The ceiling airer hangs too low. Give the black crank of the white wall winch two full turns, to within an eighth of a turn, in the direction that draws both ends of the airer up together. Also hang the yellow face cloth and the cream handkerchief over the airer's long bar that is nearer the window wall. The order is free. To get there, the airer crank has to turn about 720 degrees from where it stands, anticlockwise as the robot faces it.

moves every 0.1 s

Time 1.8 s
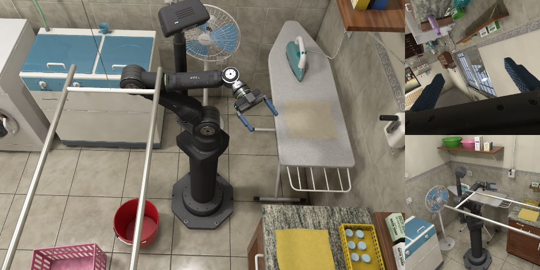C557 R565763438555522419583486553110

R500500500500500500460
R498508503503500498460
R494520508507501495460
R492531515512501492466
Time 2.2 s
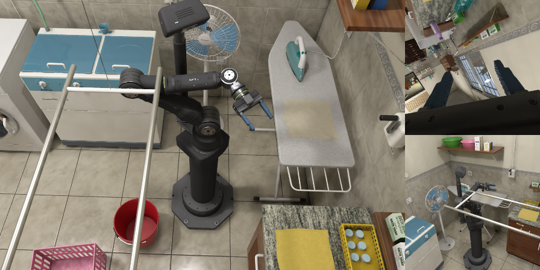C557 R564768440555525421583478551070

R492536521516501491500
R493537526518501492500
R494534529519501493500
R494530531519501494500
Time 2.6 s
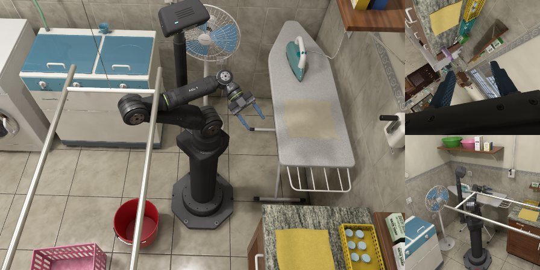C557 R561782451559537428580457542064

R493525532519500495500
R492522533519500495500
R492520534520500495500
R493518534520500495500
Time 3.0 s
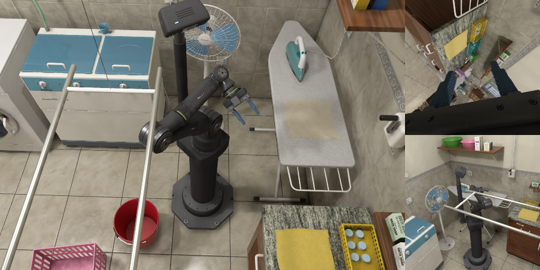C557 R558791465563550440575440528064

R492515534520500496500
R494513534520500496500
R494512535519502496500
R497511536519504496500
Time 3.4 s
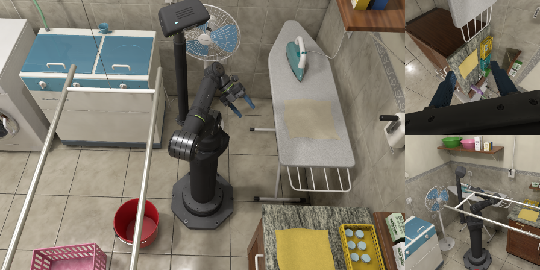C557 R555797478566560455571430510064

R500511536518506495500
R506511536517509495500
R512513538516511494500
R519516537515512494500
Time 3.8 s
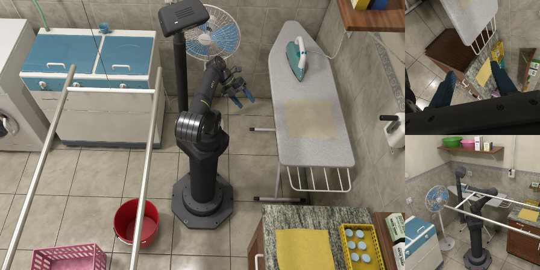C557 R558802493565565460564425484064

R526519533515513495500
R532524530515514496500
R538528525515514497500
R542530518514514499500
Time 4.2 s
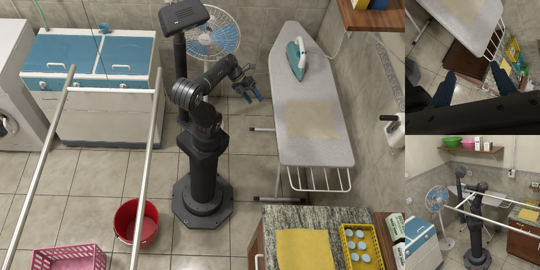C557 R572812505560570461555428456064

R544531512515514500500
R543530507515513500500
R543528503516513501500
R543526499517512501500
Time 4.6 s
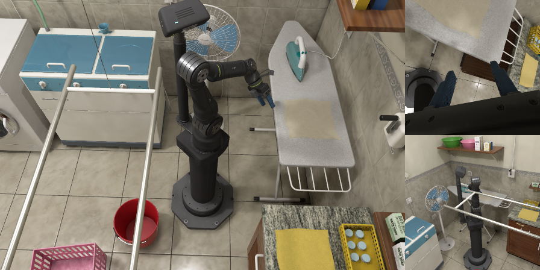C557 R589824507552578466545441433064

R542522496517512500500
R542520494516512500500
R542517492516512500500
R543516489516512499500
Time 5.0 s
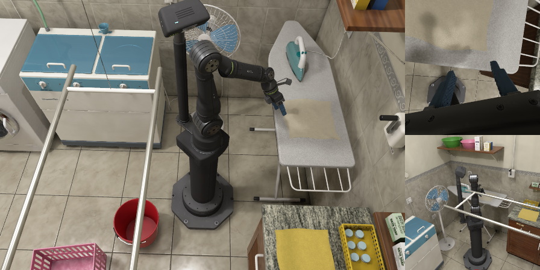C557 R606833505546586476531459414064

R544516487516513499500
R543515485516513499500
R542515484515513499500
R542515483515513498500
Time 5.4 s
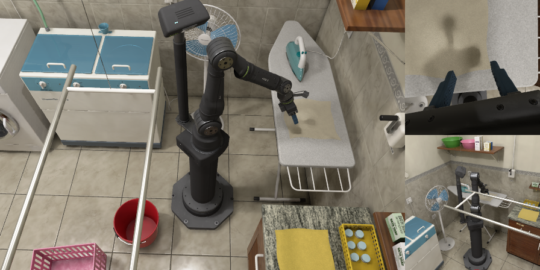C557 R623839499543589487514479403064

R542517483515513498500
R538516484514513498500
R532514487512511499500
R521509491508507499500
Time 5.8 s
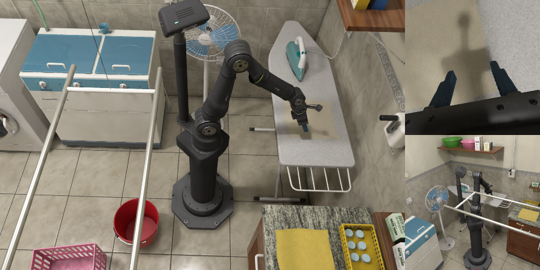C557 R638846493542590497497498400064

R510504495504503499500
hold
hold
hold
R506506499
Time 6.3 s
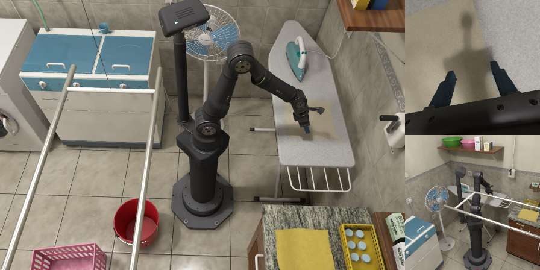C557 R639846493543590498496500400064

R513513497
R520520495
R523522494500500499500
R523521495
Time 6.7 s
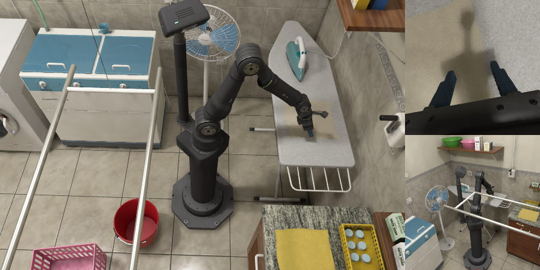C557 R646853491543590498496500400064

R517515496
R509509498
R503503499
hold
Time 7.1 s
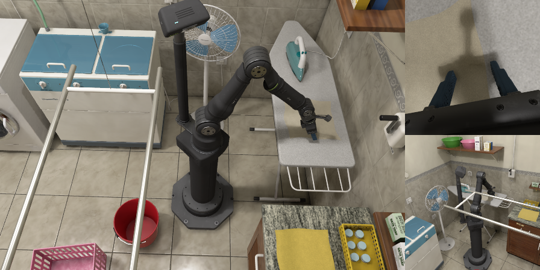C557 R651857490544590498496500400064

hold
R500500500
R500502500
R500504500
R500505500
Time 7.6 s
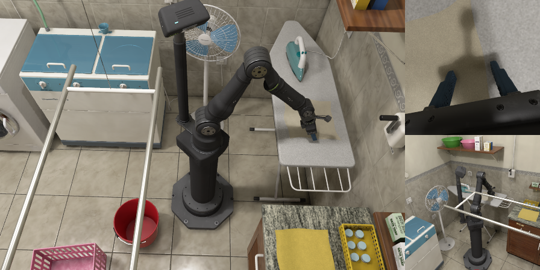C557 R651858490544590498496500400064

R500504500
R500503500
R500503500
hold
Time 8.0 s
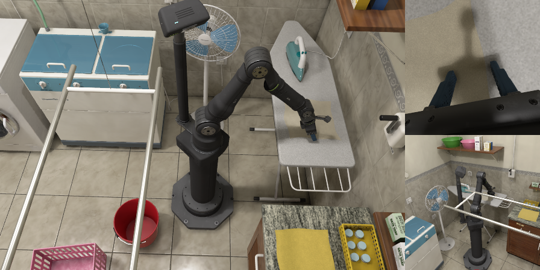C557 R651859490544590498496500400064

hold
R500503500499500500460
R500503500499500500460
R500503500499500501460
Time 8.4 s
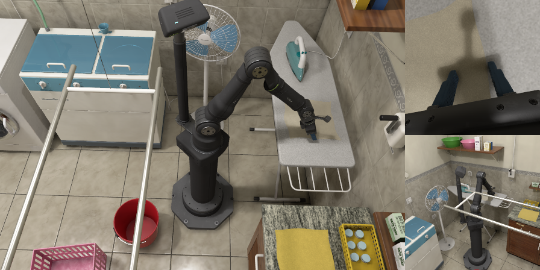C557 R651859490545590498496500400045

R500503499500500501460
R500503499500500500490
R499503499499500500492
R499503499499500501492
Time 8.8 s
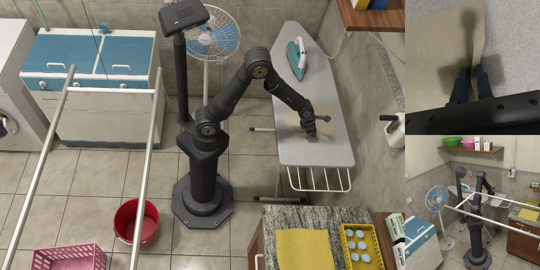C557 R651859490545589498496500400017

R499503499499500501492
hold
hold
R500504499500500501495
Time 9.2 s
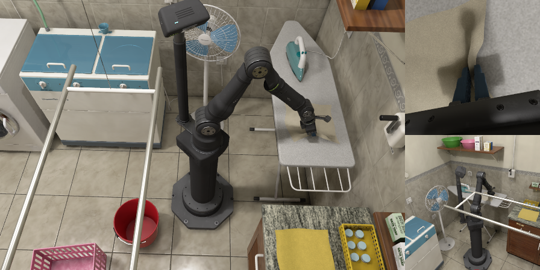C557 R651859490544590498496500400005

R500503499500500501495
hold
R499503500500500500500
hold
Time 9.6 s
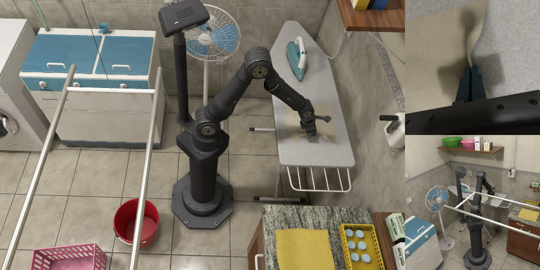C557 R651859490544590498496500400002

hold
hold
R500504500
hold
R499503500
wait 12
R500504500
hold
R499503500
hold
hold
hold
hold
hold
hold
hold
hold
hold
hold
hold
R500504500
hold
R500503500
hold
hold
hold
R500487501
R500473503
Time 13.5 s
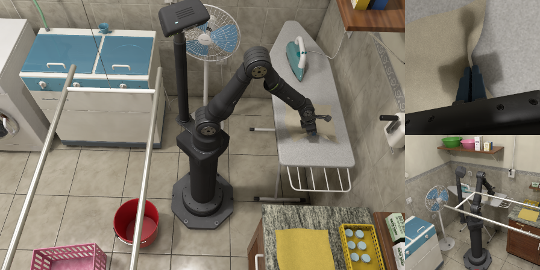C557 R651856490544590498496500400002

R500455505
R500448506
R500441506
R501443506
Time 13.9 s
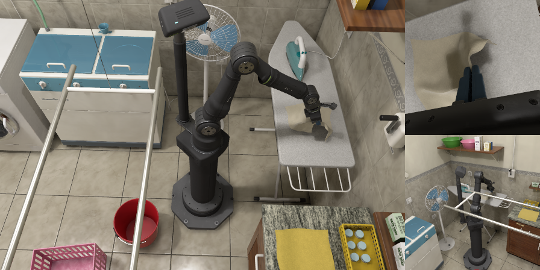C557 R651834493544590498496500400002

R501450505
R501461504
R500478502
hold
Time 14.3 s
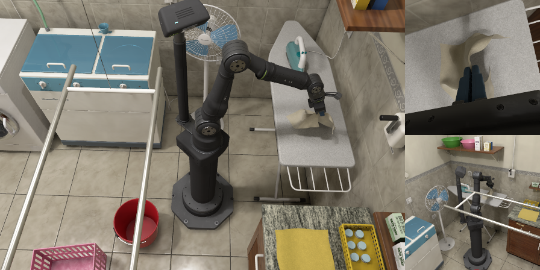C557 R651821494544590498496500400002

hold
hold
hold
hold
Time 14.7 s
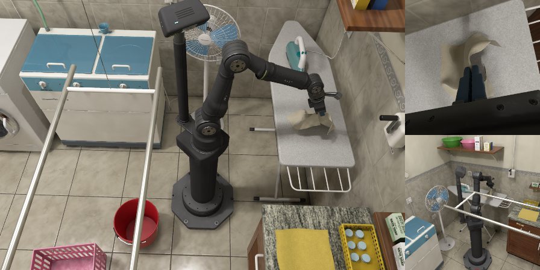C557 R651821494544590498496500400002

hold
hold
hold
hold
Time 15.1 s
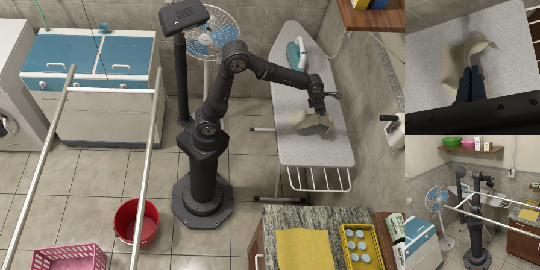C557 R651821494544590498496500400002

hold
hold
hold
hold
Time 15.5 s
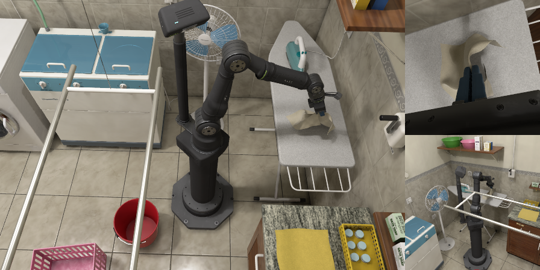C557 R651821494544590498496500400002

hold
hold
hold
hold
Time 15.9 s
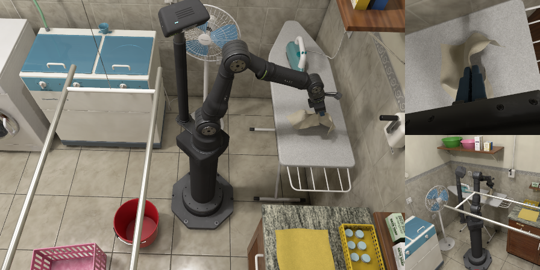C557 R651821494544590498496500400002

hold
hold
hold
hold
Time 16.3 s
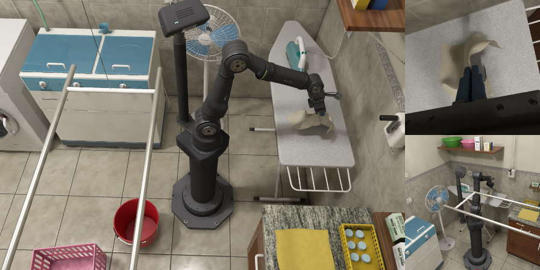C557 R651821494544590498496500400002

hold
hold
hold
R498486498
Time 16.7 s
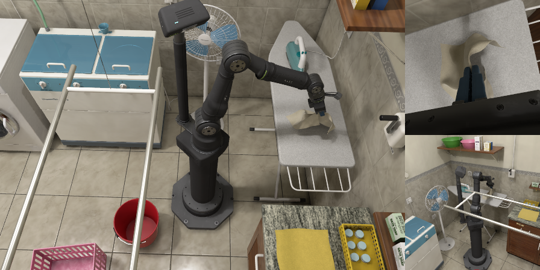C557 R651821494544590498496500400002

R496472496
R492457491500501500500
R488454485500502500500
R482456474499505499500
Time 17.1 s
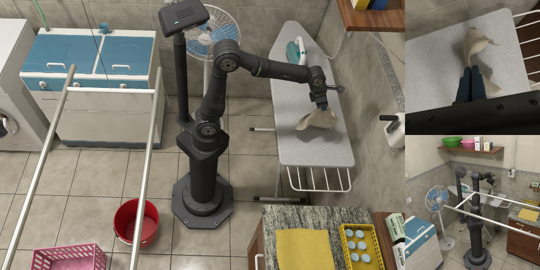C557 R647804489544590497494500400002

R478463465499508499500
R475469459499510500500
R473472456499511500500
R473473455498511499500
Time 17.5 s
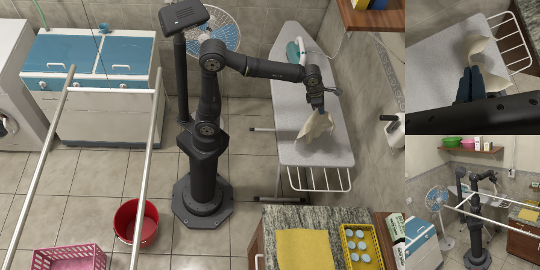C557 R637791472544589490480499402002

R473474455498511499500
R472474455498511499500
R472474454499511499500
R473474455499511499500
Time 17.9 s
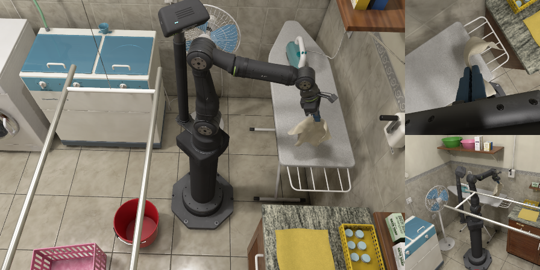C557 R625780454544588482466498406002

R473474455498511500500
R472474455498511499500
R472474455498511499500
R472475457498511499500
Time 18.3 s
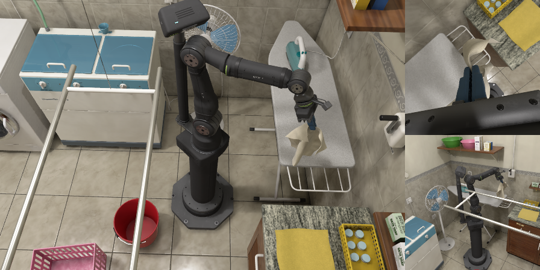C557 R614769436542587474452497412002

R469474456498511500500
R467474457499512499500
R467475459499512499500
R466475460498511499500
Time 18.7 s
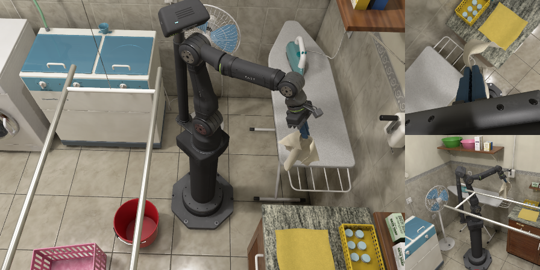C557 R600759418539586466438497421002

R464475460498511500500
R463475462498512500500
R462476463498512499500
R460476464498512499500
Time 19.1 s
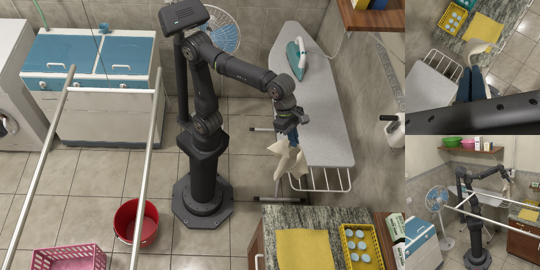C557 R585748403534585459427496432002

R458476465498512499500
R457476466498512499500
R456477467498512499500
R456478469499512500500
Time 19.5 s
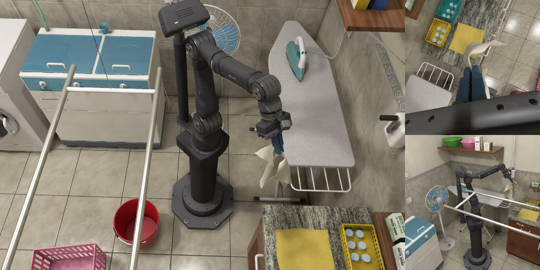C557 R567739389528583452416497445002

R454478470499512500500
R454479471498511499500
R451479472498511499500
R452480475498511499500
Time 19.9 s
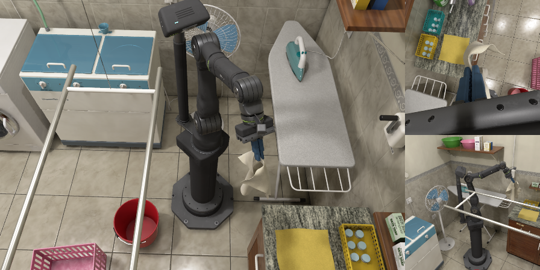C557 R548730378521582447409497459002

R451480475499512499500
R450481476499512500500
R450481476499512500500
R449480476498512499500
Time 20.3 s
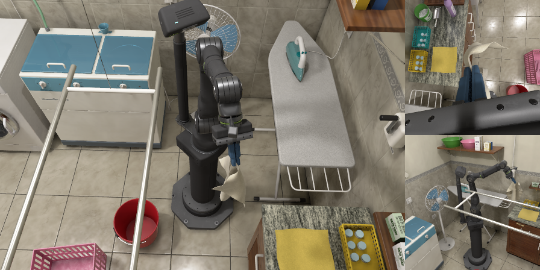C557 R527721369513581443403498474002

R449480476498511499500
R448480476498511500500
R450481477499511500500
R450481477499512499500
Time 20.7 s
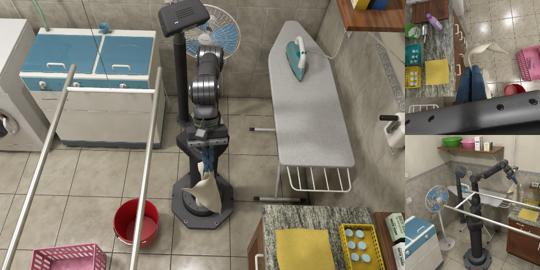C557 R506713359506580440401499490002

R451481478499512499500
R457484481498510500500
R466488484499507500500
R481492492499504500500
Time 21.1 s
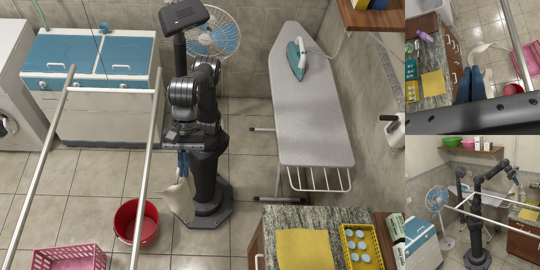C557 R490707352499579439400500502002

hold
R500499501
hold
hold
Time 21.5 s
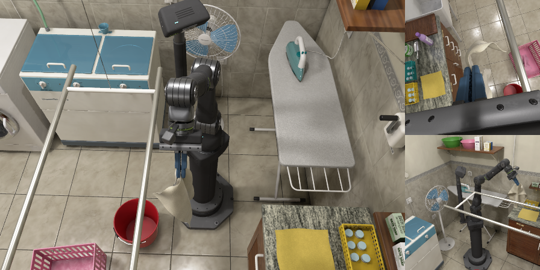C557 R489707352498579438400500503002

hold
hold
hold
hold
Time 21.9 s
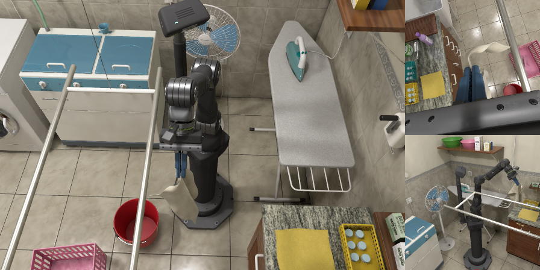C557 R489707352498579438400500503002

hold
hold
hold
hold
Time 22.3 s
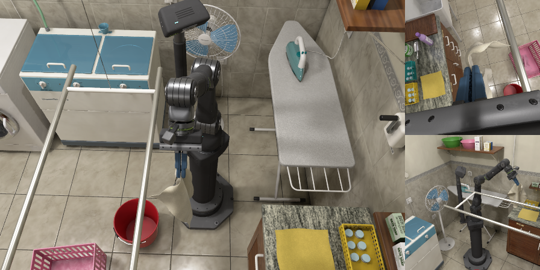C557 R489707352498579438400500503002

hold
hold
hold
hold
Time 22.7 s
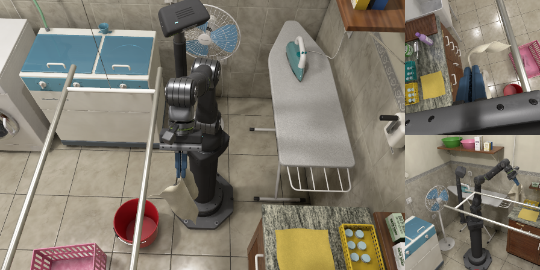C557 R489707352498579438400500503002

hold
hold
hold
hold
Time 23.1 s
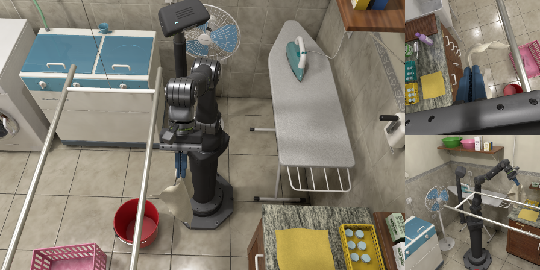C557 R489707352498579438400500503002

hold
hold
hold
hold
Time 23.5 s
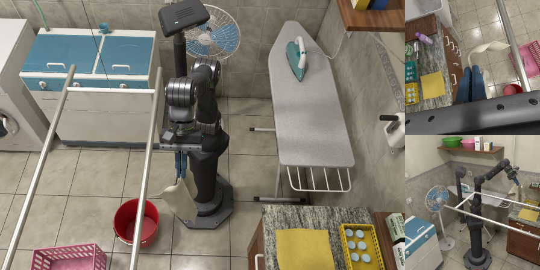C557 R489707352498579438400500503002

hold
hold
hold
hold
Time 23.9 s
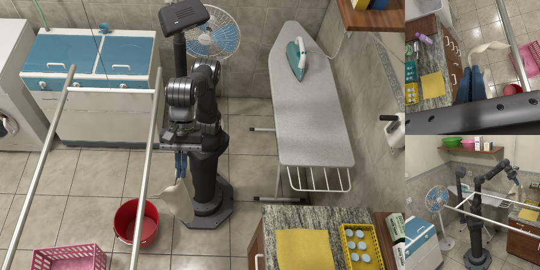C557 R489707352498579438400500503002

hold
hold
hold
hold
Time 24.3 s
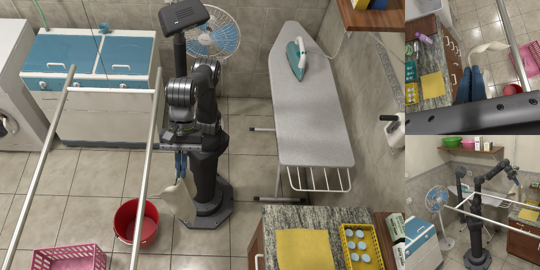C557 R489707352498579438400500503002

hold
hold
hold
hold
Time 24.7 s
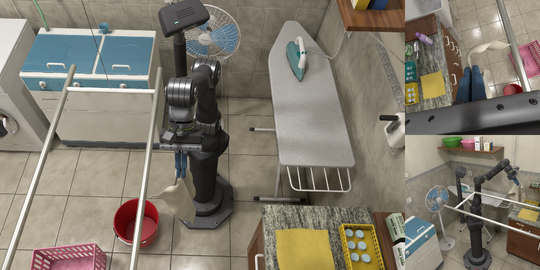C557 R489707352498579438400500503002

hold
hold
hold
hold
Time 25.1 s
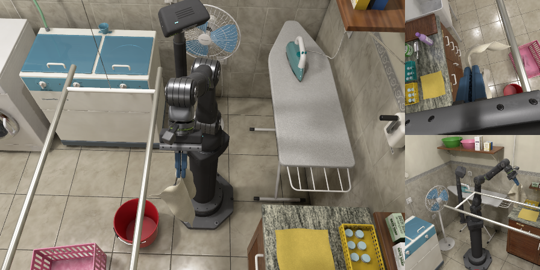C557 R489707352498579438400500503002

hold
hold
hold
hold
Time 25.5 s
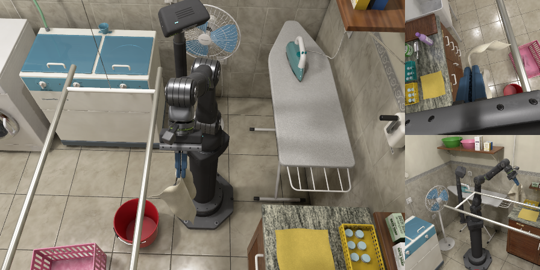C557 R489707352498579438400500503002

hold
R487499500
R473499501
R458500501
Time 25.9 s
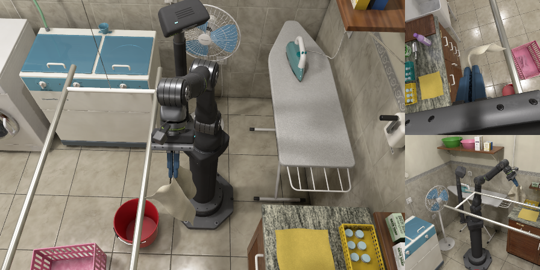C557 R482707352498579438400500503002

R451499502
R445501501500501500500
R446502502
R449509502501500499500
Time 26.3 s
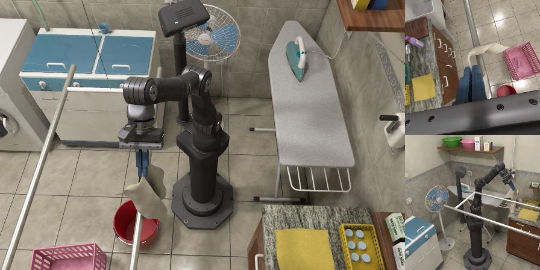C557 R461707352498579438400500503002

R453517501502500498500
R460526501502500498500
R467531501502500498500
R475536502503500497500
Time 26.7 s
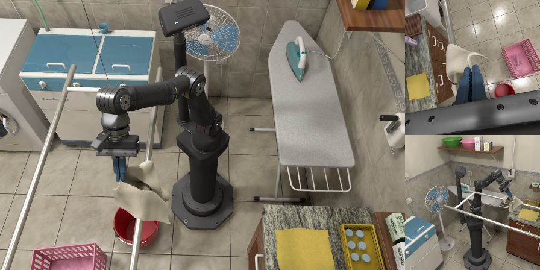C557 R445718353501581441400504503002

R481539500504501496500
R490539501504500496500
R497539500504500496500
R505536500504500496500
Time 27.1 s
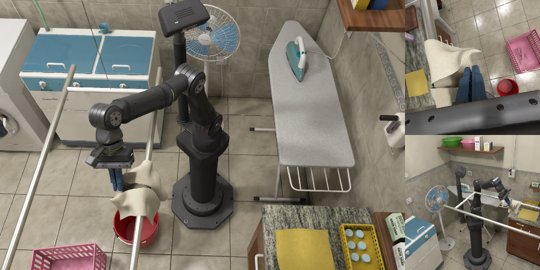C557 R441734353506584446401510503002

R509532500504500496500
R511526500504500497500
R510519500503500498500
R506511500
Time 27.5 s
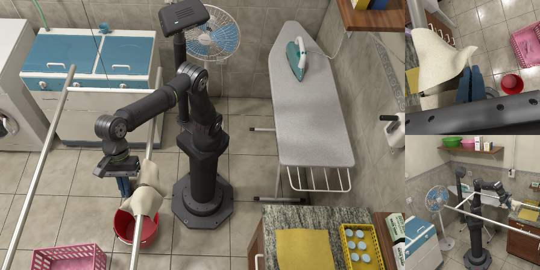C557 R445744353510586450401513504002

hold
R500500500
hold
R500500500500499499500
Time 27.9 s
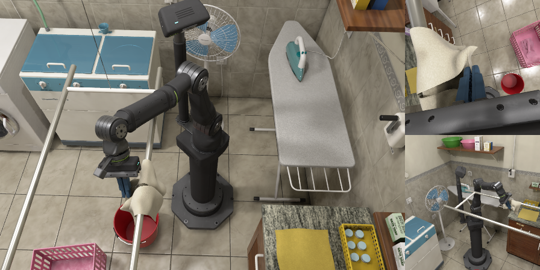C557 R445745353510586450401513503002

hold
R500501500500500500500
hold
R500500500
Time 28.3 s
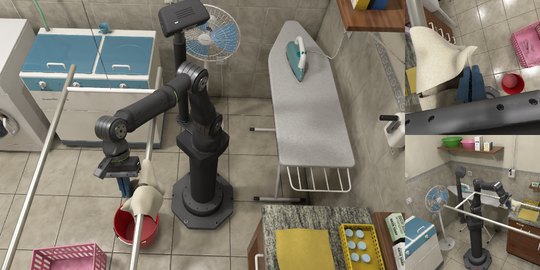C557 R445745353510586450401514503002

hold
hold
hold
hold
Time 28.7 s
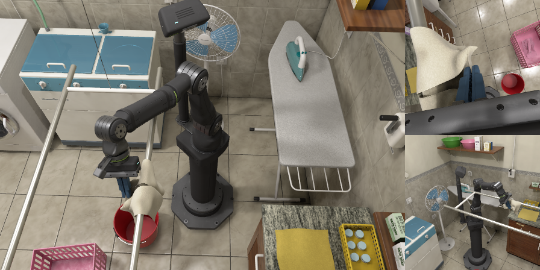C557 R445745353510586450401514503002

hold
hold
hold
hold
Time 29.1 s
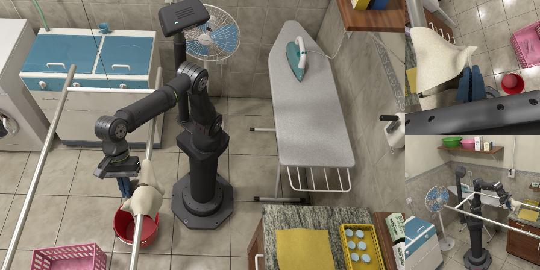C557 R445745353510586450401514503002

hold
R500500500500500500520
hold
hold
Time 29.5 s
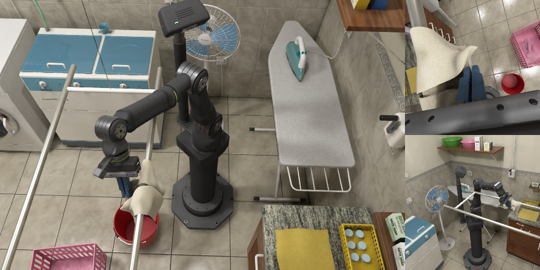C557 R445745353510586450401514503002

hold
hold
hold
hold
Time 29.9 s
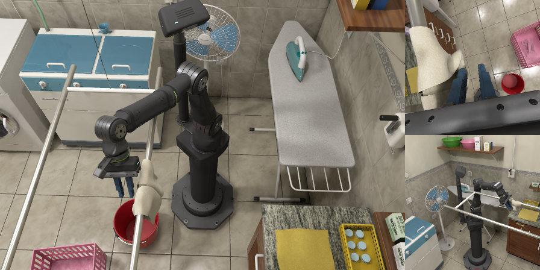C557 R445745353510586450401514503022

hold
hold
hold
hold
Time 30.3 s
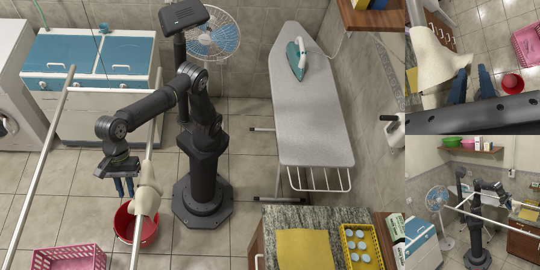C557 R445745353510586450401514503022

hold
hold
hold
hold
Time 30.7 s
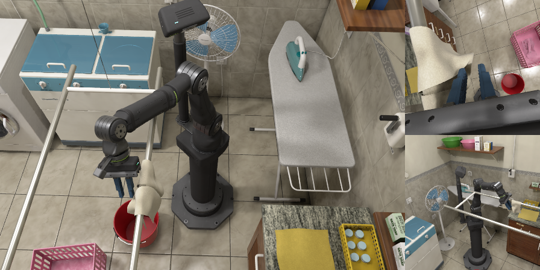C557 R445745353510586450401514503022

hold
hold
R493498502500500505540
R485496503500500510540
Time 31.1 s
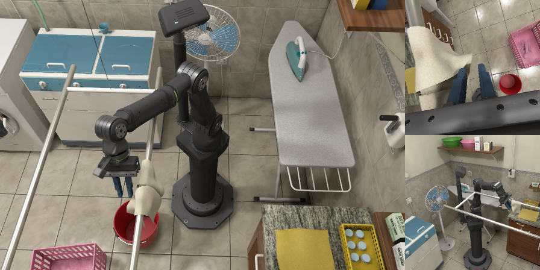C557 R444744353507586450400509503022

R477493505500500515540
R473489506501500517540
R475474509500500517525
R481459510499500516500
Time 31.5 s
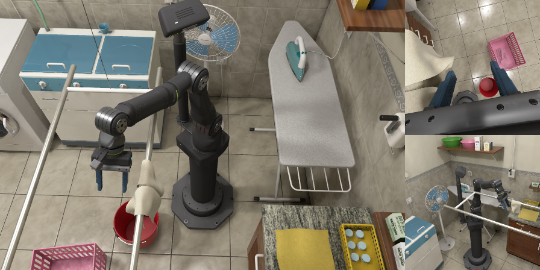C557 R434737356487585450401487503064

R491448511498499512500
R501446510497499508500
R517451508497498504500
R535461505498496500500
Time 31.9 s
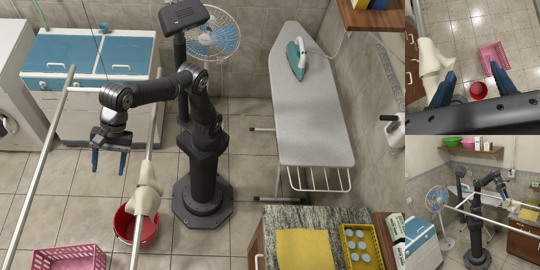C557 R437716360480582446403477501064

R549478501499494496500
R557491499499494493500
R561497498499494491500
R560500498499494491500
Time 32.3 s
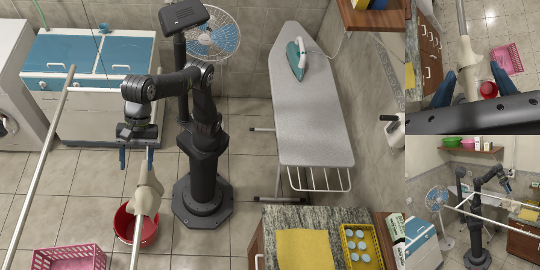C557 R460712360493582444401486493064

R560503498500494492500
R561507497500494492500
R558513496500495493500
R556519497500497494500
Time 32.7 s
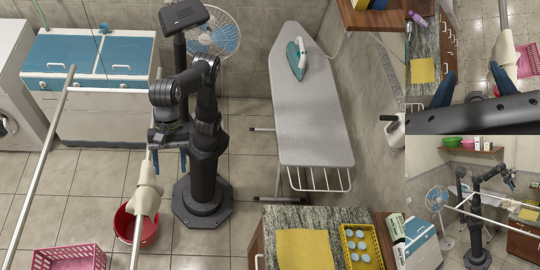C557 R484715359505582444401496486064

R550527496501498496500
R547534495501499497500
R542538495501500498500
R540541495501501499500
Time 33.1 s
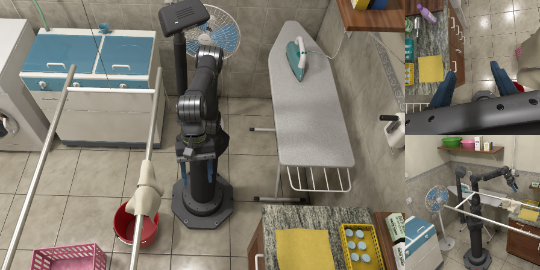C557 R503730357508583445401500486064

R537542494
R539544495501501500500
R536543495501502500500
R537543495501502500500
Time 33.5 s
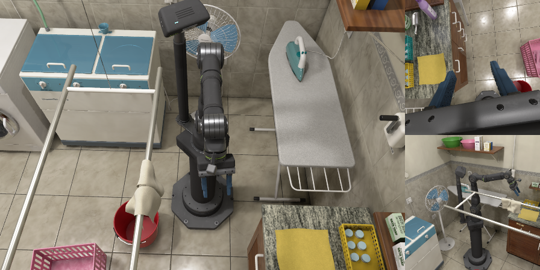C557 R518748354506584446401500488064

R537544494
R536544495501501499500
R534544495501502499500
R535545495502502500500
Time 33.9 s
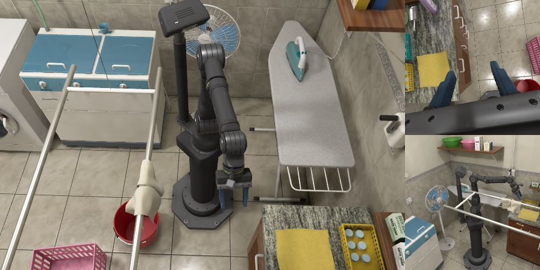C557 R533766352505584447400500491064

R536546495
R534545495501501500500
R533545496
R534547495501501500500
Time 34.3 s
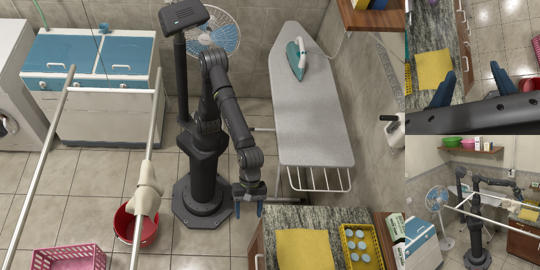C557 R547785350504585448400500492064

R533547495501501500500
R532546495501502499500
R532547496501502499500
R532548496501501500500
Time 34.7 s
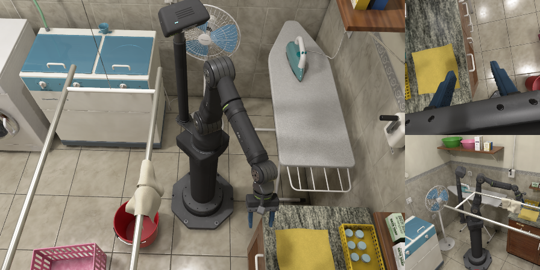C557 R561804348503586449400500495064

R531548495501501500500
R531548495501501500500
R532549495501501500500
R531548496501501500500
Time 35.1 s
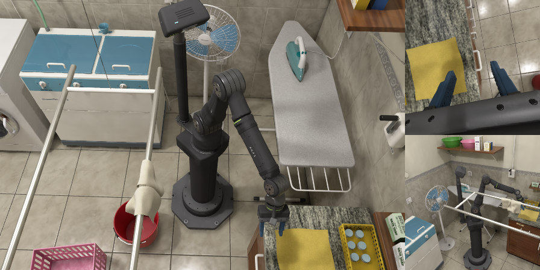C557 R574824346501587451400500497064

R530547496
R531547496501501500500
R532548495501502500500
R531547495
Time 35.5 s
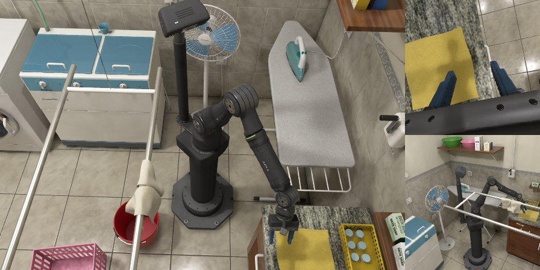C557 R587844344500588452400499499064

R526539496500501499500
R520531497
R511517499
R504506500501500500500
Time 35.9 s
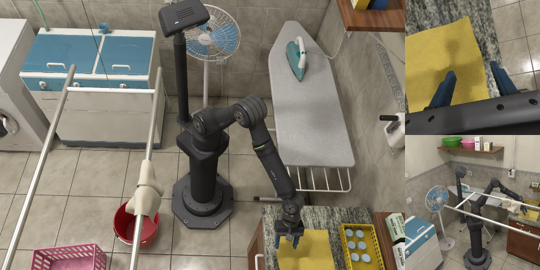C557 R593855344500588452400500500064

hold
hold
R499509496
R500519492
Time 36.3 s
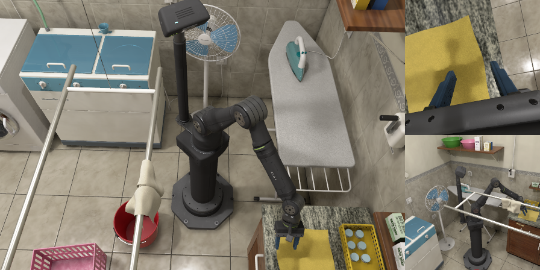C557 R593857342500588453400500500064

R500529487500499500500
R500532485
R499531486
R500525489499499500500
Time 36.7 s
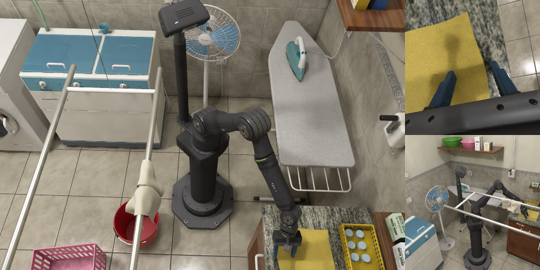C557 R593869337500588453400500499064

R500513494
R500505498
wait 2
R500500500
R500502500
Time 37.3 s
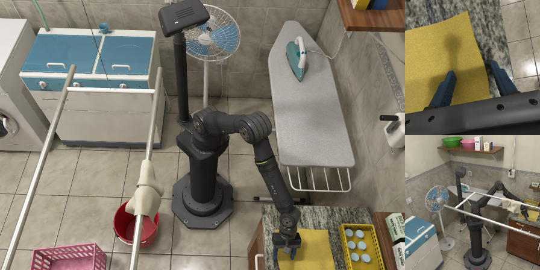C557 R594872336501588452400500498064

R500505500
R500505500
R500504500
R500503500
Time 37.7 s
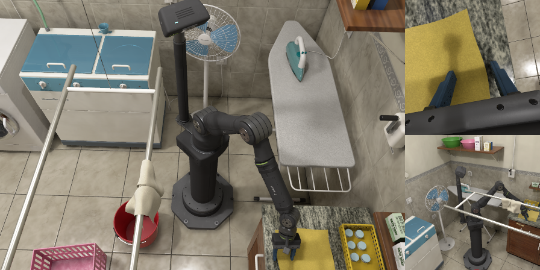C557 R594873336501588452400500498064

R500504500
hold
hold
R500503500501500500460
R500503500501500501460
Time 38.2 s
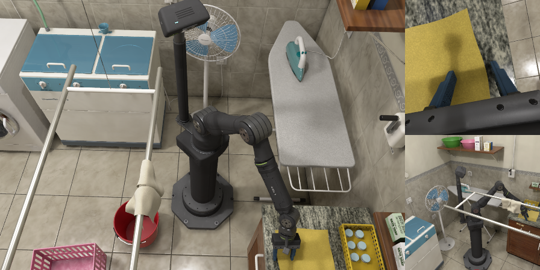C557 R594873336502588452400501498063

R499503500500500501460
hold
hold
R499503500501501501490
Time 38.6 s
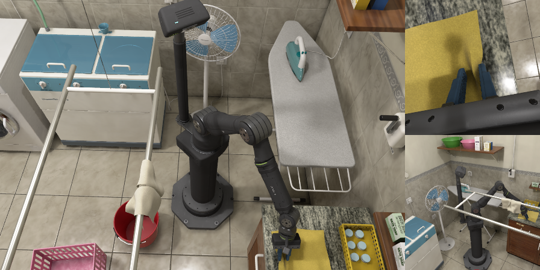C557 R594873336502588452400501498024

R499503501501501501490
R499504501500500501490
R499504500500500501490
R499504500501500501491
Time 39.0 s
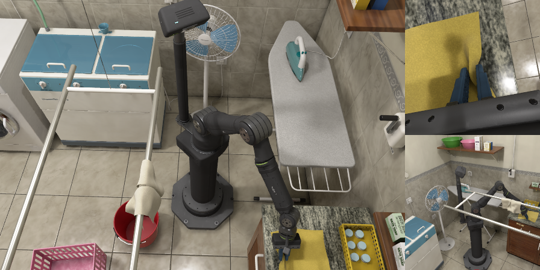C557 R594873336501588452400501498011

R499504500501500501493
R499503501500500500494
R499503501500500500495
R499504500
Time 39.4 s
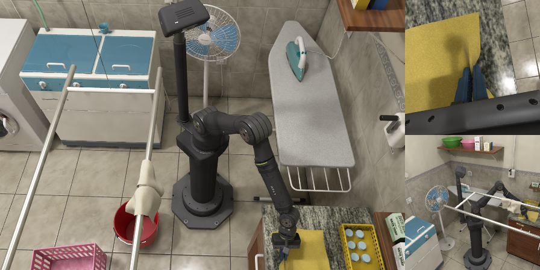C557 R594873336501587452400501498005

hold
hold
R501488500
R503474500
R505457500
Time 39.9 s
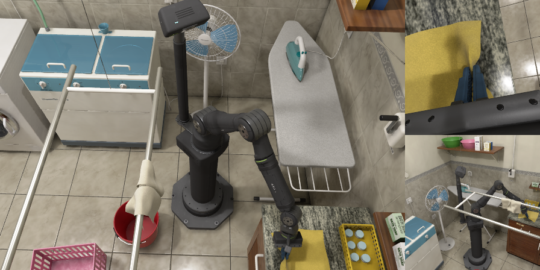C557 R594867336501588452400500498005

R505448500
R506440500
R505443500
R505450500
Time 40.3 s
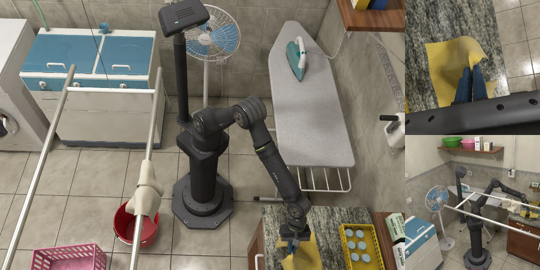C557 R596843336501588452400500498005

R503461500
R502479499
R501492499
hold
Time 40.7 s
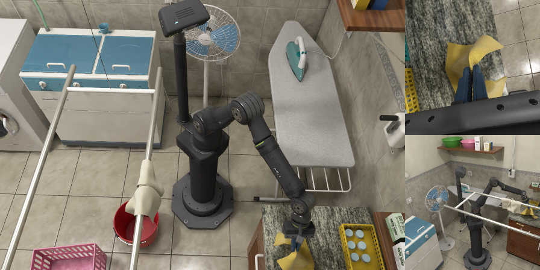C557 R597835336501588452400500498005

R500500500
hold
hold
hold
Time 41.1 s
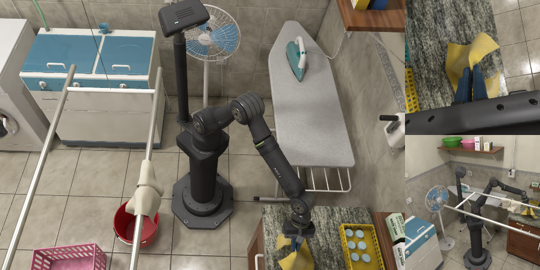C557 R597836336501588452400500498005

hold
hold
hold
hold
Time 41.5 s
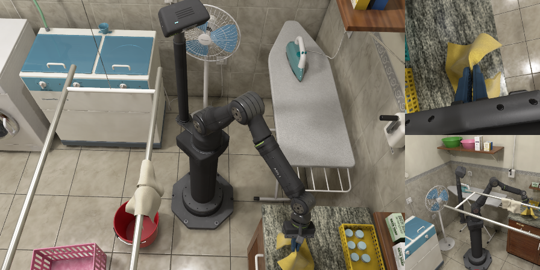C557 R597836336501588452400500498005

hold
hold
hold
hold
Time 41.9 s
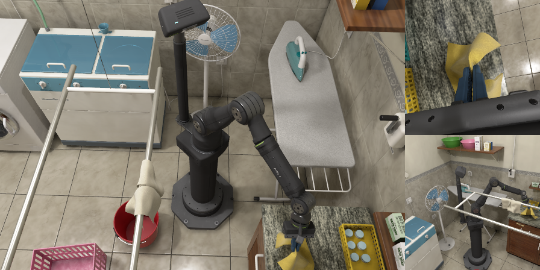C557 R597836336501588452400500498005

hold
hold
hold
hold
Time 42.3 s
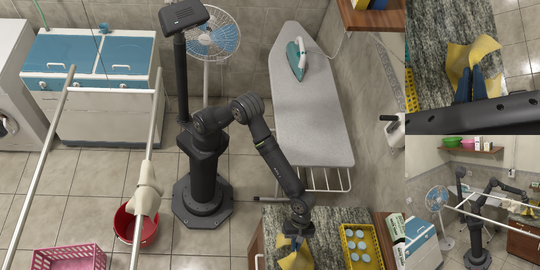C557 R597836336501588452400500498005

R498487502
R495472503
R490456506
R486451508
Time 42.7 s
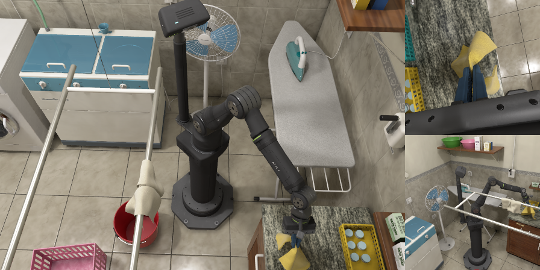C557 R594823338501588452400500498005

R479449513
R473455516
R468457519
R466458519500501500500
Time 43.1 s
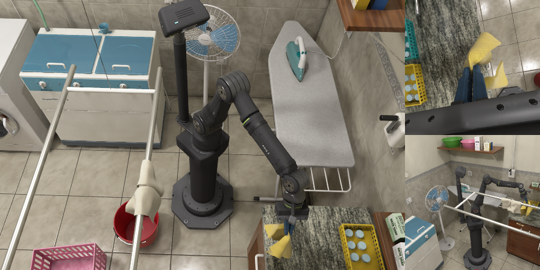C557 R583804344501588452400501498005

R466458520
R465458520500501501500
R465458521
R466460520
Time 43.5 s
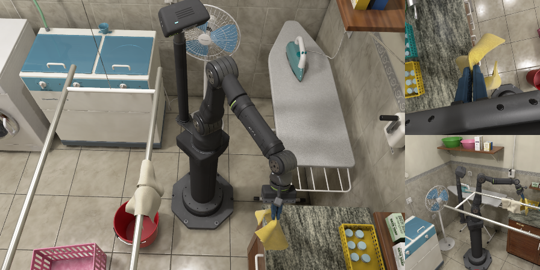C557 R569787353501587451400500499005

R465459520500501500500
R465459520
R465459521
R464460521
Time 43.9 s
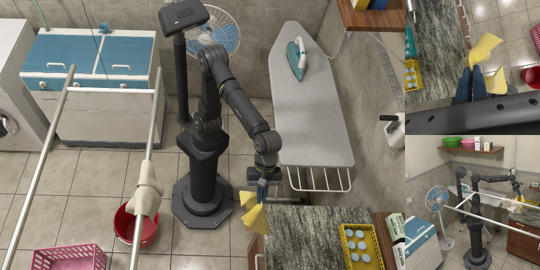C557 R554770361501587451400500500005

R465461521
R464461521500501501500
R464462521
R463462521
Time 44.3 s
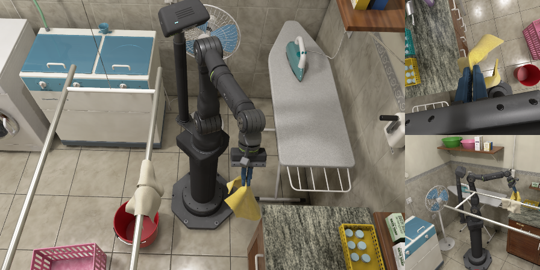C557 R539754370500587451400500500005

R462462522500501500500
R463463522
R462463522
R461463522500501501500
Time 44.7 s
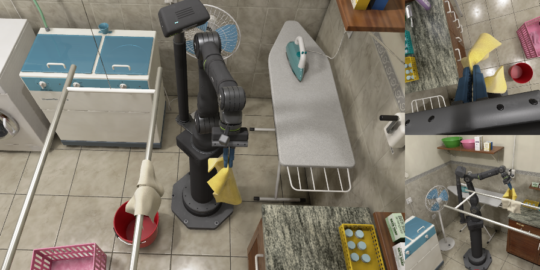C557 R524738379500587451400500501005

R462465522
R461465522
R460465523500501500500
R460465523
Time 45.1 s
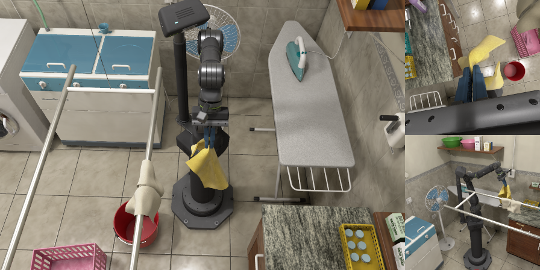C557 R508724388499587451400500502005

R460464523
R462465521500501501500
R467471518
R475478514
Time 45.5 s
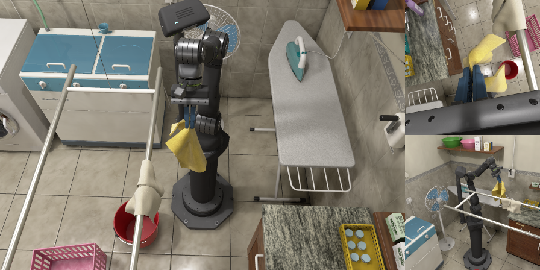C557 R493711397499587450400500502005

R485488508
hold
R499500499
hold
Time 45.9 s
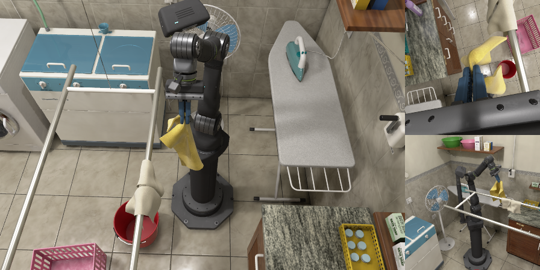C557 R490708398498587451400499502005

hold
hold
hold
hold
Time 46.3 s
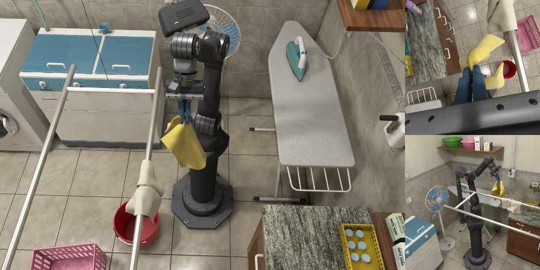C557 R490709398498587451400499503005

hold
hold
hold
hold
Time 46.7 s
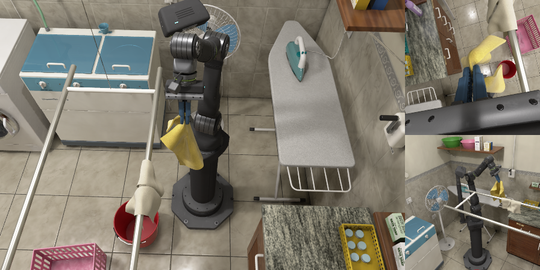C557 R490709398498587451400499503005

hold
hold
hold
hold
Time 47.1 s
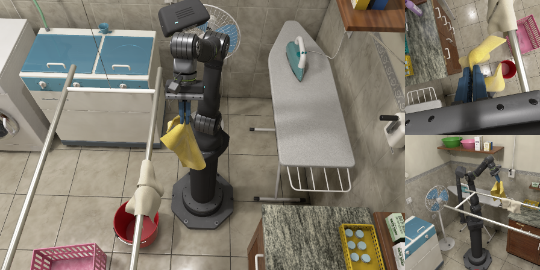C557 R490709398498587451400499503005

hold
hold
hold
hold
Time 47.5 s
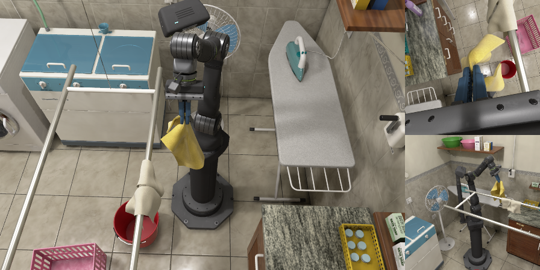C557 R490709398498587451400499503005

hold
hold
hold
hold
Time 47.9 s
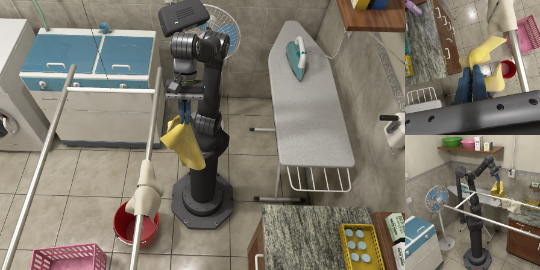C557 R490709398498587451400499503005

hold
hold
hold
hold
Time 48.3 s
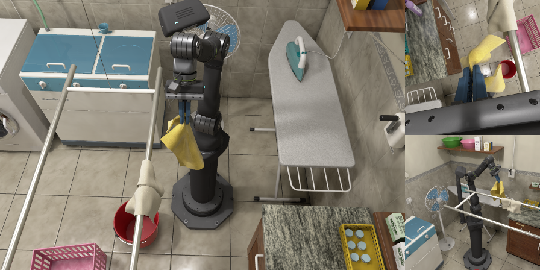C557 R490709398498587451400499503005

hold
R488499505
R475499510
R461499515499500499500
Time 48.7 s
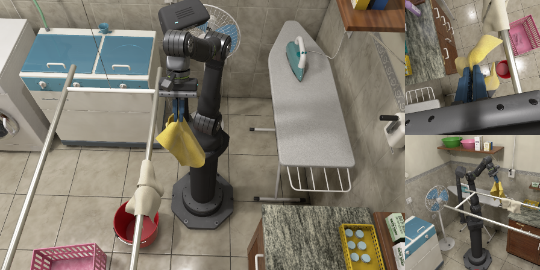C557 R484708401499587450400500502005

R454499517
R449499519
R451500518
R450506515500501499500
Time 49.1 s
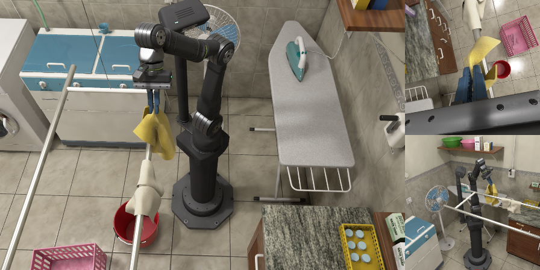C557 R464708408500586449400501502005

R452514509500501498500
R458523504500500496500
R466529502500500495500
R474534501500500494500
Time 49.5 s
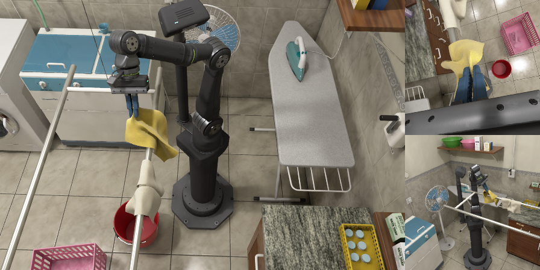C557 R447718410505586449400507502005

R480538501500500493500
R489538500500500492500
R496538500500501491500
R504535500500501491500
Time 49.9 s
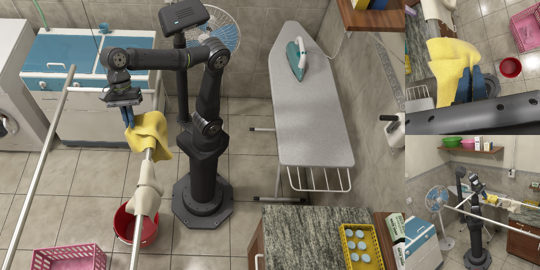C557 R443734410515585449402519503005

R509532500500500492500
R511525500500500494500
R509519500500500495500
R506511500
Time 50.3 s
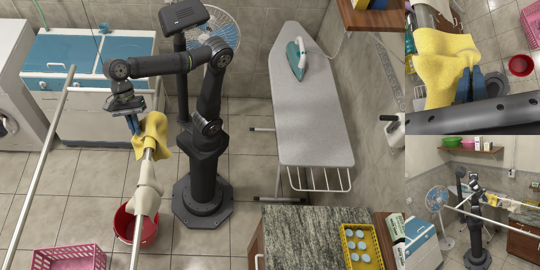C557 R447744410522583449404527503005

hold
hold
hold
hold
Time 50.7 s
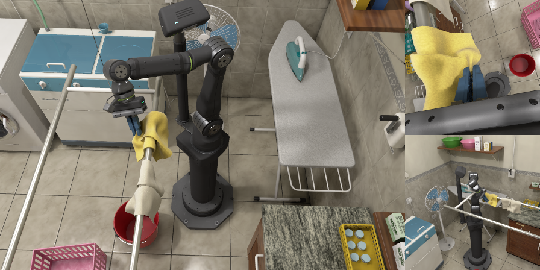C557 R448744410522583449404527502005

hold
hold
hold
hold
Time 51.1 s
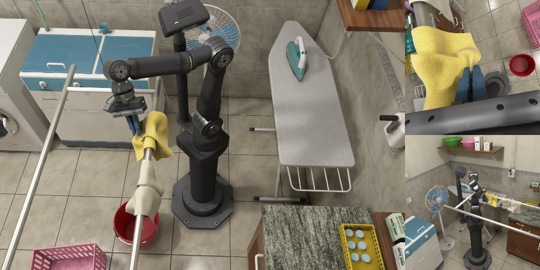C557 R448744410522583449404527502005

hold
hold
hold
hold
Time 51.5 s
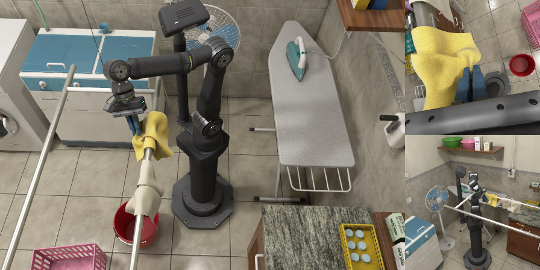C557 R448744410522583449404527502005

hold
hold
hold
hold
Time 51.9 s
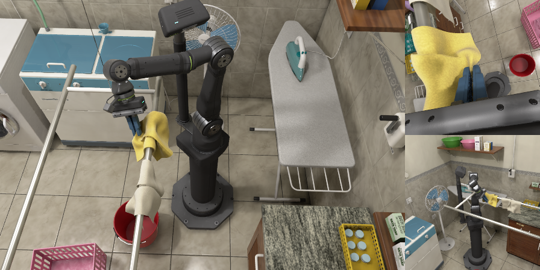C557 R448744410522583449404527502005

hold
R500500500500500499517
hold
hold
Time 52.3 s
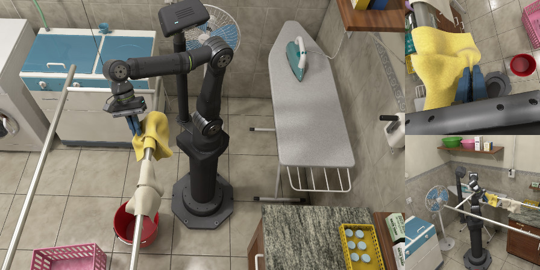C557 R448744410523583449404528502006

hold
hold
hold
hold
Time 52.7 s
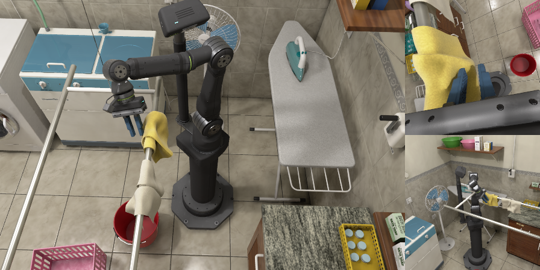C557 R448744410523583449404528502022

hold
hold
hold
hold
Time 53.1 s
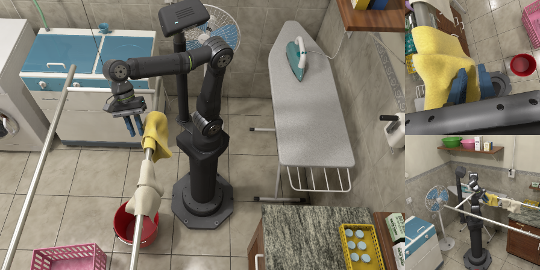C557 R448744410523583449404528502022

hold
hold
hold
hold
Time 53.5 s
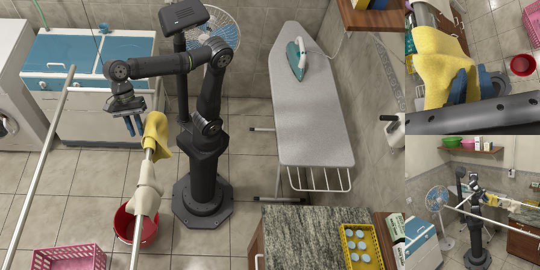C557 R448744410523583449404528502022

hold
hold
hold
hold
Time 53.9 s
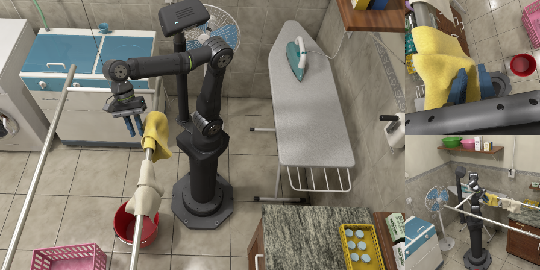C557 R448744410523583449404528502022

R493499499501500505533
R485497499501500510500
R477494498501500515500
R473489497501500518500
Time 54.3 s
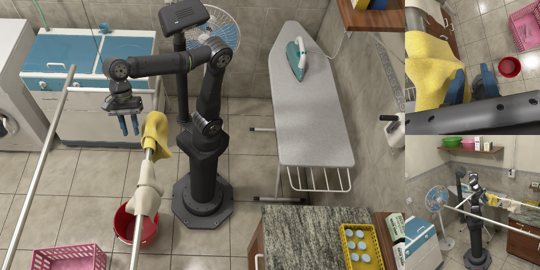C557 R441742409510586450401513503041

R474475495501499517500
R479460494500500513500
R487449493500500509500
R498446492499499506500
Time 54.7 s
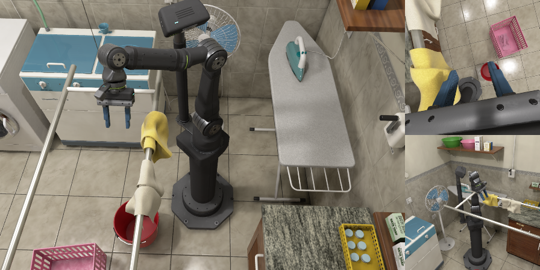C557 R434725407495587450400496502055

R515454490499498503500
R533463489498496501500
R548477489498495499500
R554490489497494498500
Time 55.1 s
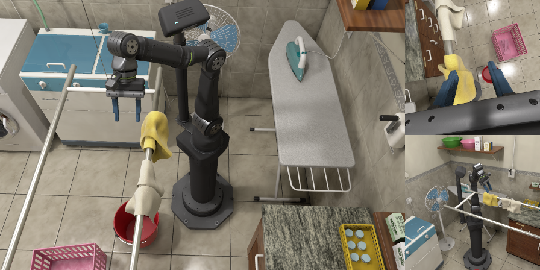C557 R448712403497586448400495497055

R557497490497494498500
R558499491497494497500
R559499491498493497500
R558500492498493498500
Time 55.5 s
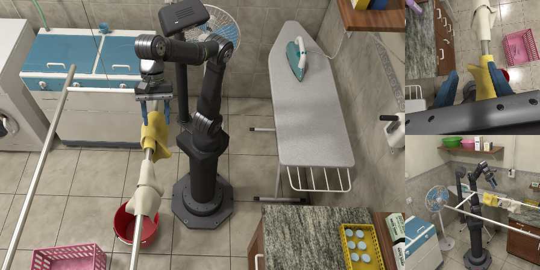C557 R472712399504584446401497488055

R559500494498492498500
R559501496499491498500
R559503497499490498500
R559503499499490499500
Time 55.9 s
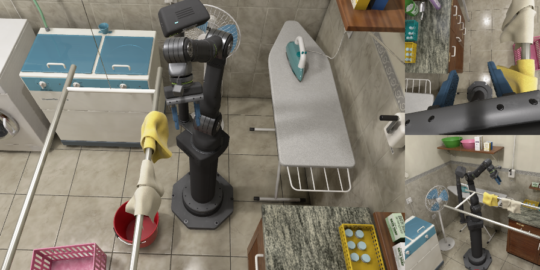C557 R496712397512583445403499476055

R558504501500489499500
R558505502501488500500
R559505503501488500500
R560505504500488500500
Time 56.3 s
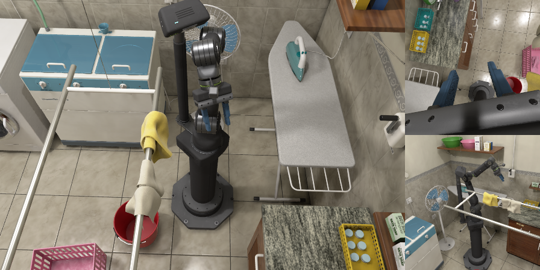C557 R519714398520583448408498461055

R558506504501487500500
R559506504501487500500
R558506504501488500500
R560506505501487500500
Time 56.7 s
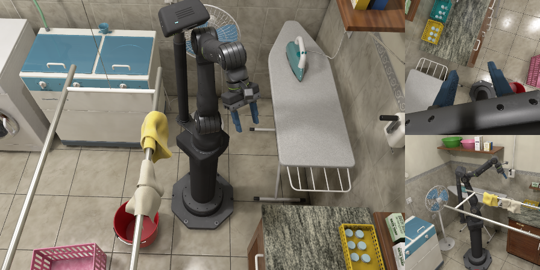C557 R543716400528584453416498446055

R559506505501487500500
R559506506501487500500
R559506508501487500500
R559507509501486500500
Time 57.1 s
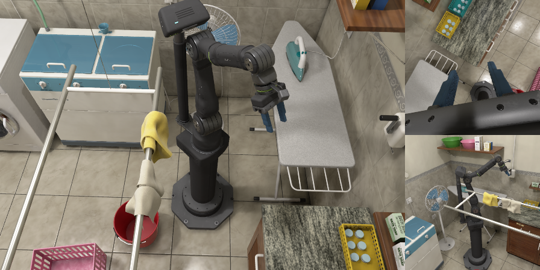C557 R567718403535585460427497432055

R558507510501486500500
R558506510501487500500
R557506511501487500500
R557507513501486500500
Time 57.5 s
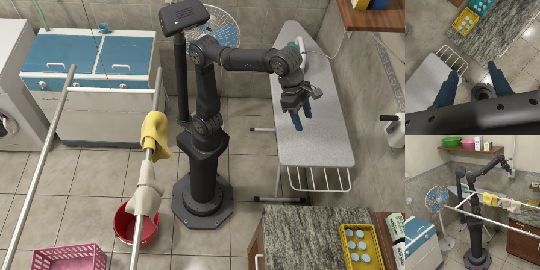C557 R591721408541586468441498419055

R557507514501486500500
R556507514501486500500
R557507516501486500500
R556507517501486501500
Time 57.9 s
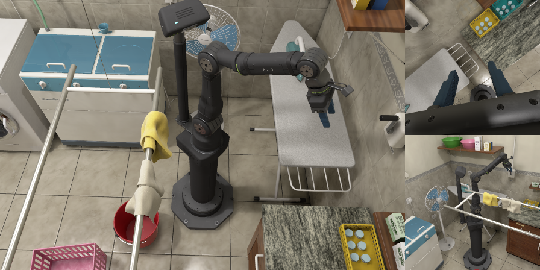C557 R613723415545586477458498409055

R556507518501486501500
R555507518501485500500
R554506520501485500500
R554507519501486500500
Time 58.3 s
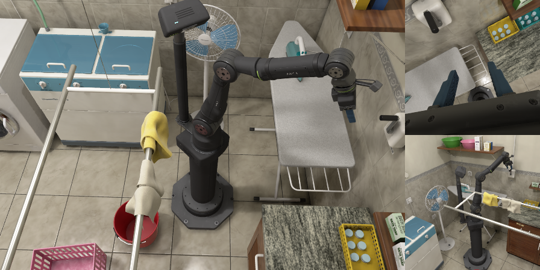C557 R636726423547587488477499403055

R555507519501486500500
R553506518501486500500
R545506516501488500500
R536505513501491500500
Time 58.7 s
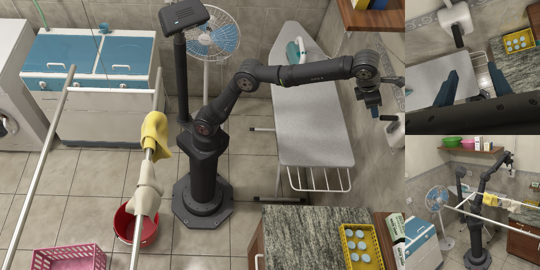C557 R656729430548588497495500400055

R520502507500495500500
hold
R500499500
hold
R501501500
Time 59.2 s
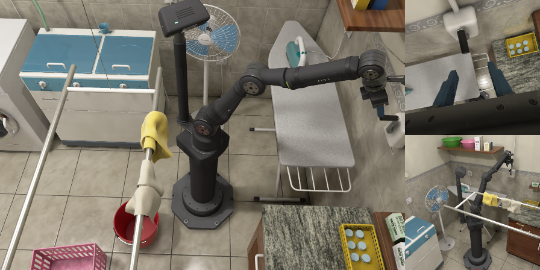C557 R660729431548588499498500400055

R507508501
R514516503
R522526505
R527531506500500499500
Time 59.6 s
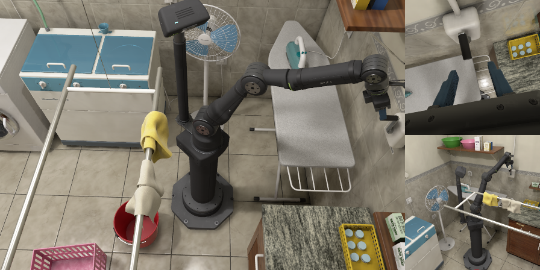C557 R666737433548588499498500400055

R530534505
R527532503
R526531502
R523529501
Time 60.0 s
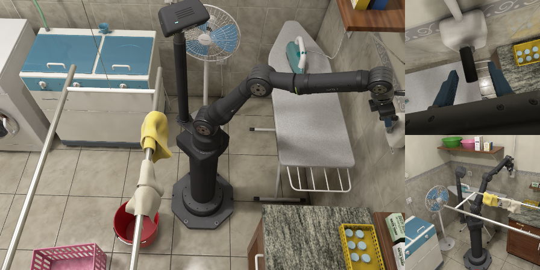C557 R677750434549587499498500400055

R520524500
R515519500
R509511500
hold
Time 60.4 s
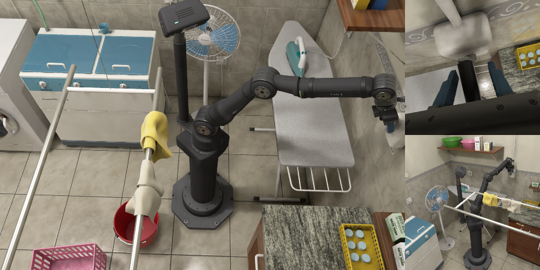C557 R683756434549587499498500400055

R500500500
hold
R500500500501500500460
R500500500501500500460
R500500500500500500460
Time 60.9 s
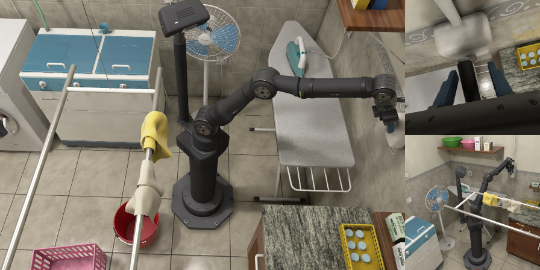C557 R683756434549587499498501400055

hold
hold
R500500500500500500462
hold
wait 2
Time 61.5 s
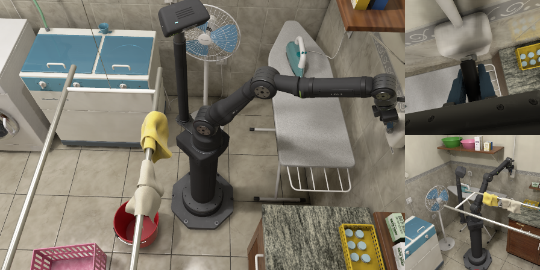C557 R683756434549587499498500400022

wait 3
R500501512
R500503525
R501513542
R501527545
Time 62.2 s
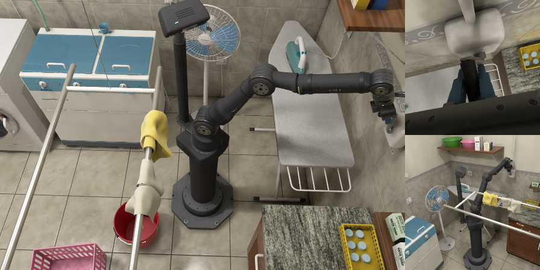C557 R683757441549587498497499400021

R501541541
R501552531
R500560516
R500564500
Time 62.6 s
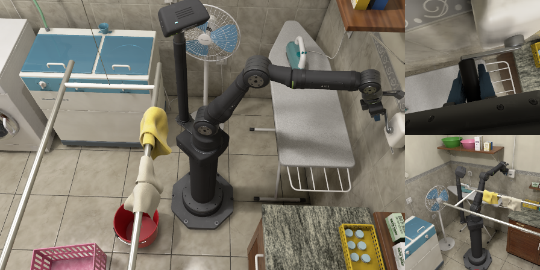C557 R683774454549587498498500400021

R499560482
R499554467
R499540452
R499523442
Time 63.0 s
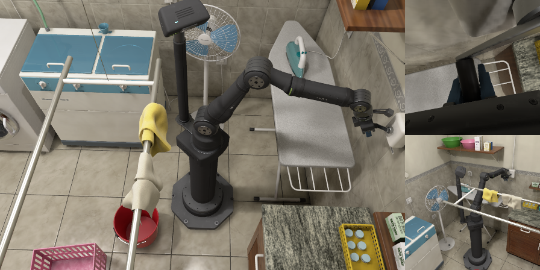C557 R683796447549587497498498400021

R498501436
R498482437
R498465445
R498452453
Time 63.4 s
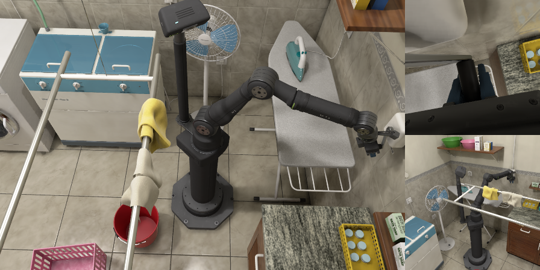C557 R683796424548587498498499400022

R498444467
R499439478
R499436492
R499436504
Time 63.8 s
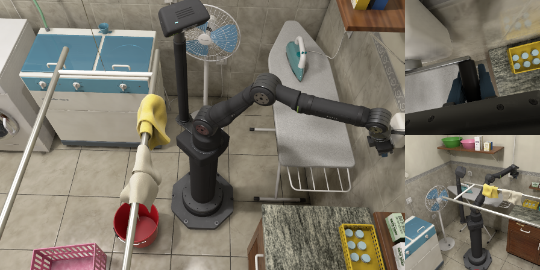C557 R682775415548587498498499400022

R500441518
R500448529
R500461540
R500472550
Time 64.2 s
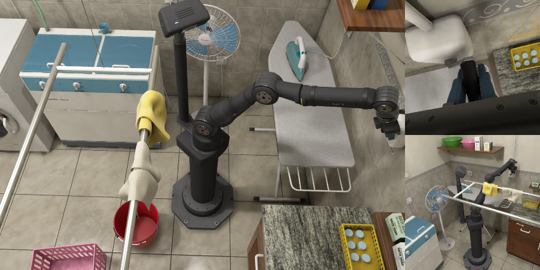C557 R683758425548588498497500400022

R501491556
R501510557
R501531553
R501544542
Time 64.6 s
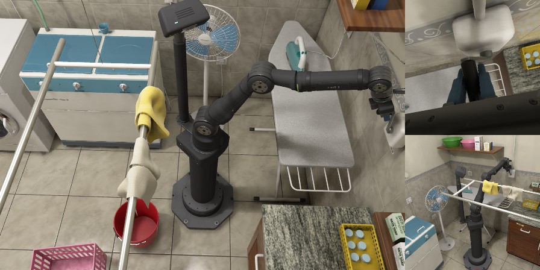C557 R683758445550587497497498400022

R500557531
R500562515
R500566499
R499562484
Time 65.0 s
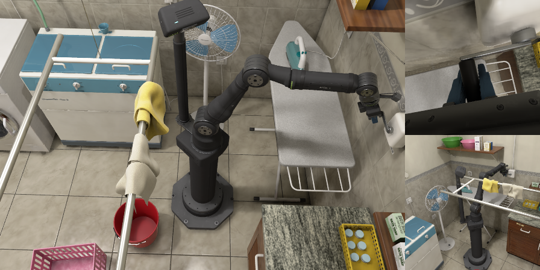C557 R683779454549587498498499400022

R499553467
R498541455
R498524444
R498506438
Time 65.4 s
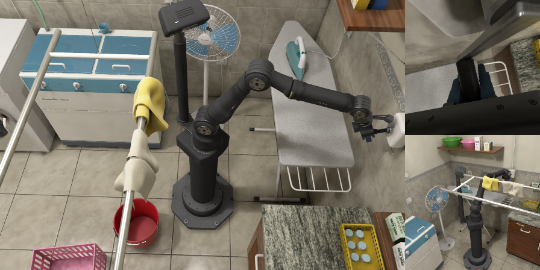C557 R683798441549587497497498400021

R498484438
R498468445
R499454454
R499447464
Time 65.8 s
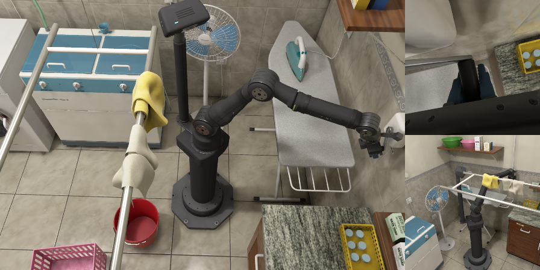C557 R682792420548588499498500400022

R499439476
R499437489
R500438504
R500441517
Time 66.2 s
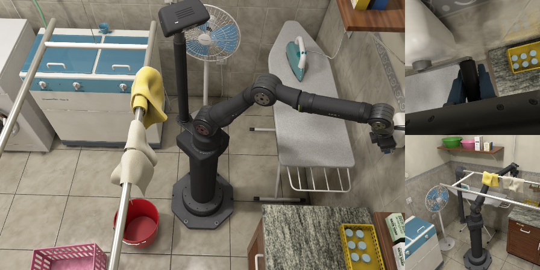C557 R682770416548588498498499400022

R500449530
R501458539
R501475541
R500488537
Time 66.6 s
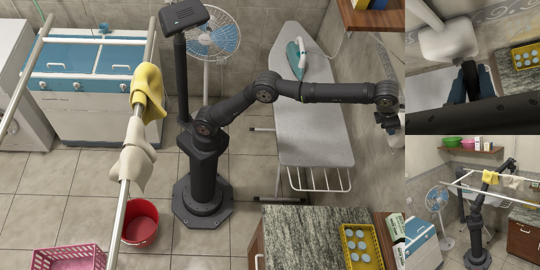C557 R683756428548588498498499400022

R500497527
hold
hold
hold
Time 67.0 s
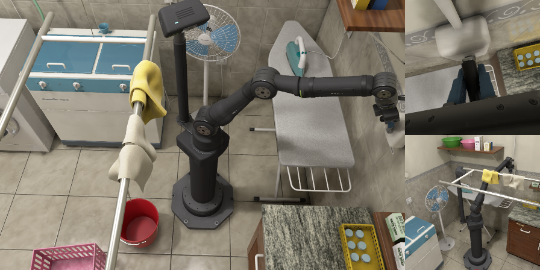C557 R683755433549587497498498400022

R500500501500500500500
hold
hold
hold
R500500500
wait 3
R500500500500500500533
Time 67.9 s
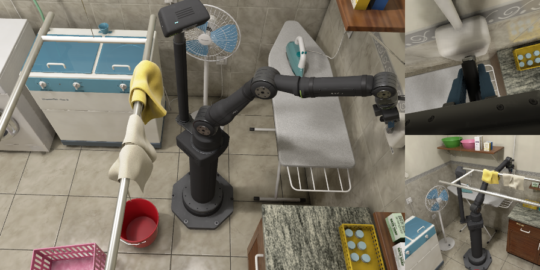C557 R683754433549587497498498400022

hold
hold
hold
hold
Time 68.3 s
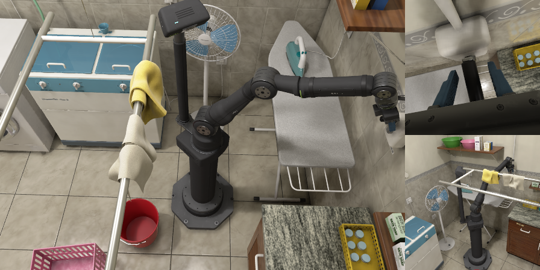C557 R683754433549587497498498400055

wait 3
R492492504502500500500
R483483507
R472473506
R466469503
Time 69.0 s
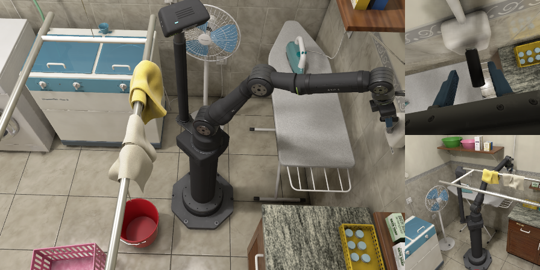C557 R677749435549587499498500400055

R458471501
R456477501
R459482501
R470487501
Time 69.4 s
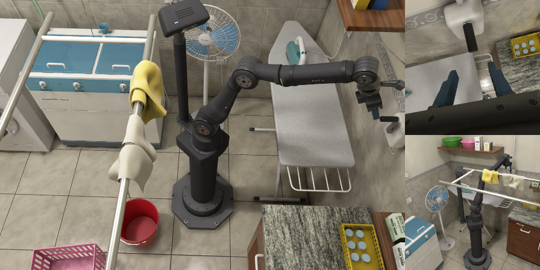C557 R660738436549587499498500400055

R481493500
R494498500
hold
hold
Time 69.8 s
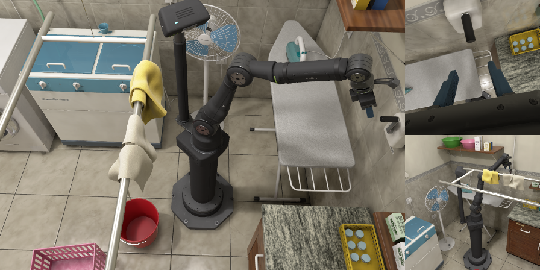C557 R655737436549587499498500400055

hold
hold
R500500500
hold
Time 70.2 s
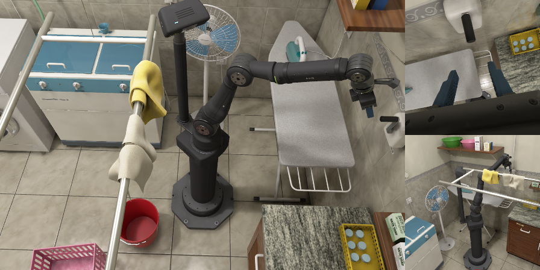C557 R655737436549587499498500400055

hold
hold
hold
hold
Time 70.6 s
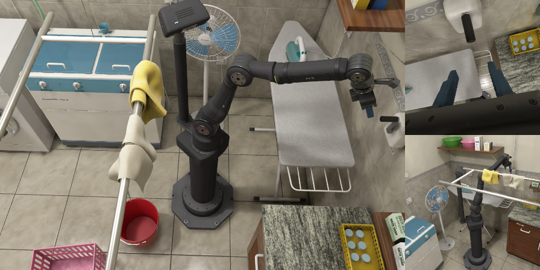C557 R655737436549587499498500400055

done
